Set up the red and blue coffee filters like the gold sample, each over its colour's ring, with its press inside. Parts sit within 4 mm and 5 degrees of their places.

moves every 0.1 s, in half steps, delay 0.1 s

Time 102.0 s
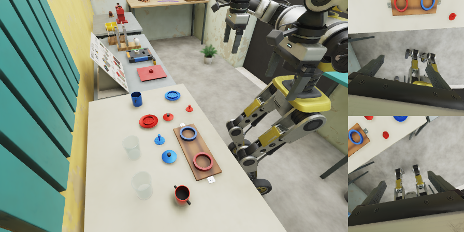C544 R562570431500600500495500600110e563531501 L577568353500600500495500600110e633513307

hold
B504500503
B514500509
B527500518
B539501526
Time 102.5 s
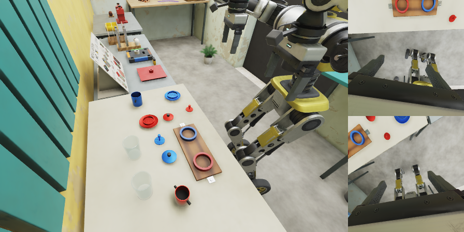C544 R558569429500600500493500600110e560531500 L575567352500600500493500600110e632513307

B550502533
B557502538
B561502542
L500500498 B562502542
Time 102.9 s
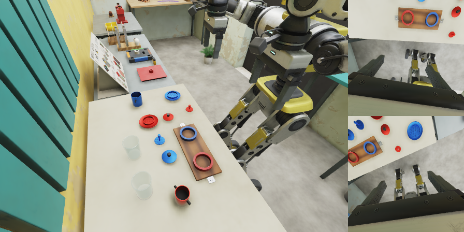C544 R536570417500600500483500599110e533531490 L561568342500600500483500599110e623513304

R500500498 B559502540
B554502537
B546502531
L502500502 B535501524
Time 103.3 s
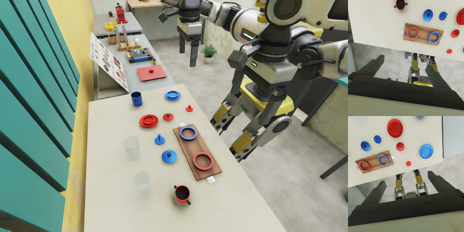C544 R512570401500600500471500596110e500531472 L546568330500600500471500596110e613513299

B522501516
R504498504 L502498504 B509500507
L502498502
hold
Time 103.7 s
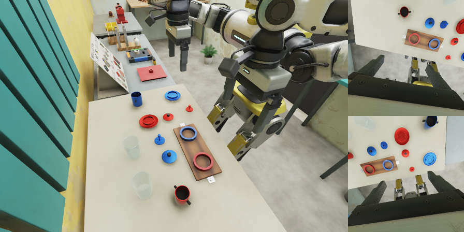C544 R505570395500600500468500595110e487531463 L542568325500600500468500595110e608513297

hold
hold
hold
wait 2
L498500496502498502500
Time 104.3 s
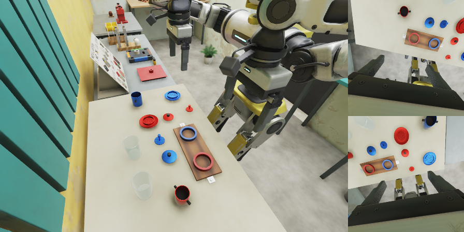C544 R506570396500600500468500595110e488531464 L542568326500600500468500595110e608512297

L495498490504494504500
L493496480506490506500
L492496472508486507500e519522491
L490498467511482509500e523530488
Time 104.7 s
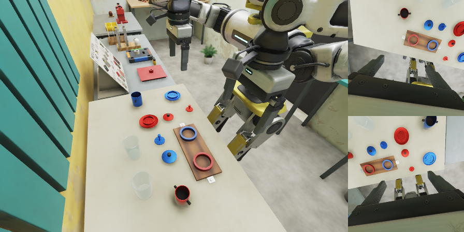C544 R506570396500600500468500595110e488531464 L541567324497600503464496593110e610515296

L487500459515480511500e525542484
L485504453517478513500e525552482
L483508449519476515500e523564480
L481516447523474513500e517568481
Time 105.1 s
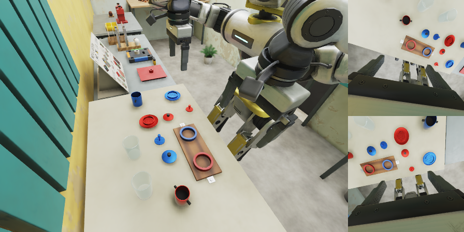C544 R506570396500600500468500595110e488531464 L539567315488598513451483586110e615524293

L479526447527474510500e509574481
L475536452529476510500e501584482
L467546458529480508500e489588483
L458556469528484506500e475592484
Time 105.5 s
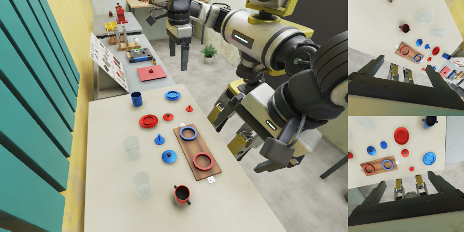C544 R506570396500600500468500595110e488531464 L534572304475593528439462569110e617541288

L449566483528486502500e457592487
L438570498528490500500e445588493
L425572517526496496500e424582497
L418574533522502493500e414570504
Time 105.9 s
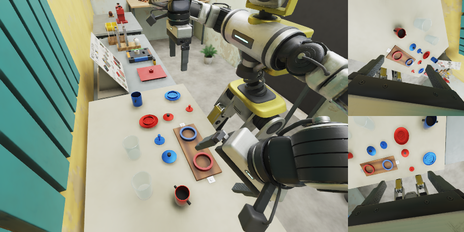C544 R506570396500600500468500595110e488531464 L523586299469584545434447553110e609561286

L415566550515508491500e400552508
L412560564509512489500e393538515
L413552574501514490500e391524521
L415544580495516490500e390512529
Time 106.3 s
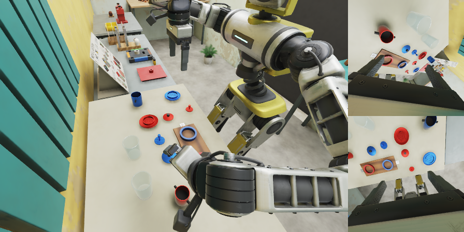C544 R506570396500600500468500595110e488531464 L505601309477579557433445549110e587573287

L421534581489518489500e388496535
L427526579481520489500e392480539
L432516570475520492500e399472545
L440508560474518494500e409466548
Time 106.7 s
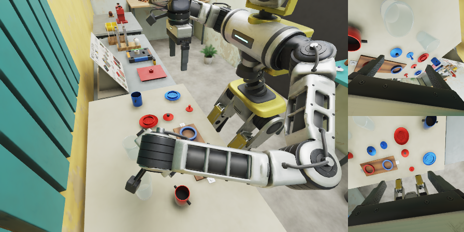C544 R506570396500600500468500595110e488531464 L487609327493585553436455562110e562573295

L445502552470516496500e419456549
L451496541468514498500e431452549
L456488531466512500500e443452548
L461484521468508502500e451456545
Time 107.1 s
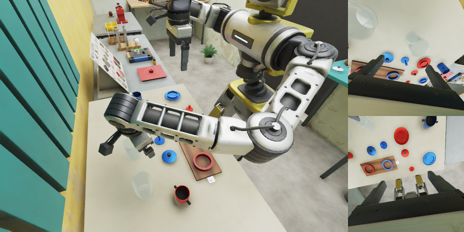C544 R506570396500600500468500595110e488531464 L474609338502594533443474578110e544564306

L465482514470508504500e463456540
L471482510474506504500e470462536
L474480506478504503500e476468532
L480482501482502503500e484478525
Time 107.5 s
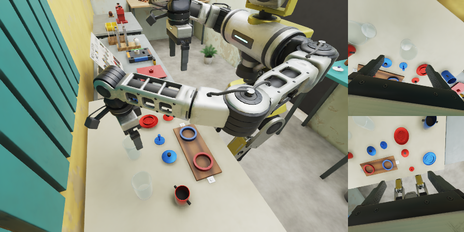C544 R506570396500600500468500595110e488531464 L467605342502599511449492585110e535554315

L486488501486502503500e487484519
L492494501492502503500e497488508
hold
L500498500
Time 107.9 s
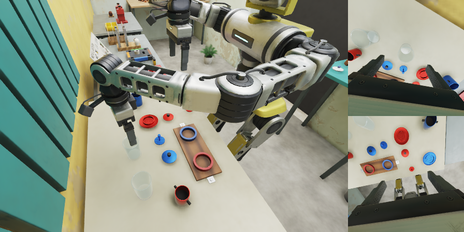C544 R506570396500600500468500595110e488531464 L463603342500600500450500587110e532550319

hold
hold
hold
hold
R499508510 L500512500500500498473
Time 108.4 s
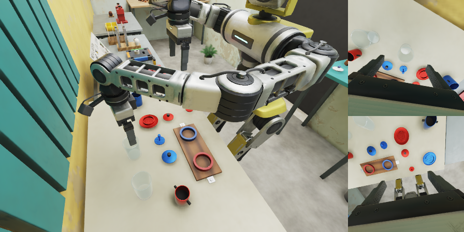C544 R506570396500600500468500595110e488531464 L463602342500600500450500587110e532550319

R497518522500502500500 L502524500
R494542538500504500500 L502538502
R493564551500506500500 L500544502
R492578559500508500500 L500540502
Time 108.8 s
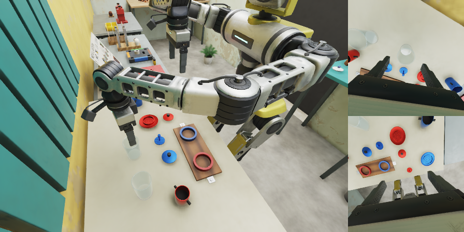C544 R505576402500600500470500595110e487534469 L463608342501600500450500587083e532552319

R492584561500508500500 L500526502
R494588561500506500500 L502512500
R494588559500506500500e514546569
R492588559502508500500e518540567 L500500500
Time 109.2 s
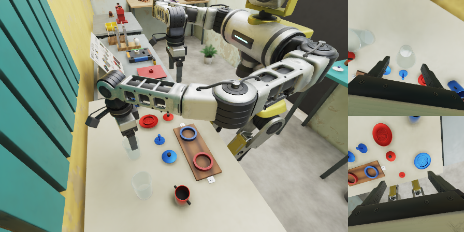C544 R503595415500600499475500597110e488545484 L464613342501600500450500587083e532555319

R492588557502508500500
R493590555500508500500
R493590553500508500500
R493582547500506500500
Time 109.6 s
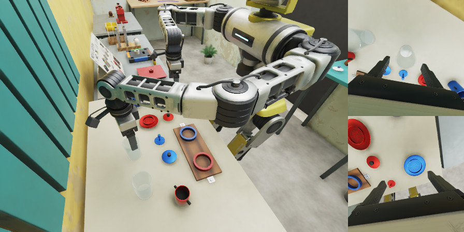C544 R501615427500600500481500598110e493554497 L464613342501600500450500587083e532554319

R494574538500504500500
R496554524500504500500
R499534512
R500516504500502500500
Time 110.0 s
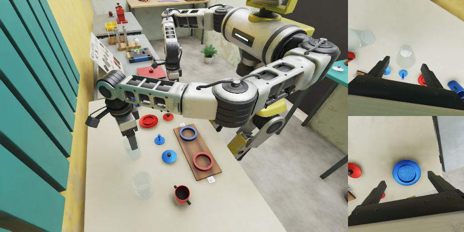C544 R500629434500600500484500599110e498561505 L464613342501600500450500587083e532554319

hold
hold
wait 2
R500500500 L500514500
L500526500
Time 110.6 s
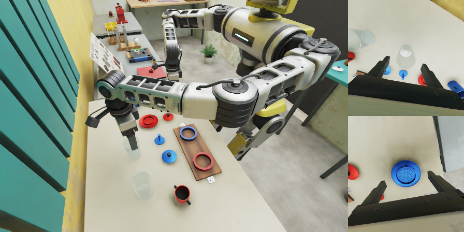C544 R500630435500600500485500599110e498562506 L464613342501600500450500587083e532554319

L500532498
L500530498
L500526500
L500522500
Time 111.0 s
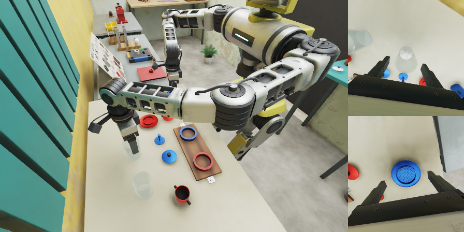C544 R500630435500600500485500599110e498562506 L464619342501600500450500587083e532557320

L500514500
L500508500
hold
hold
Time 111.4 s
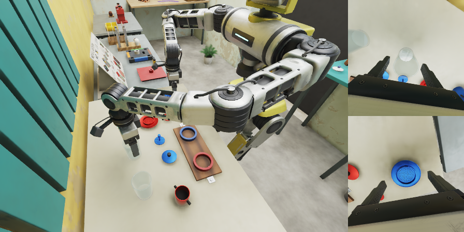C544 R500630435500600500485500599110e498562506 L464623342501600500450500587083e532559320

L500500500500500500469
hold
hold
hold
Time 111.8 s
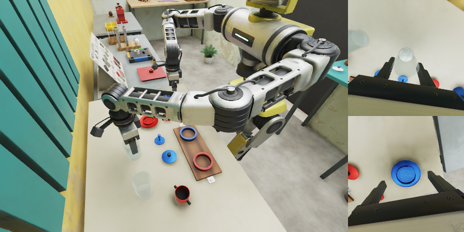C544 R500630435500600500485500599110e498562506 L464623342501600500450500587059e532559320

L500498500
L500486500500500500491
L504470502
L521452509
L539442518
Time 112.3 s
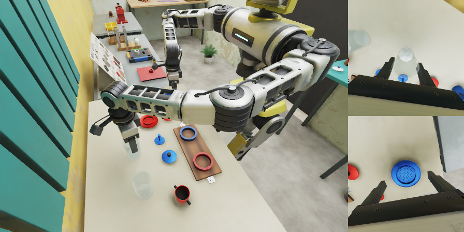C544 R500630435500600500485500599110e498562506 L464620342501600500450500587059e532558320

L562446526
L580460535500500500500
L589474538
L591484540
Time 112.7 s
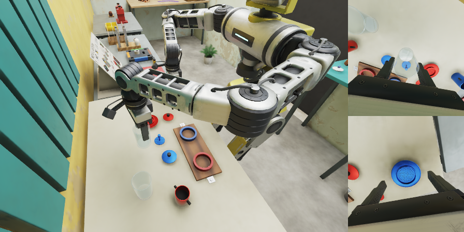C544 R500630435500600500485500599110e498562506 L476609348500600500450500587059e538552310

L593494540
L593502540
L593508540
L591512540
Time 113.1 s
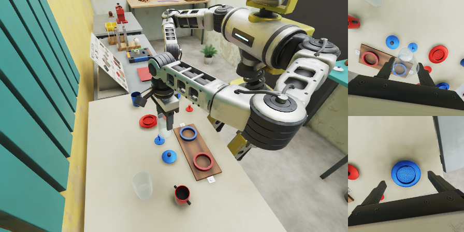C544 R500630435500600500485500599110e498562506 L496607357499600500450500587059e545552303

L582520535
L568524530
L545524519
L525520512
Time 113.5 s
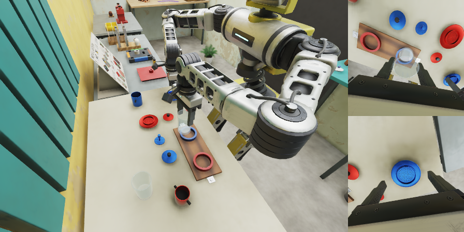C544 R500630435500600500485500599110e498562506 L514611364500600500450500587059e548554301

hold
L502502502
L500500500
hold
R500502500 L500502500e498494502
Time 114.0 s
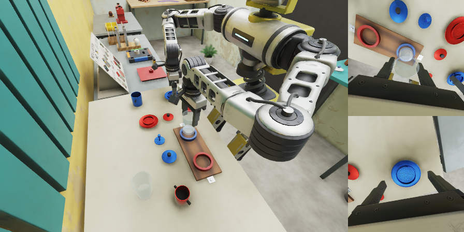C544 R500630435500600500485500599110e498562506 L517614366500600500450500587059e548556301

R500510500 L500510500
R500520502 L500518500
R498524500 L500524500
R500524500 L500522500
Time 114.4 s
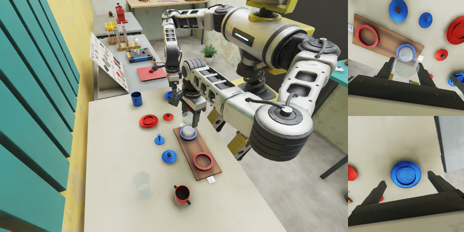C544 R500632435500600500485500599110e498562506 L517616366500600500450500587059e548556301

R500520500 L500516500
R500516500500500502500 L500512500
R500512500 L500508500
R500508500 L500504500
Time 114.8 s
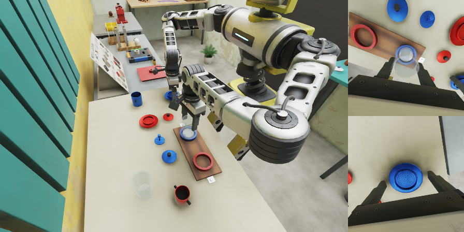C544 R500637435500600500485500599110e498564505 L517620366500600500450500587059e548558301

hold
hold
R500498500500500500472 L500500500500500500514
hold
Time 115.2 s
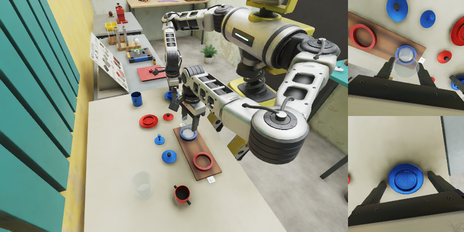C544 R500638435500600500485500599110e498565505 L517621366500600500450500587059e548559301

R500500500
hold
R500498500 L500498500
R502488496500502500494 L500486500
R503476488 L500472498
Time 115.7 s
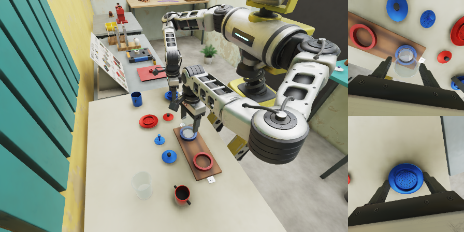C544 R500637435500600500485500599086e498565505 L517620366500600500450500587073e548558301

R508464463500508500500 L495458492
R514456439500514500500 L487452481
R517452423500516500500 L471458456500498500500
R521454415500516498500 L454470433500496500511
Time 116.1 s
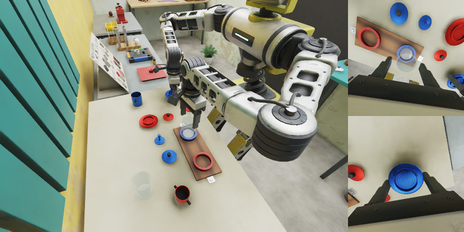C544 R502630427499600500491500600086e494564498 L516613364500600500450500587073e549554300

R520456411500516500500 L445480419
R520458409500518500500 L440488414
R522458408500518500500e477484399 L440494412500498500500
R522460406500518500500 L440498410
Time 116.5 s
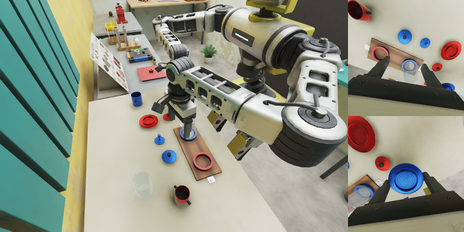C544 R507621408500600500504500600086e487563477 L505608347500600500449500586084e555552296

R522464406498518500500 L440500410498498500500
R522468406498516500500 L440502412498498500500
R522470406498516500500 L440506414500498502500
R522474406500518500500 L440512416500498502500
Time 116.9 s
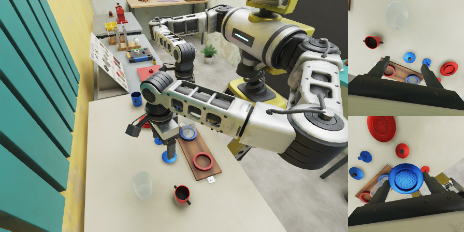C544 R512612388500600500517500599086e485560455 L492607328501600500447500585084e556552295

R520484413500516500500 L447516421498498500500
R517496425498512500500 L454520433498498500500
R511510451498510500500 L467520454
R504516476 L480520475
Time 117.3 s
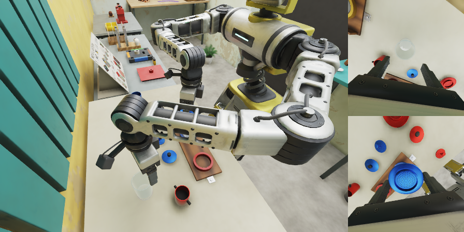C544 R516609369500600501528499596086e490558436 L480611310501600500446500584084e551554298

R501512492498502500500 L492512493
hold
L500500500
hold
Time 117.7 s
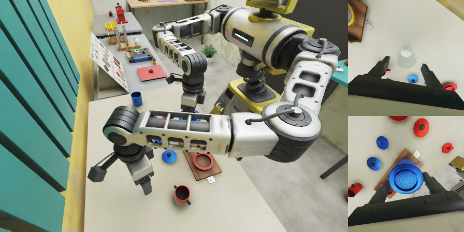C544 R517611366500600500531500595086e491559433 L478613307501600500446500584084e549555300

R500502500 L500502500
R500508500 L500514502
R498514500 L498526502
R498516500 L498530500
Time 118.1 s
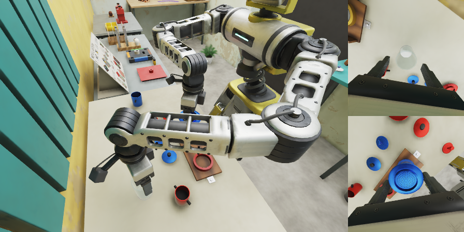C544 R517612366500600500531500595086e491559433 L478615307500600500446500584084e549555300

R500516500 L500528500
R500512500 L502526500
R500510500 L500522500
R500506500 L500516500
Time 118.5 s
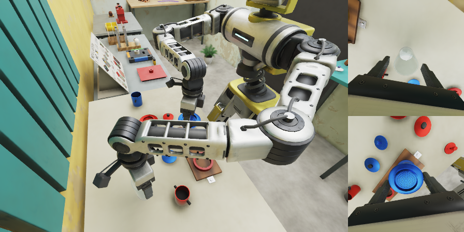C544 R517615366500600500531500595086e492561433 L478621307500600500446500584084e549558300

L500510500
hold
hold
R500502500500500500514 L500498500500500502469
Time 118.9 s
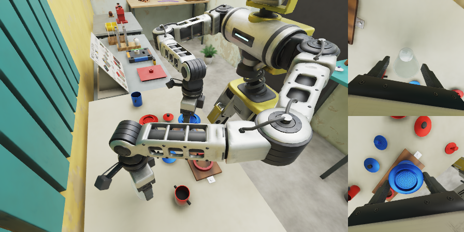C544 R517616366500600500531500595086e492561433 L478623307500600500446500584084e549559300

hold
hold
L500500500
R500496500 L500498500
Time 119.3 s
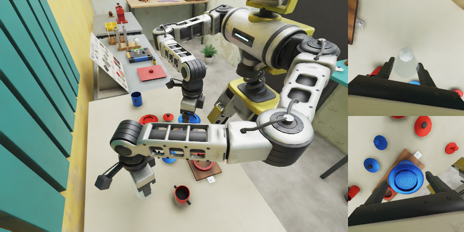C544 R517616366500600500531500595100e492561433 L478623307500600500446500584059e549559300

R500484500 L502486500e498488498
R498472502500502500500 L506468504500500500490e504480494
R491464513500508500500 L531452516e525476478
R478464529500516500500 L558446528e546476465
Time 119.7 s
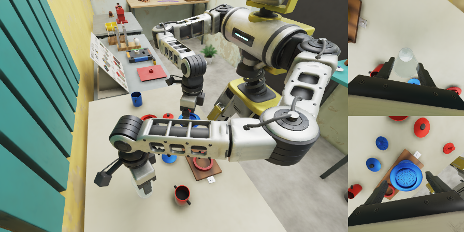C544 R516612366500600500532500595100e491560434 L479618308500600500446500584059e550557299

R461474551500526500500 L581456539e560480460
R446486570502534500476 L591468546e568488462
R439494578502536500500 L597480550e564488468
R437498580500536500500 L599488550
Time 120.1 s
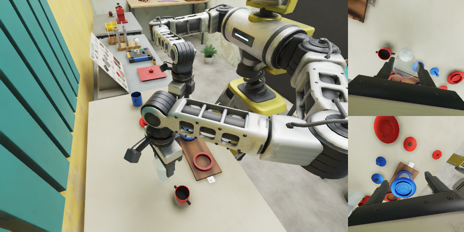C544 R507607378500600500552500586080e487557445 L497610316499600499446500584059e563553291

R437502580500536500500 L602498552
R437506580500538500500 L599504550
R439508580500538500500 L591512546
R439508580502536500500 L581518541
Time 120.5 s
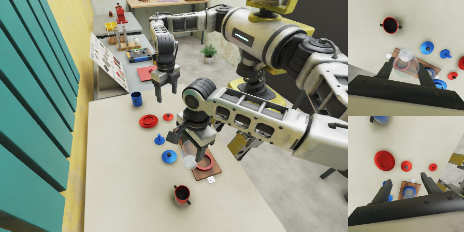C544 R493608396500600499573500568076e485558465 L518610327499600500446500584059e576552286

R437510578502536500500 L556520528
R437512578500536500500 L529520514
R437514578500536500500 L510514505
R439516578502536500500 L504504502
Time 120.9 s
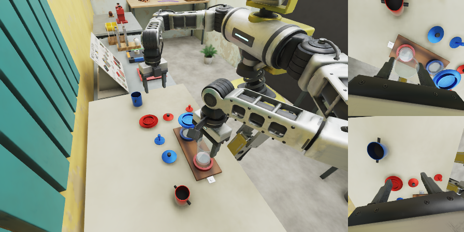C544 R479610413500600500589500545076e487558483 L528614332500600500446500584059e582554285

R439518578500538502500
R439520578500538502500
R444522572500534500500
R452524559500528500500
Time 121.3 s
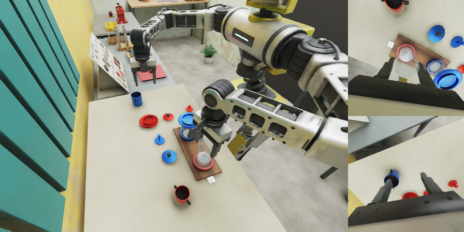C544 R466614430500600500598500519076e492559496 L528614333500600500446500584059e583554285

R469522540502520500500
R483518523502514500500
R493510510
hold
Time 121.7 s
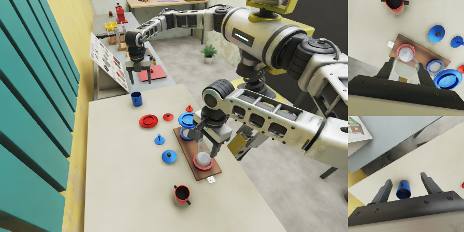C544 R460618438500600500600500505076e495561500 L528614332500600500446500584059e583554285

hold
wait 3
R502500498
hold
hold
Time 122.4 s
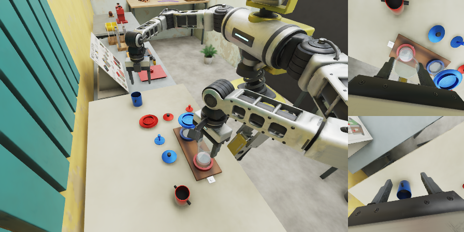C544 R460619438500600500600500505076e495561500 L528614332500600500446500584059e583554285

hold
L500510500
L500520502
L500524502
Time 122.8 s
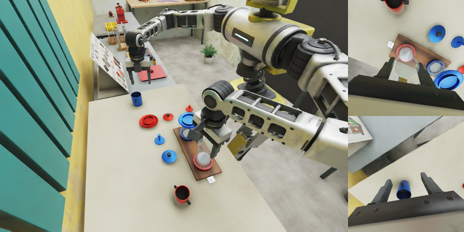C544 R460619437500600500600500505076e495561500 L528616332500600500446500584059e583554285

L500520500
L500516500
L500514500
L500508500
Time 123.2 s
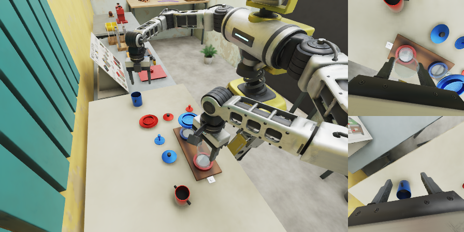C544 R460619437500600500600500505076e495561500 L528620333500600500446500584059e582556285

L500504500500500500513
hold
hold
hold
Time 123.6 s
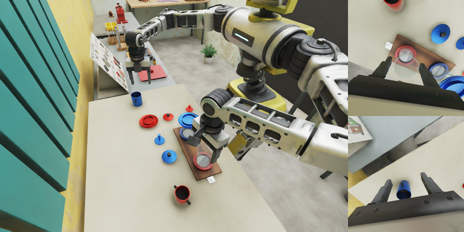C544 R460619437500600500600500505076e495561500 L528621333500600500446500584072e582556285

L500498500
L500486500
L500470500
L496452504
L487442513
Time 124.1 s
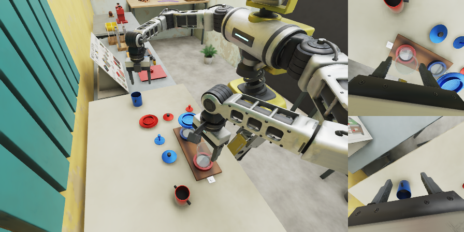C544 R460619437500600500600500505076e495561500 L528616333500600500446500584072e582555285

L466452534e445476512
L445470554500500498538
L430488567
L425504573
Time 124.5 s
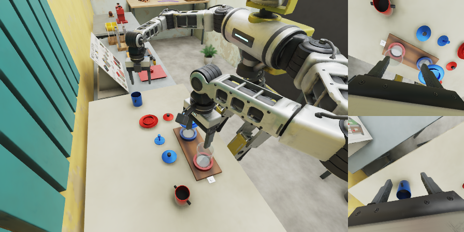C544 R460619438500600500600500505076e495561500 L519607341501600500446501584098e571551288

L425516573
L425522573
L427526573
L428530571
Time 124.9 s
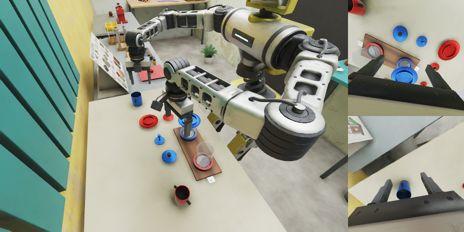C544 R460619437500600500600500505076e495561500 L503611357501600500446501584110e550553299

L428534569
L428536569
L428540569
L430544567
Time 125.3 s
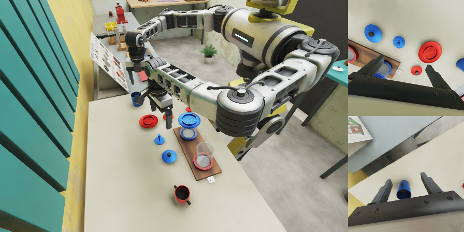C544 R460619437500600500600500505076e495561500 L487618373501600500446501584110e534557315

L438546558
L447542549
L464536532
L479528515
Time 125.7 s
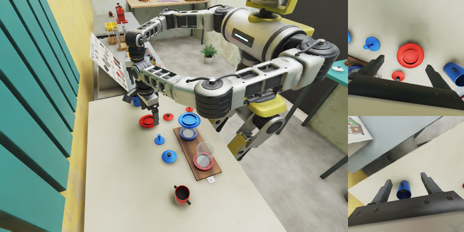C544 R460619438500600500600500505076e495561500 L474627385501600500446501584110e526562333

L490516505
L498504500500500502500
L500500500
hold
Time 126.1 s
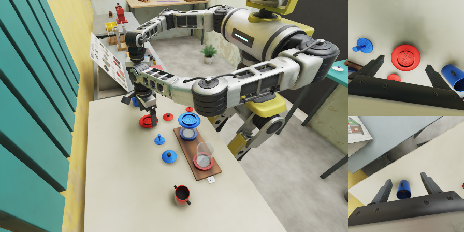C544 R460619437500600500600500505076e495561500 L473630386500600500446500584110e525564338

L500502500
L500510500
L500520498
L500524500
L500524500
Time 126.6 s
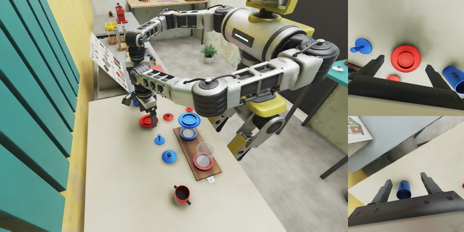C544 R460619438500600500600500505076e495561500 L473632386500600500446500584110e525565338

L500522500
L500518498
L500512500
L500506500
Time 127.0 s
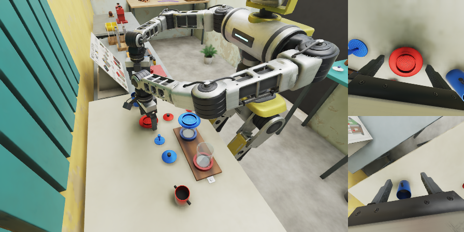C544 R460619438500600500600500505076e495561500 L473637386500600500446500584110e525568339

hold
hold
L500500500500498500472
hold
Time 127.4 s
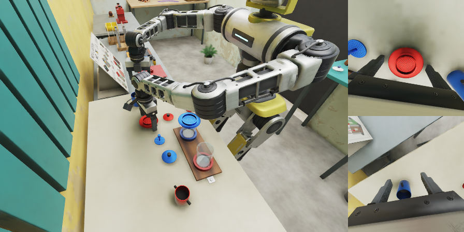C544 R460619438500600500600500505076e495561500 L473638386500600500446500584110e525568339

hold
hold
R498496496 L500492500
R497490488 L500478500500498500494
R492488470 L504456496500490500500
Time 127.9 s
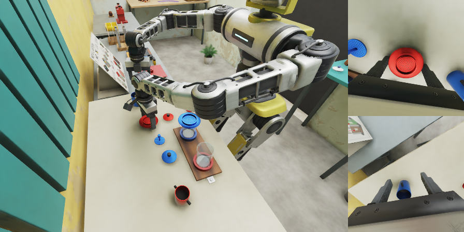C544 R460618437500600500600500505076e495561500 L473637386500600500445500584086e525568339

R485490449 L511432489500480500500
R482496437 L523418477500472500500
R484504437 L538416462500470500500
R487512451e485500457 L551426451500468500500
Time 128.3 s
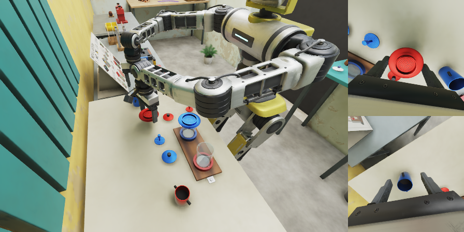C544 R457616428500600500600500505076e490561491 L475624383500600500434500575086e526561332

R492516470 L560438442502468498500
R495512486 L568452436500468498500
L572464431500468498500
R500502500 L573476427500468498500
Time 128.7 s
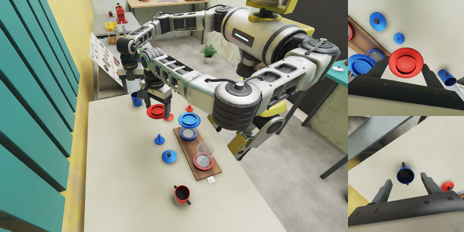C544 R455619420500600501600500505076e488561484 L488610371499600500418499558086e534554316

L575482425500468498500
L575490427500468498500
L575496427500468498500
L577502425500468498500
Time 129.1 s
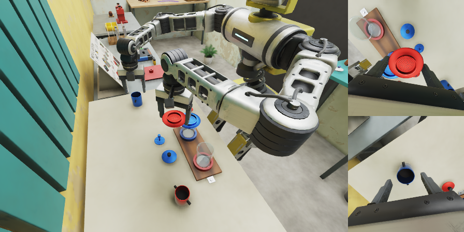C544 R455619420500600500600500505076e488562484 L504605356499600500407499536086e550552299

L577508425500468500500
L572514429500468500500e599496458
L562520438500472498500
L547522453500478498500
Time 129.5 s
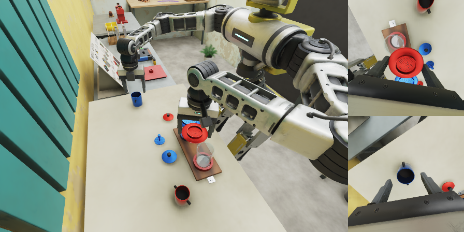C544 R455619420500600500600500505076e488562484 L521607340499600500401499513086e571552288

L530522472500486498500
L515516487500492500500
hold
hold
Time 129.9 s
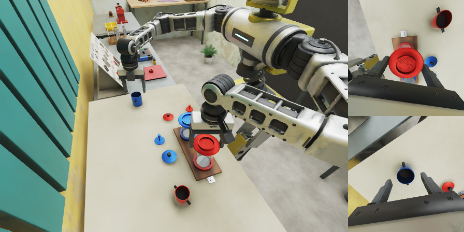C544 R455619420500600500600500505076e488562484 L528611333500600500400500500086e583553285

hold
R498512500 L498508498
R498524500 L500514498
R500530500 L500516498
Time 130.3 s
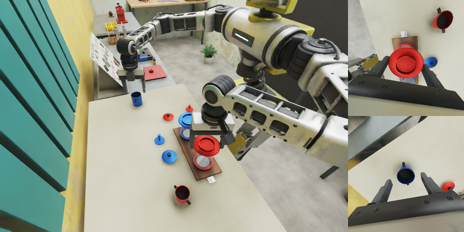C544 R455620420500600500600500505076e488562484 L528612332500600500400500500086e583554285

R500528498 L500514500
R500524498498500500500 L500512500
R500520500 L500510500
R500514502 L500506500
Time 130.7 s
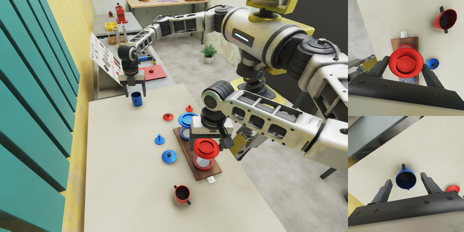C544 R455626420500600500600500505076e488565483 L528615332500600500400500500086e583555285

R500508500 L500504500
hold
hold
R500500500500500500470 L500502500500500500514
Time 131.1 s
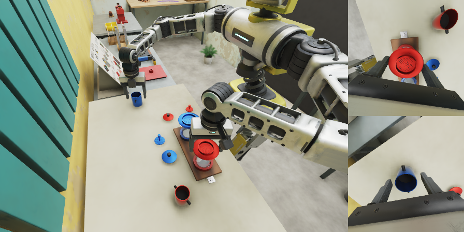C544 R455628420500600500600500505076e489565483 L528616332500600500400500500086e583555285

hold
hold
hold
R500498500 L500496500
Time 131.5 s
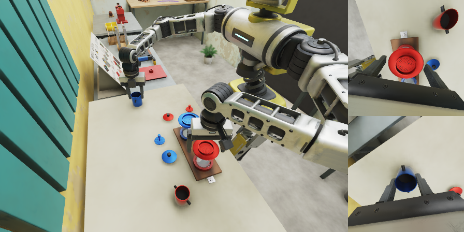C544 R455628420500600500600500505051e489566483 L528616332500600500400500500100e583555285

R504488498500500500493 L500486500
R509476491500498500504 L500476498
R526464474500494500500 L493468492498494500500
R547456457500492500500 L487466481500486500500
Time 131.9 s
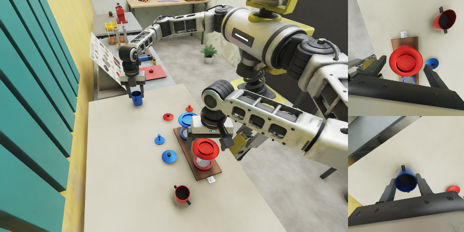C544 R456626419500600500600500505051e488565483 L528613332500600500400500500100e583554285

R561454446500490500500 L476476463500478500500
R566454442500490500500 L464486446500472500469
R570456437500490500500 L458496439500468500500
R570458437500490500500 L458502437500466500500
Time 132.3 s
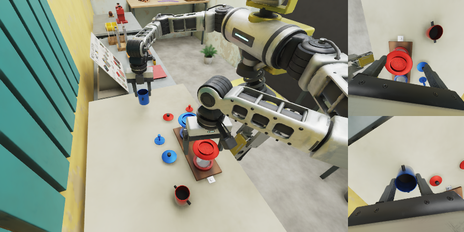C544 R468616408500600499599500512051e487561478 L523608325500600500401500485083e583553285

R570460437500490500500 L460510438500466500500
R572462437500490498500 L460516438500468500500
R572464435500488498500 L460528440498468500500
R572466435500488500500 L463536448498468500500
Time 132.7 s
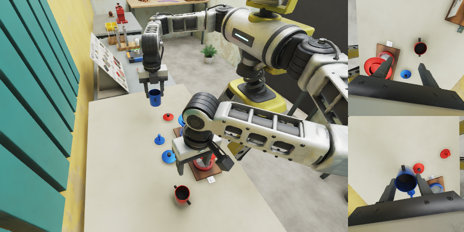C544 R485606393500600500598500521051e485558463 L513610309500600501409501458069e580554285

R572466435500490500500 L473544460498470500500
R572468435500490500500 L482546473500476502500e490506503
R574472435500490500500 L493536486500482502500
R572476435500490500500 L496522496498490502500
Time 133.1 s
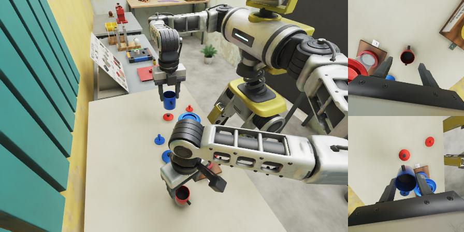C544 R499600381500600500596500528051e486555451 L508619302501600500419501441069e578556286

R568486441500490500500 L500512500500496500500
R559496448500492500500
R538508466500494498500
R519516483
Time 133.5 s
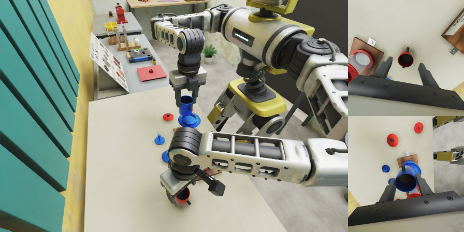C544 R514597368499600500594500534051e490552435 L508622301500600500422500437069e577556286

R506512494498498500500
R502504498
hold
hold
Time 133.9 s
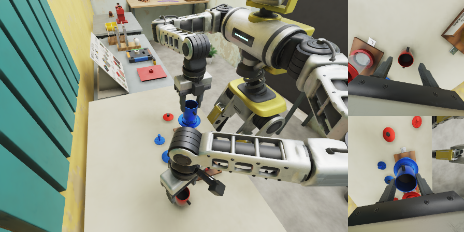C544 R517599366500600500593500536051e491554432 L508622301500600500422500437069e578556286

hold
hold
R500508500 Le498508500
R500516500500502500500
R500518500
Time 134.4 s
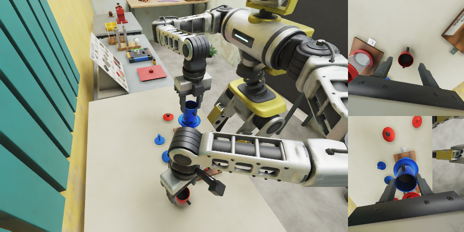C544 R517600366500600500593500536051e491554432 L508622301500600500422500437069e578557286

R500516500
R500516502
R498512500
R500508500
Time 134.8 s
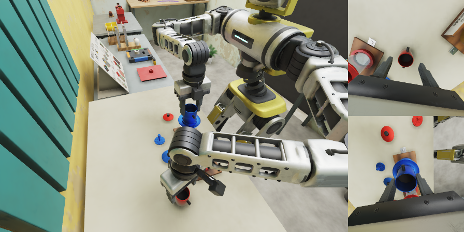C544 R517604366500600500593500535051e491557433 L508622301500600500422500437069e578557286

R500504500500500500514
hold
hold
hold
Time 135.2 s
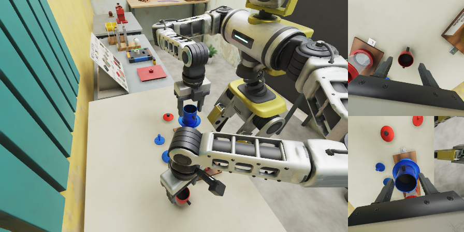C544 R517605366500600500593500535065e491557433 L508622301500600500422500437069e578557286

R500496500
R500484500
R498470500
R488458497
R470454494
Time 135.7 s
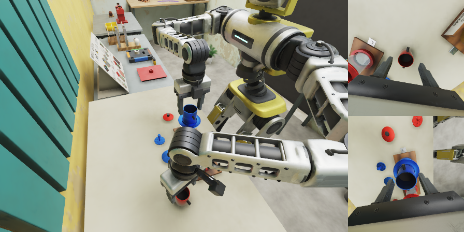C544 R517601366500600500594500535065e491555433 L508622301500600500422500437069e578557286

R439464486
R411486482500500500471
R405520480
R413552482500500500500
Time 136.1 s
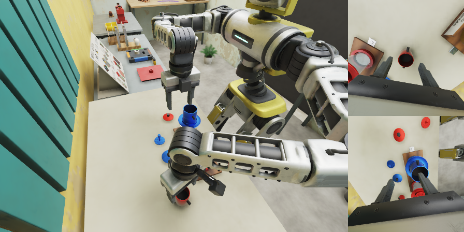C544 R504594363500600500594500535057e491551433 L508622301500600500422500437069e578557286

R431578486
R451594489
R472598494
R486590497
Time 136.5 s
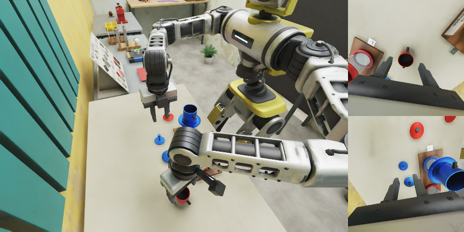C544 R489609360500600500594500535036e492558432 L508622301500600500422500437069e578557286

R494566498
R498542500
R500520500
hold
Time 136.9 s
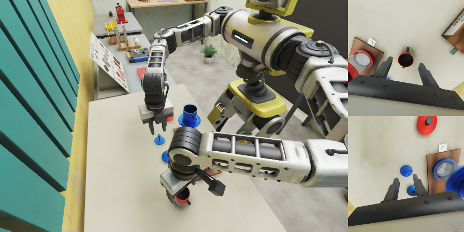C544 R487624359500600500593500536036e493565431 L508622301500600500422500437069e578557286

hold
hold
R502510500
R502520500
R500522500
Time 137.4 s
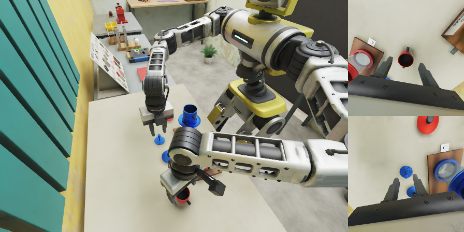C544 R487626359500600500593500535036e493565431 L508622301500600500422500437069e578557286

R500518500
R500514500
R500508500
R500504500
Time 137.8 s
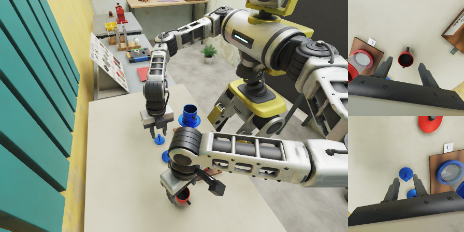C544 R487630359500600500594500535036e494567431 L508622301500600500422500437069e578557286

hold
R500500500500500500471
hold
hold
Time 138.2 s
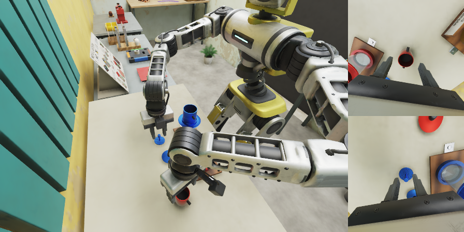C544 R487630359500600500593500535019e494568431 L508622301500600500422500437069e578557286

hold
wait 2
R500492500
R500478500
R502452500
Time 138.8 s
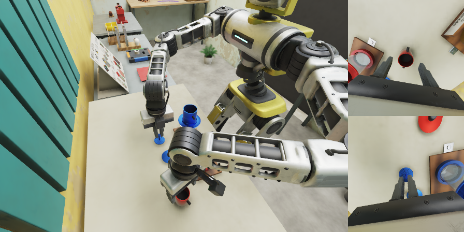C544 R487629359500600500593500535011e494567431 L508622301500600500422500437069e578557286

R506424502
R512406503500502500500
R520398505
R533396508
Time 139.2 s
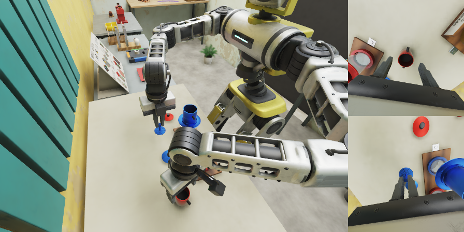C544 R489612359500600499594501535011e492560432 L508622301500600500422500437069e578557286

R545400509502502500500
R559412512
R573424513e502452502
R581444517e502460504
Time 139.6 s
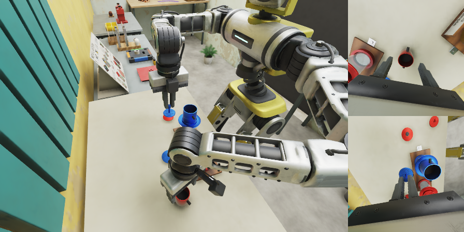C544 R500591362499600500594501534011e491549433 L508622301500600500422500437069e578557286

R583472519500502498500e502476502
R569496514
R543514507
R520518503
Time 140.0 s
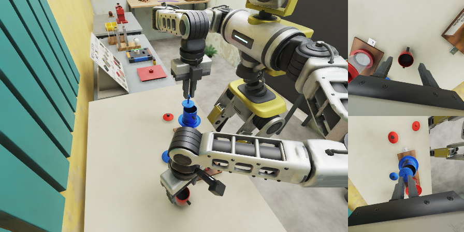C544 R516586365500600500594500533011e492543433 L508622301500600500422500437069e578558286

hold
hold
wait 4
R498500500
hold
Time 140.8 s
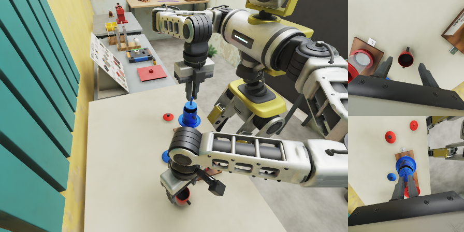C544 R517588366500600500594500533011e492544432 L508622301500600500422500437069e578558286

hold
hold
R500512500 L500506502498500500500
R500524500 L500514502
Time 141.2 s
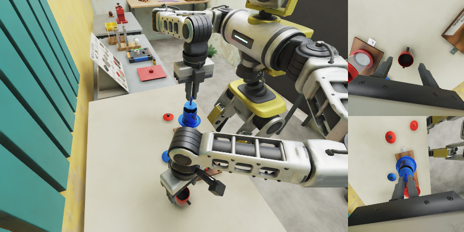C544 R517589366500600500594500533011e492545432 L508622301500600500422500437069e578558286

R500530502 L500518502
R500528500 L498516500
R500526500 L500516500
R500524500 L500516500
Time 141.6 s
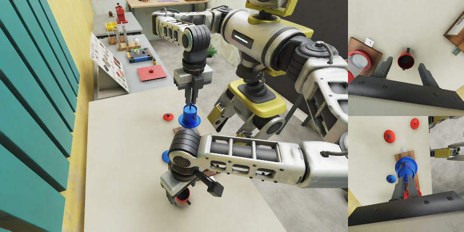C544 R517594366500600500594500533011e491547433 L507625302500600499422500437069e577559286

R500522500 L500516500
R500520500 L500514500
R500516500 L500512498
R500514500 L500510498
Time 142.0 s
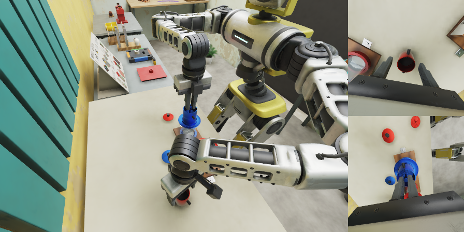C544 R517599366500600500594500533011e491550433 L508629302500600500422500437069e577560287

R500512500 L500510500
R500508500 L500508500
R500504500 L500504500
R500502500 L500502500
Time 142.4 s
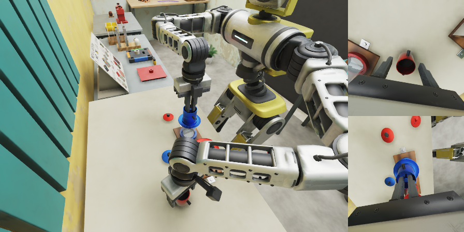C544 R517601366500600500594500533011e491551433 L508631301500600499422500437069e577561287

R500502500500500500510 L500502502500500500470
R500502500500500500506
L500500500
hold
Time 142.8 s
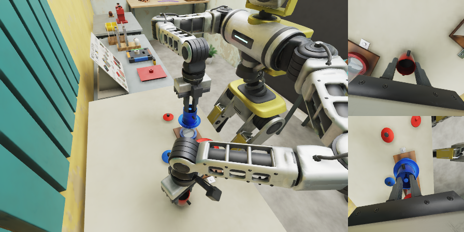C544 R517601366500600500594500533017e491551433 L508631302500600499422500437044e577561287

R500498500 L500496500
R500486500 L500486500500500500493
R500472500 L500470502500502500500
R500460502 L504446506500508500500
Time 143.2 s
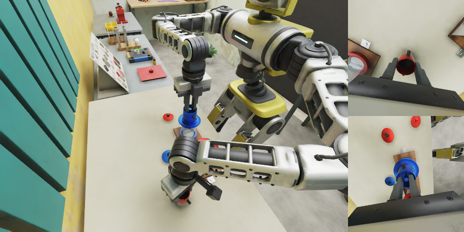C544 R517599366500600500594500533017e491551433 L508629302500600500422500438044e577560287

R497452510 L509426513500514500500
R488456535 L518414527500518500500
R480464561500500500540 L527414540500520500500
R473468580500500500540e477478580 L536424554500520498500
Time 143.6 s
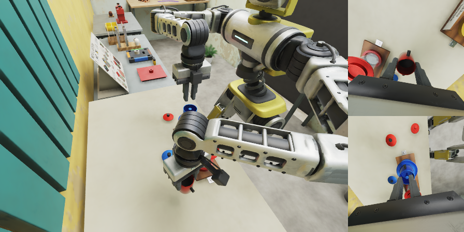C544 R515590371500600500594500533017e490546436 L511613306499600499416499446044e579556286

R470470590502500500540e482468589 L542438565500518498500
R470474594502500500514e486476597 L549452573502518500500
R470476596 L551466577502518500500
R468476596 L549484573500518498500
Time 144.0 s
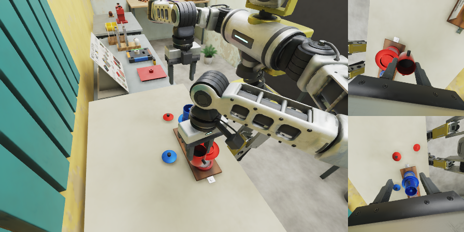C544 R508584390500600500594500533070e486541455 L520600320499600499409499459044e583552285

R466478596e509484604 L542500563500516498500
R468482594e519476605 L527512544502510500500
R470482594 L514516523502506500500
R468484596 L507512510
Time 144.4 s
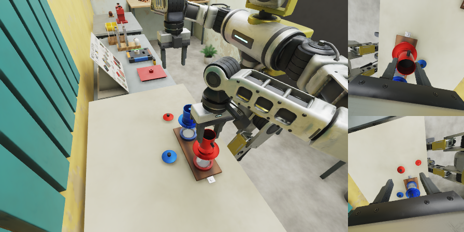C544 R501579411500600500594500533070e487538478 L528600332499600500405499468044e582551285

R468488596
R472494588
R475500574
R483506549
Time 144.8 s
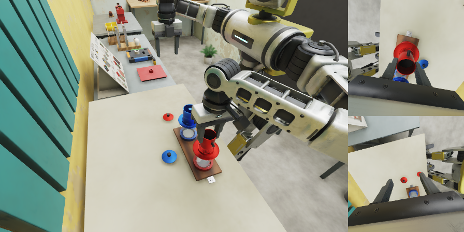C544 R495577431500600500594500533070e494541499 L528601333500600500405500469044e582552285

R490510529
R495508512
hold
hold
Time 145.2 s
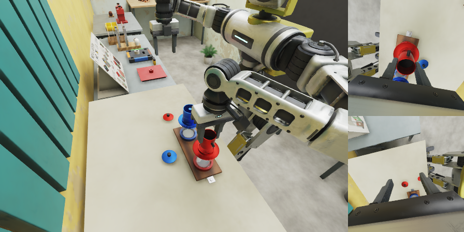C544 R492579437500600500594500533070e498543506 L528601333500600500405500469044e582552285

hold
L500510500
L500518500e500500498
L500520498e500500498
L498516500e500502500
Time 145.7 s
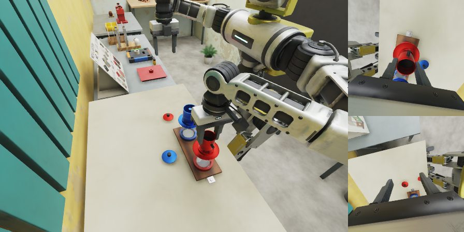C544 R492579437500600500594500533070e498543506 L528604333500600500405500469044e582552285

L500514500
R500500500 L500512500
L500508500
L500504500500500500514
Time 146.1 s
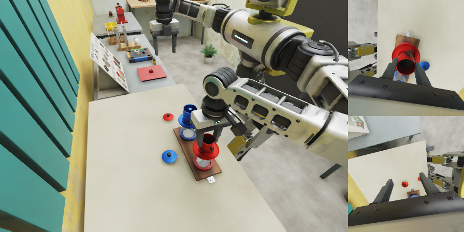C544 R492579437500600500594500533070e498543506 L528607333500600500405500469044e582553285

hold
hold
hold
L500498500
L500488500
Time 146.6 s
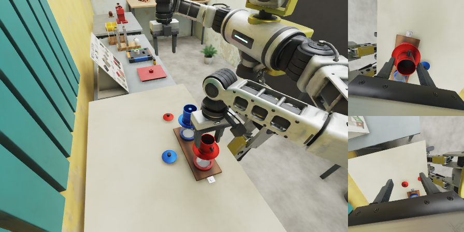C544 R493579437500600500594500533070e498543506 L528607333500600500405500469058e582553285

L498474500
L492462503500504500500
L482456503500508500500
L457462511500516500500
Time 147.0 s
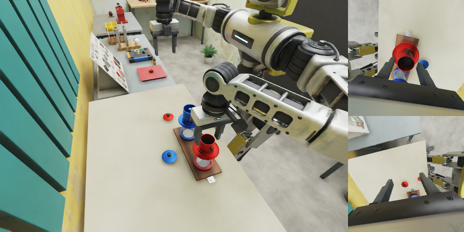C544 R493579437500600500594500533070e498543506 L527602333500600500405500470058e581552285

L429476517500524500480
L415500519500528498500
R500500500 L413524520500528500500
L423550517500528500500e436512530
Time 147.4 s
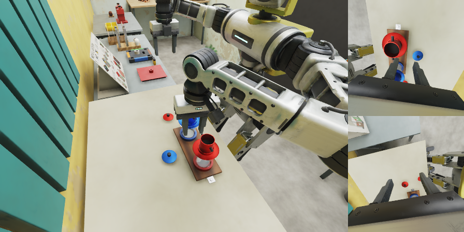C544 R492579437500600500594500533070e498543506 L514597336500600500401500486038e568550289

L437568514500530500500
L455582511500530502500
L470592506500528502500
L482588503500526502500
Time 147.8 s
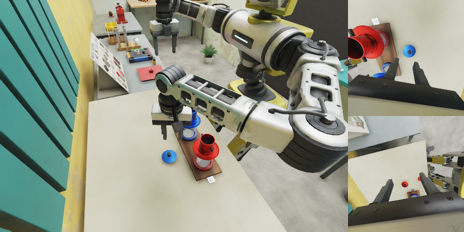C544 R493579437500600500594500533070e498543506 L500610339501600500400501508038e556555295

L490574501500522502500
L496552500500516502500
L500532500500510500500
L500514500
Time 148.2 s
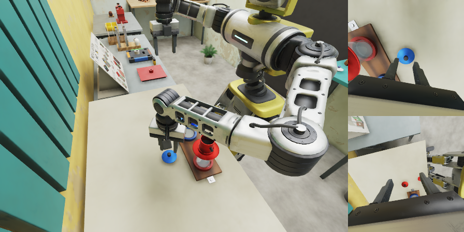C544 R493579437500600500594500533070e498543506 L497626339500600500403500524038e554562297

L500504500
hold
hold
hold
L500510500
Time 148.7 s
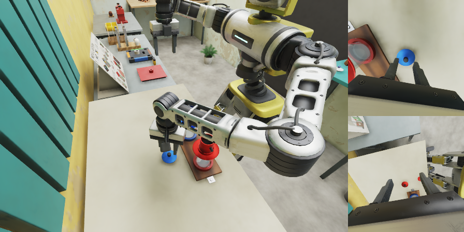C544 R493579437500600500594500533070e498543506 L497628339500600500403500526038e554563297

L502522500
L502526500
L500522500
L500514500
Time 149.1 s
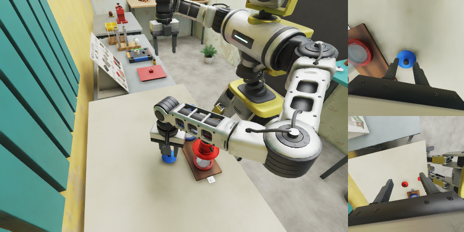C544 R493579437500600500594500533070e498543506 L497633339500600500403500526038e554564297

L500508500
L500504500
hold
L500500500500500500471
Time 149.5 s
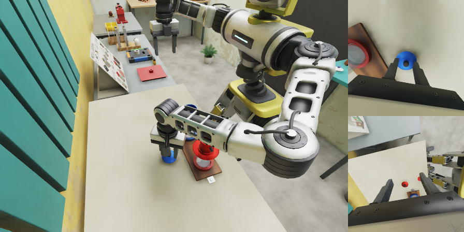C544 R493579437500600500594500533070e498543506 L497634339500600500403500526038e554565297

hold
hold
hold
L500498500
L500488500500502500495
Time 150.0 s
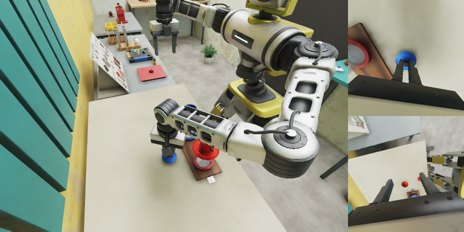C544 R493579437500600500594500533070e498543506 L497634339500600500403500526014e554565297

L500472500500506500500
L500448502500516500500
L504426504500526500500
L509414509500530500500
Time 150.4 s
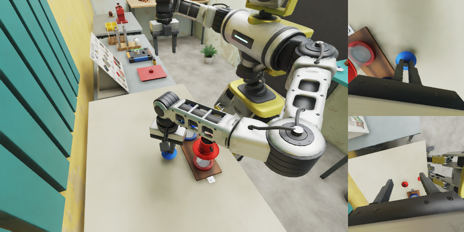C544 R493579437500600500594500533070e498543506 L497626340500600500406500534014e554562297

L511408517500534500500
L518408525500534500500
Re500500500 L524412531500534498500e496456502
L531420538500534498500e494458504
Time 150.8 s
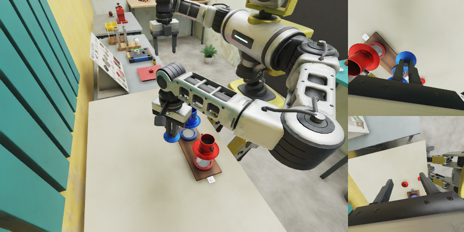C544 R493579437500600500594500533070e498543506 L501604345500600500419500559014e554552296

Re502494502 L535428548500534500500
L544440559500534500500
L548454565500534498500
L548478563500530498500
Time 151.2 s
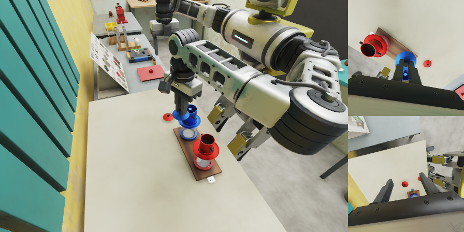C544 R493579437500600500594500533070e498542506 L509591355500600500435500576014e553546297

L542498555500526500500
L528510536500520500500
L513516519502512500500
L505512508
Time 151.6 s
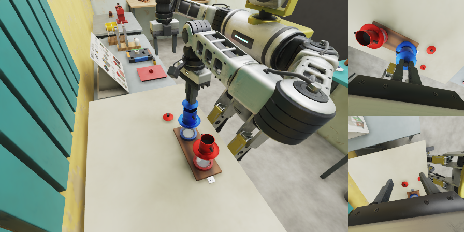C544 R493579437500600500594500533070e498543506 L517591365500600499449500586014e548544301

hold
hold
L500508498
L500516498
L500518500
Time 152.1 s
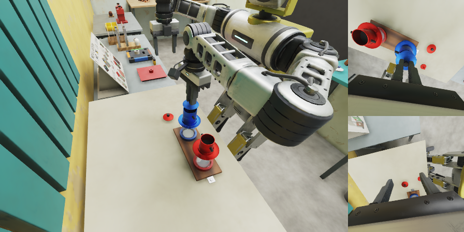C544 R493579437500600500594500533070e498543506 L517592366500600500450500587014e548546301

L500516500
L500512500
L500510500
L500506500
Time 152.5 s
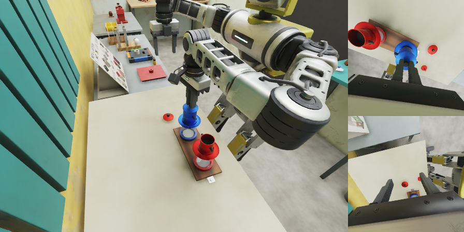C544 R493579437500600500594500533070e498543506 L517596366500600500450500587014e548547301

L500504500498500500513
hold
hold
hold
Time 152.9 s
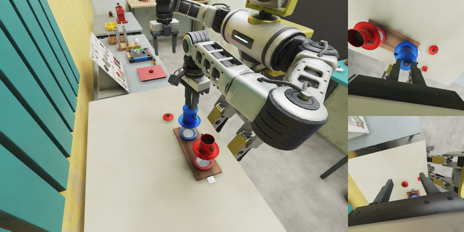C544 R493579437500600500594500533070e498543506 L517597366500600499450500587027e548548301

L500496500
L500484500
L500472502
L501464514
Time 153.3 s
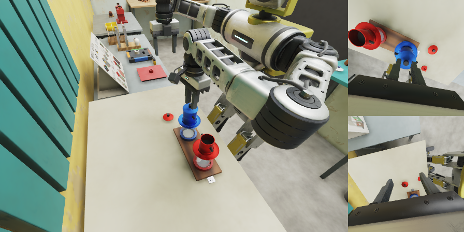C544 R493579437500600500594500533070e498543506 L517595366500600499450500587027e548547301

L502464528
L505490554
L509520576500500498510
L512544587
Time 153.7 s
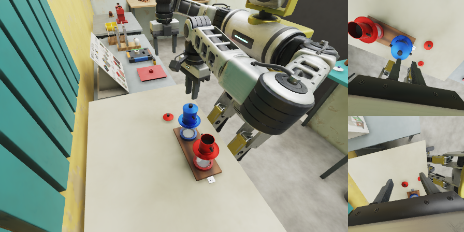C544 R493579437500600500594500533070e498543506 L518591374500600499450501587027e543544306

L510556588
L509566582e454524563
L509572576502500502500
L509576572
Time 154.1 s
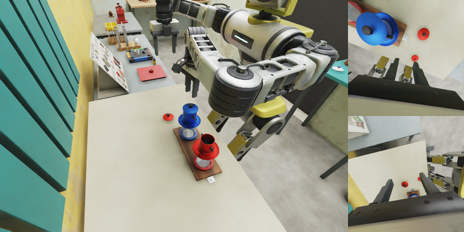C544 R493579437500600500594500533070e498543506 L520603393500600499450501587037e531548320

L508580566
L505580552
L504574538
L503554522
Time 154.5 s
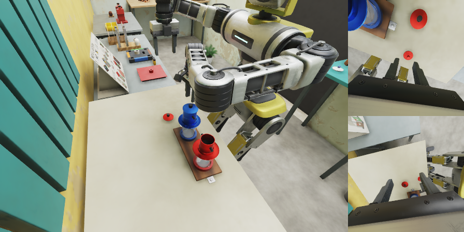C544 R493579437500600500594500533070e498543506 L521623407500600499450500587037e524559335

L501534508
L500516502
L500506500
hold
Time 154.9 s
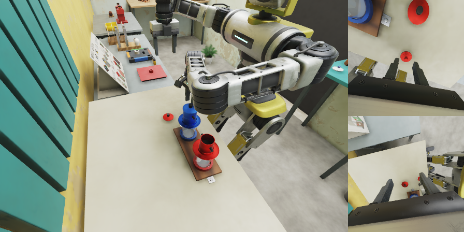C544 R493579437500600500594500533070e498543506 L521627408500600500450500587037e524562337

hold
L500508500
L500518500
L500522500
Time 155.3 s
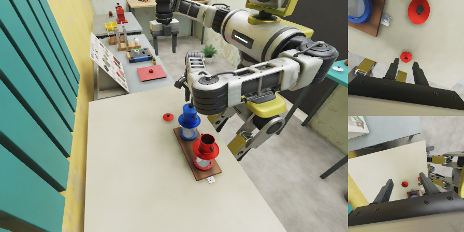C544 R493579437500600500594500533070e498543506 L522629408500600500450500587037e524562337

L498518500
L498512500
L500508500
hold
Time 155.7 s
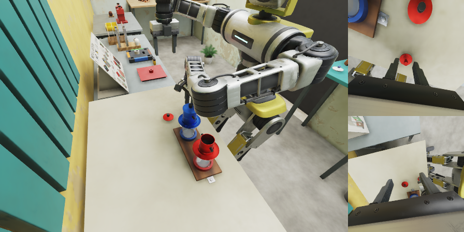C544 R493579437500600500594500533070e498543506 L521632408500600500450500587037e525565337

hold
L500500500500500500470
hold
hold
hold
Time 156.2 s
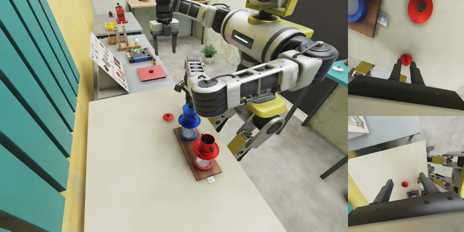C544 R493579437500600500594500533070e498543506 L521633408500600500450500587011e525565337

L500498500
L502488498
L505472492
L516456473
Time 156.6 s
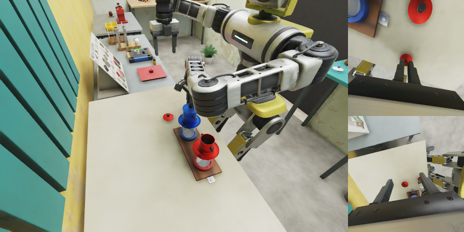C544 R493579437500600500594500533070e498543506 L522631407500600500450500587011e525564337

L525444452500498500500
L534440434
L537442423500498498500
L537444419
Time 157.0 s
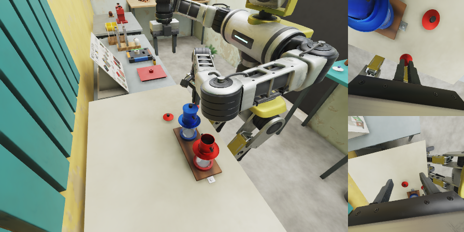C544 R493579437500600500594500533070e498543506 L528619396499600500450499586011e528557326

L533446418498498498500
L529448414498496500500
L522450410
L512452409500498498500
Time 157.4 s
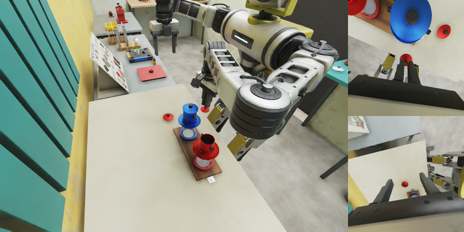C544 R493579437500600500594500533070e498543506 L535606375499600500447500585011e545549304

L504454408500498498500
L496456406
L488458405498498500500
L480462405e588492462
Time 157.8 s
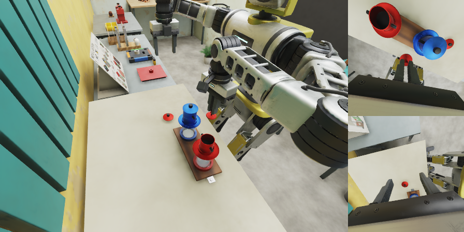C544 R493579437500600500594500533070e498543506 L535597358500600500447500585011e561546292

L474468405498498500500e576494473
L472480412e561498482
L473490424500498500500
L481504449
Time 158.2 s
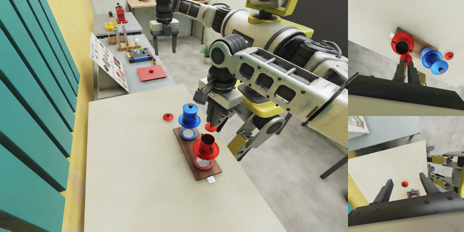C544 R493579437500600500594500533070e498542506 L530591338500600500445500584011e578545286

L490514475498498500500
L495512490
hold
hold
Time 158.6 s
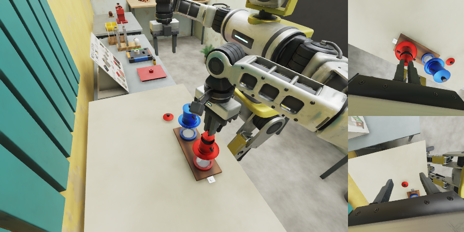C544 R493579437500600500594500533070e498542506 L528593332500600500444500583011e582547285

hold
hold
hold
L500500502
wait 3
L500510500
L500522502500502500500
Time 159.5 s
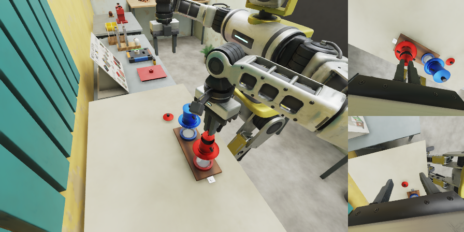C544 R493579437500600500594500533070e498542506 L528593333500600500444500583011e582547285

L500528502
L500526500
L500522500
L500520500
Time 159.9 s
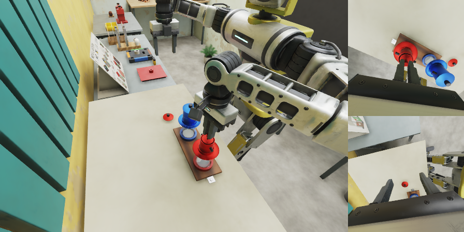C544 R493579437500600500594500533070e498542506 L528598333500600500445500584011e582549285

L500518500
L500516498
L500514500
L500510500
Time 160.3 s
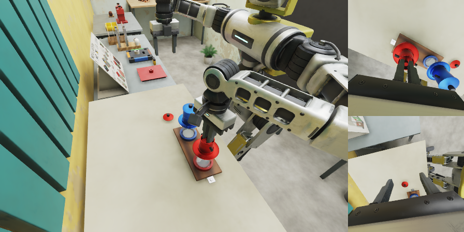C544 R493579437500600500594500533070e498542506 L528602333500600500445500584011e582550285

L500506500
L500502500500500500510
L500500500500500500503
L500498500
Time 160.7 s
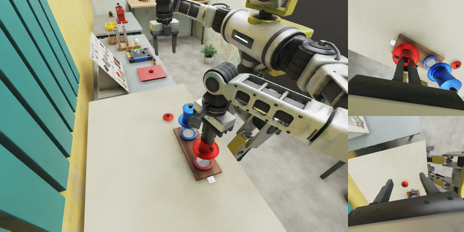C544 R493579437500600500594500533070e498542506 L528604333500600500445500584017e582551285

L500488500
L500474500
L498458500
L494452504
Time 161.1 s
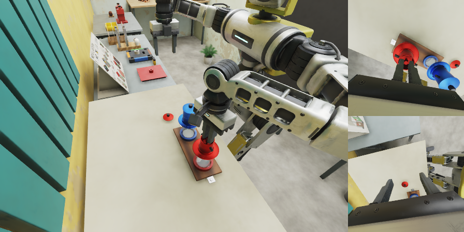C544 R493579437500600500594500533070e498542506 L528601333500600500445500584014e582550285

L475464520
L452480535500500500525
L433498550e414486530
L426510559
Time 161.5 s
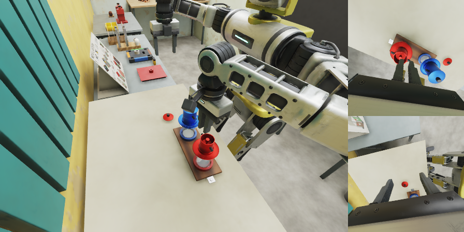C544 R493579437500600500594500533070e498542506 L523593337500600500445500584014e574547287

L428518567
L432526570
L441530576
L451534581
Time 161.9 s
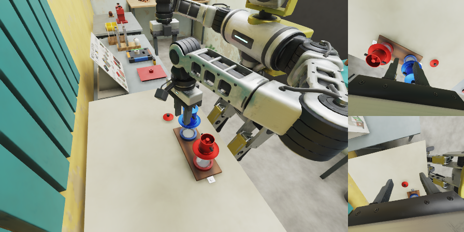C544 R493579437500600500594500533070e498543506 L507597351500600500445501584039e554546297

L461538585
L472542588
L480546587
L488550587502502500500e454518563
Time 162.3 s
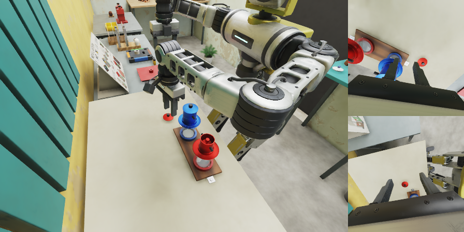C544 R493579437500600500594500533070e498543506 L498605369500600499445501584039e539550310

L491556583
L495562576
L498564562
L501560544
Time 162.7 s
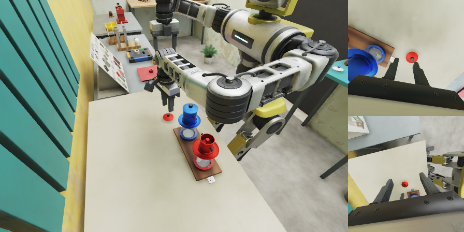C544 R493579437500600500594500533070e498542506 L495617387501600500446501584039e529556324

L502548524
L499532510
L498516502
hold
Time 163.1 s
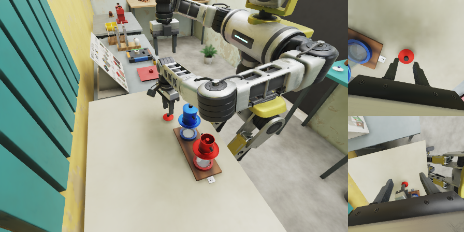C544 R493579437500600500594500533070e498542506 L495628394500600500446500584039e527562330

hold
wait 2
L500510500
L500522498
L500524498
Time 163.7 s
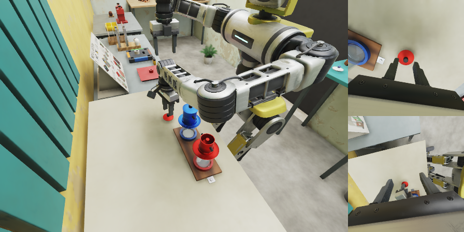C544 R493579437500600500594500533070e498542506 L495630394500600500446500584039e527562330

L500520500
L502516502
L502510500
L500504500
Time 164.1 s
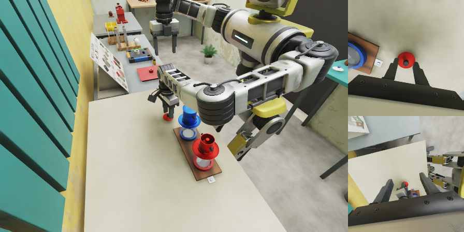C544 R493579437500600500594500533070e498542506 L496634394500600500446500584039e527565330

hold
hold
L500500500500500500471
hold
hold
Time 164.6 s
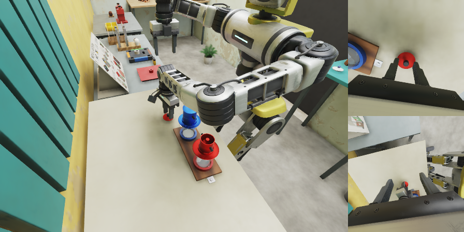C544 R493579437500600500594500533070e498542506 L495634394500600500446500584014e527565330

hold
L500496500
L500486500500500500495
L500470496
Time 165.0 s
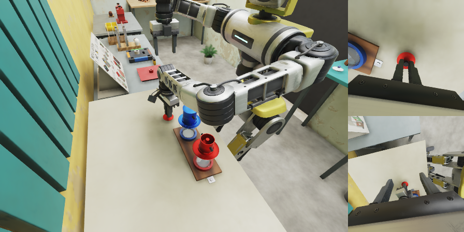C544 R493579437500600500594500533070e498543506 L495634394500600500446500584014e527565330

L499448486
L500428472
L501422454
L502426436
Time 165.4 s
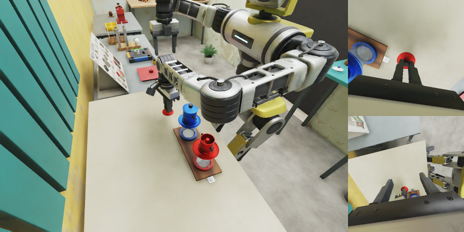C544 R493579437500600500594500533070e498542506 L495621389500600500446500584014e528559326

L505432424
L509440419
L515448415498500500500
L520452413
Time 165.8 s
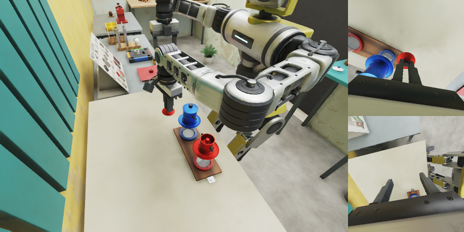C544 R493579437500600500594500533070e498543506 L497607373500600501446500584014e535551314

L531456414
L541462415
L551466419
L559470422
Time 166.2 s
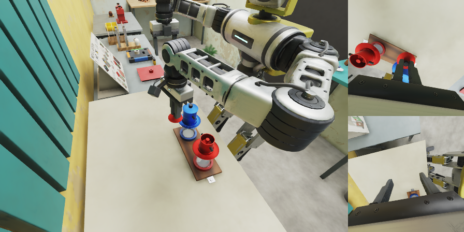C544 R493579437500600500594500533070e498543506 L505598354500600500446500584014e549547300

L567476428
L572482435
L571492443
L561498454
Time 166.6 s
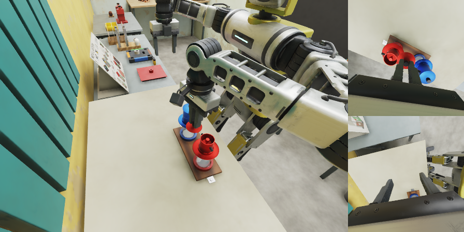C544 R493579437500600500594500533070e498543506 L520593339500600500446500584014e568546289

L544506469
L525512482
L510510493
L502504498
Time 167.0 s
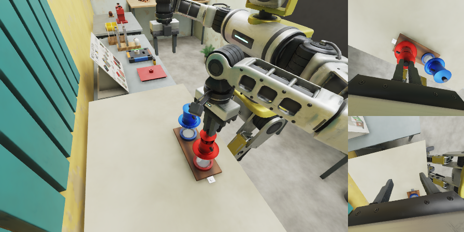C544 R493579437500600500594500533070e498543506 L528594333500600500446500584014e581548285

L500500500
hold
L500500500
L500508500e502496500
L500514502
L500516502
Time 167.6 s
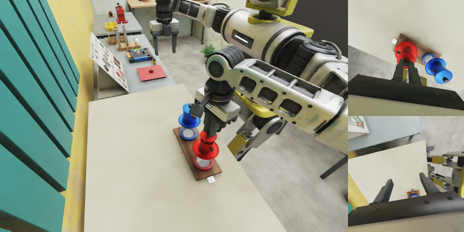C544 R493579437500600500594500533070e498542506 L528595333500600500446500584014e582548285

L500516500
L500512500
L500510500
hold
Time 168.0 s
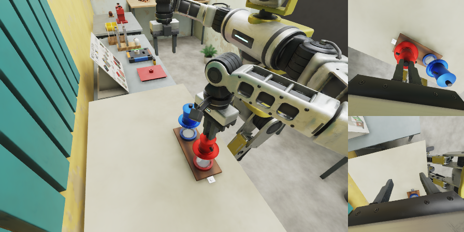C544 R493579437500600500594500533070e498542506 L528598333500600500446500584014e582549285

L500502500500500500513
hold
hold
hold
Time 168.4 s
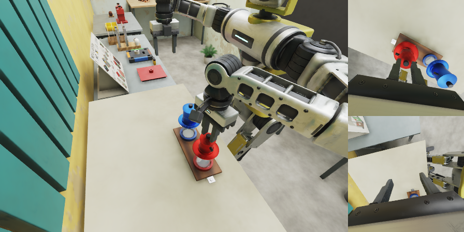C544 R493579437500600500594500533070e498542506 L528599333500600500446500584027e582549285

hold
L500490500
L500476498
L499464486
L500460470
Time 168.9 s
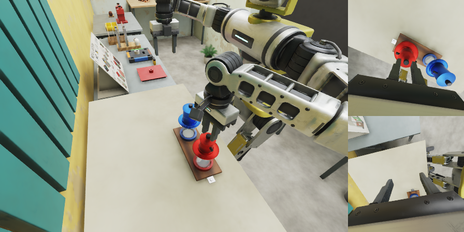C544 R493579437500600500594500533070e498542506 L528597333500600500446500584027e582548285

L501462446
L501464424500500500540
L500472412500500500540
L500480410500500500540
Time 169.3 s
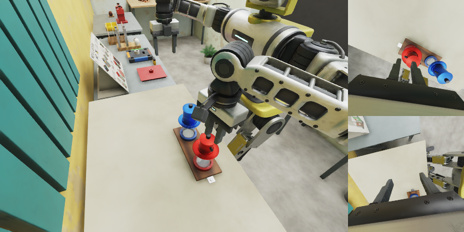C544 R493579437500600500594500533070e498542506 L529588322500600500446500584027e589547284

L499492418500500500514
L500502432
L501512456
L501516478
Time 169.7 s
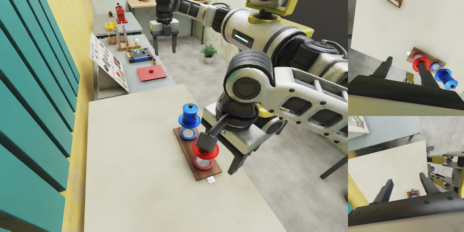C544 R493579437500600500594500533070e498542506 L529586304500600501446499584070e596548284

hold
hold
L500500500
hold
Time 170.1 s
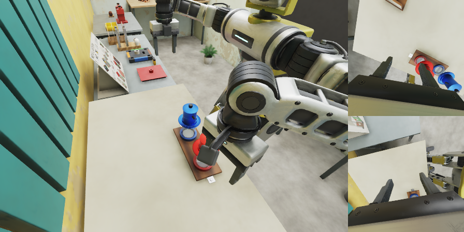C544 R493579437500600500594500533070e498542506 L529588301500600500446500584070e597549284

hold
hold
hold
hold
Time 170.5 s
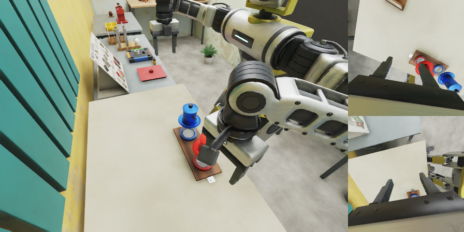C544 R493579437500600500594500533070e498542506 L529588301500600500446500584070e597549284

hold
hold
hold
hold
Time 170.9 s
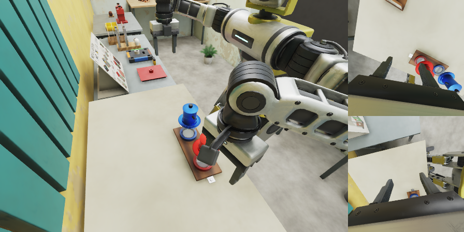C544 R493579437500600500594500533070e498542506 L529588301500600500446500584070e597549284

done
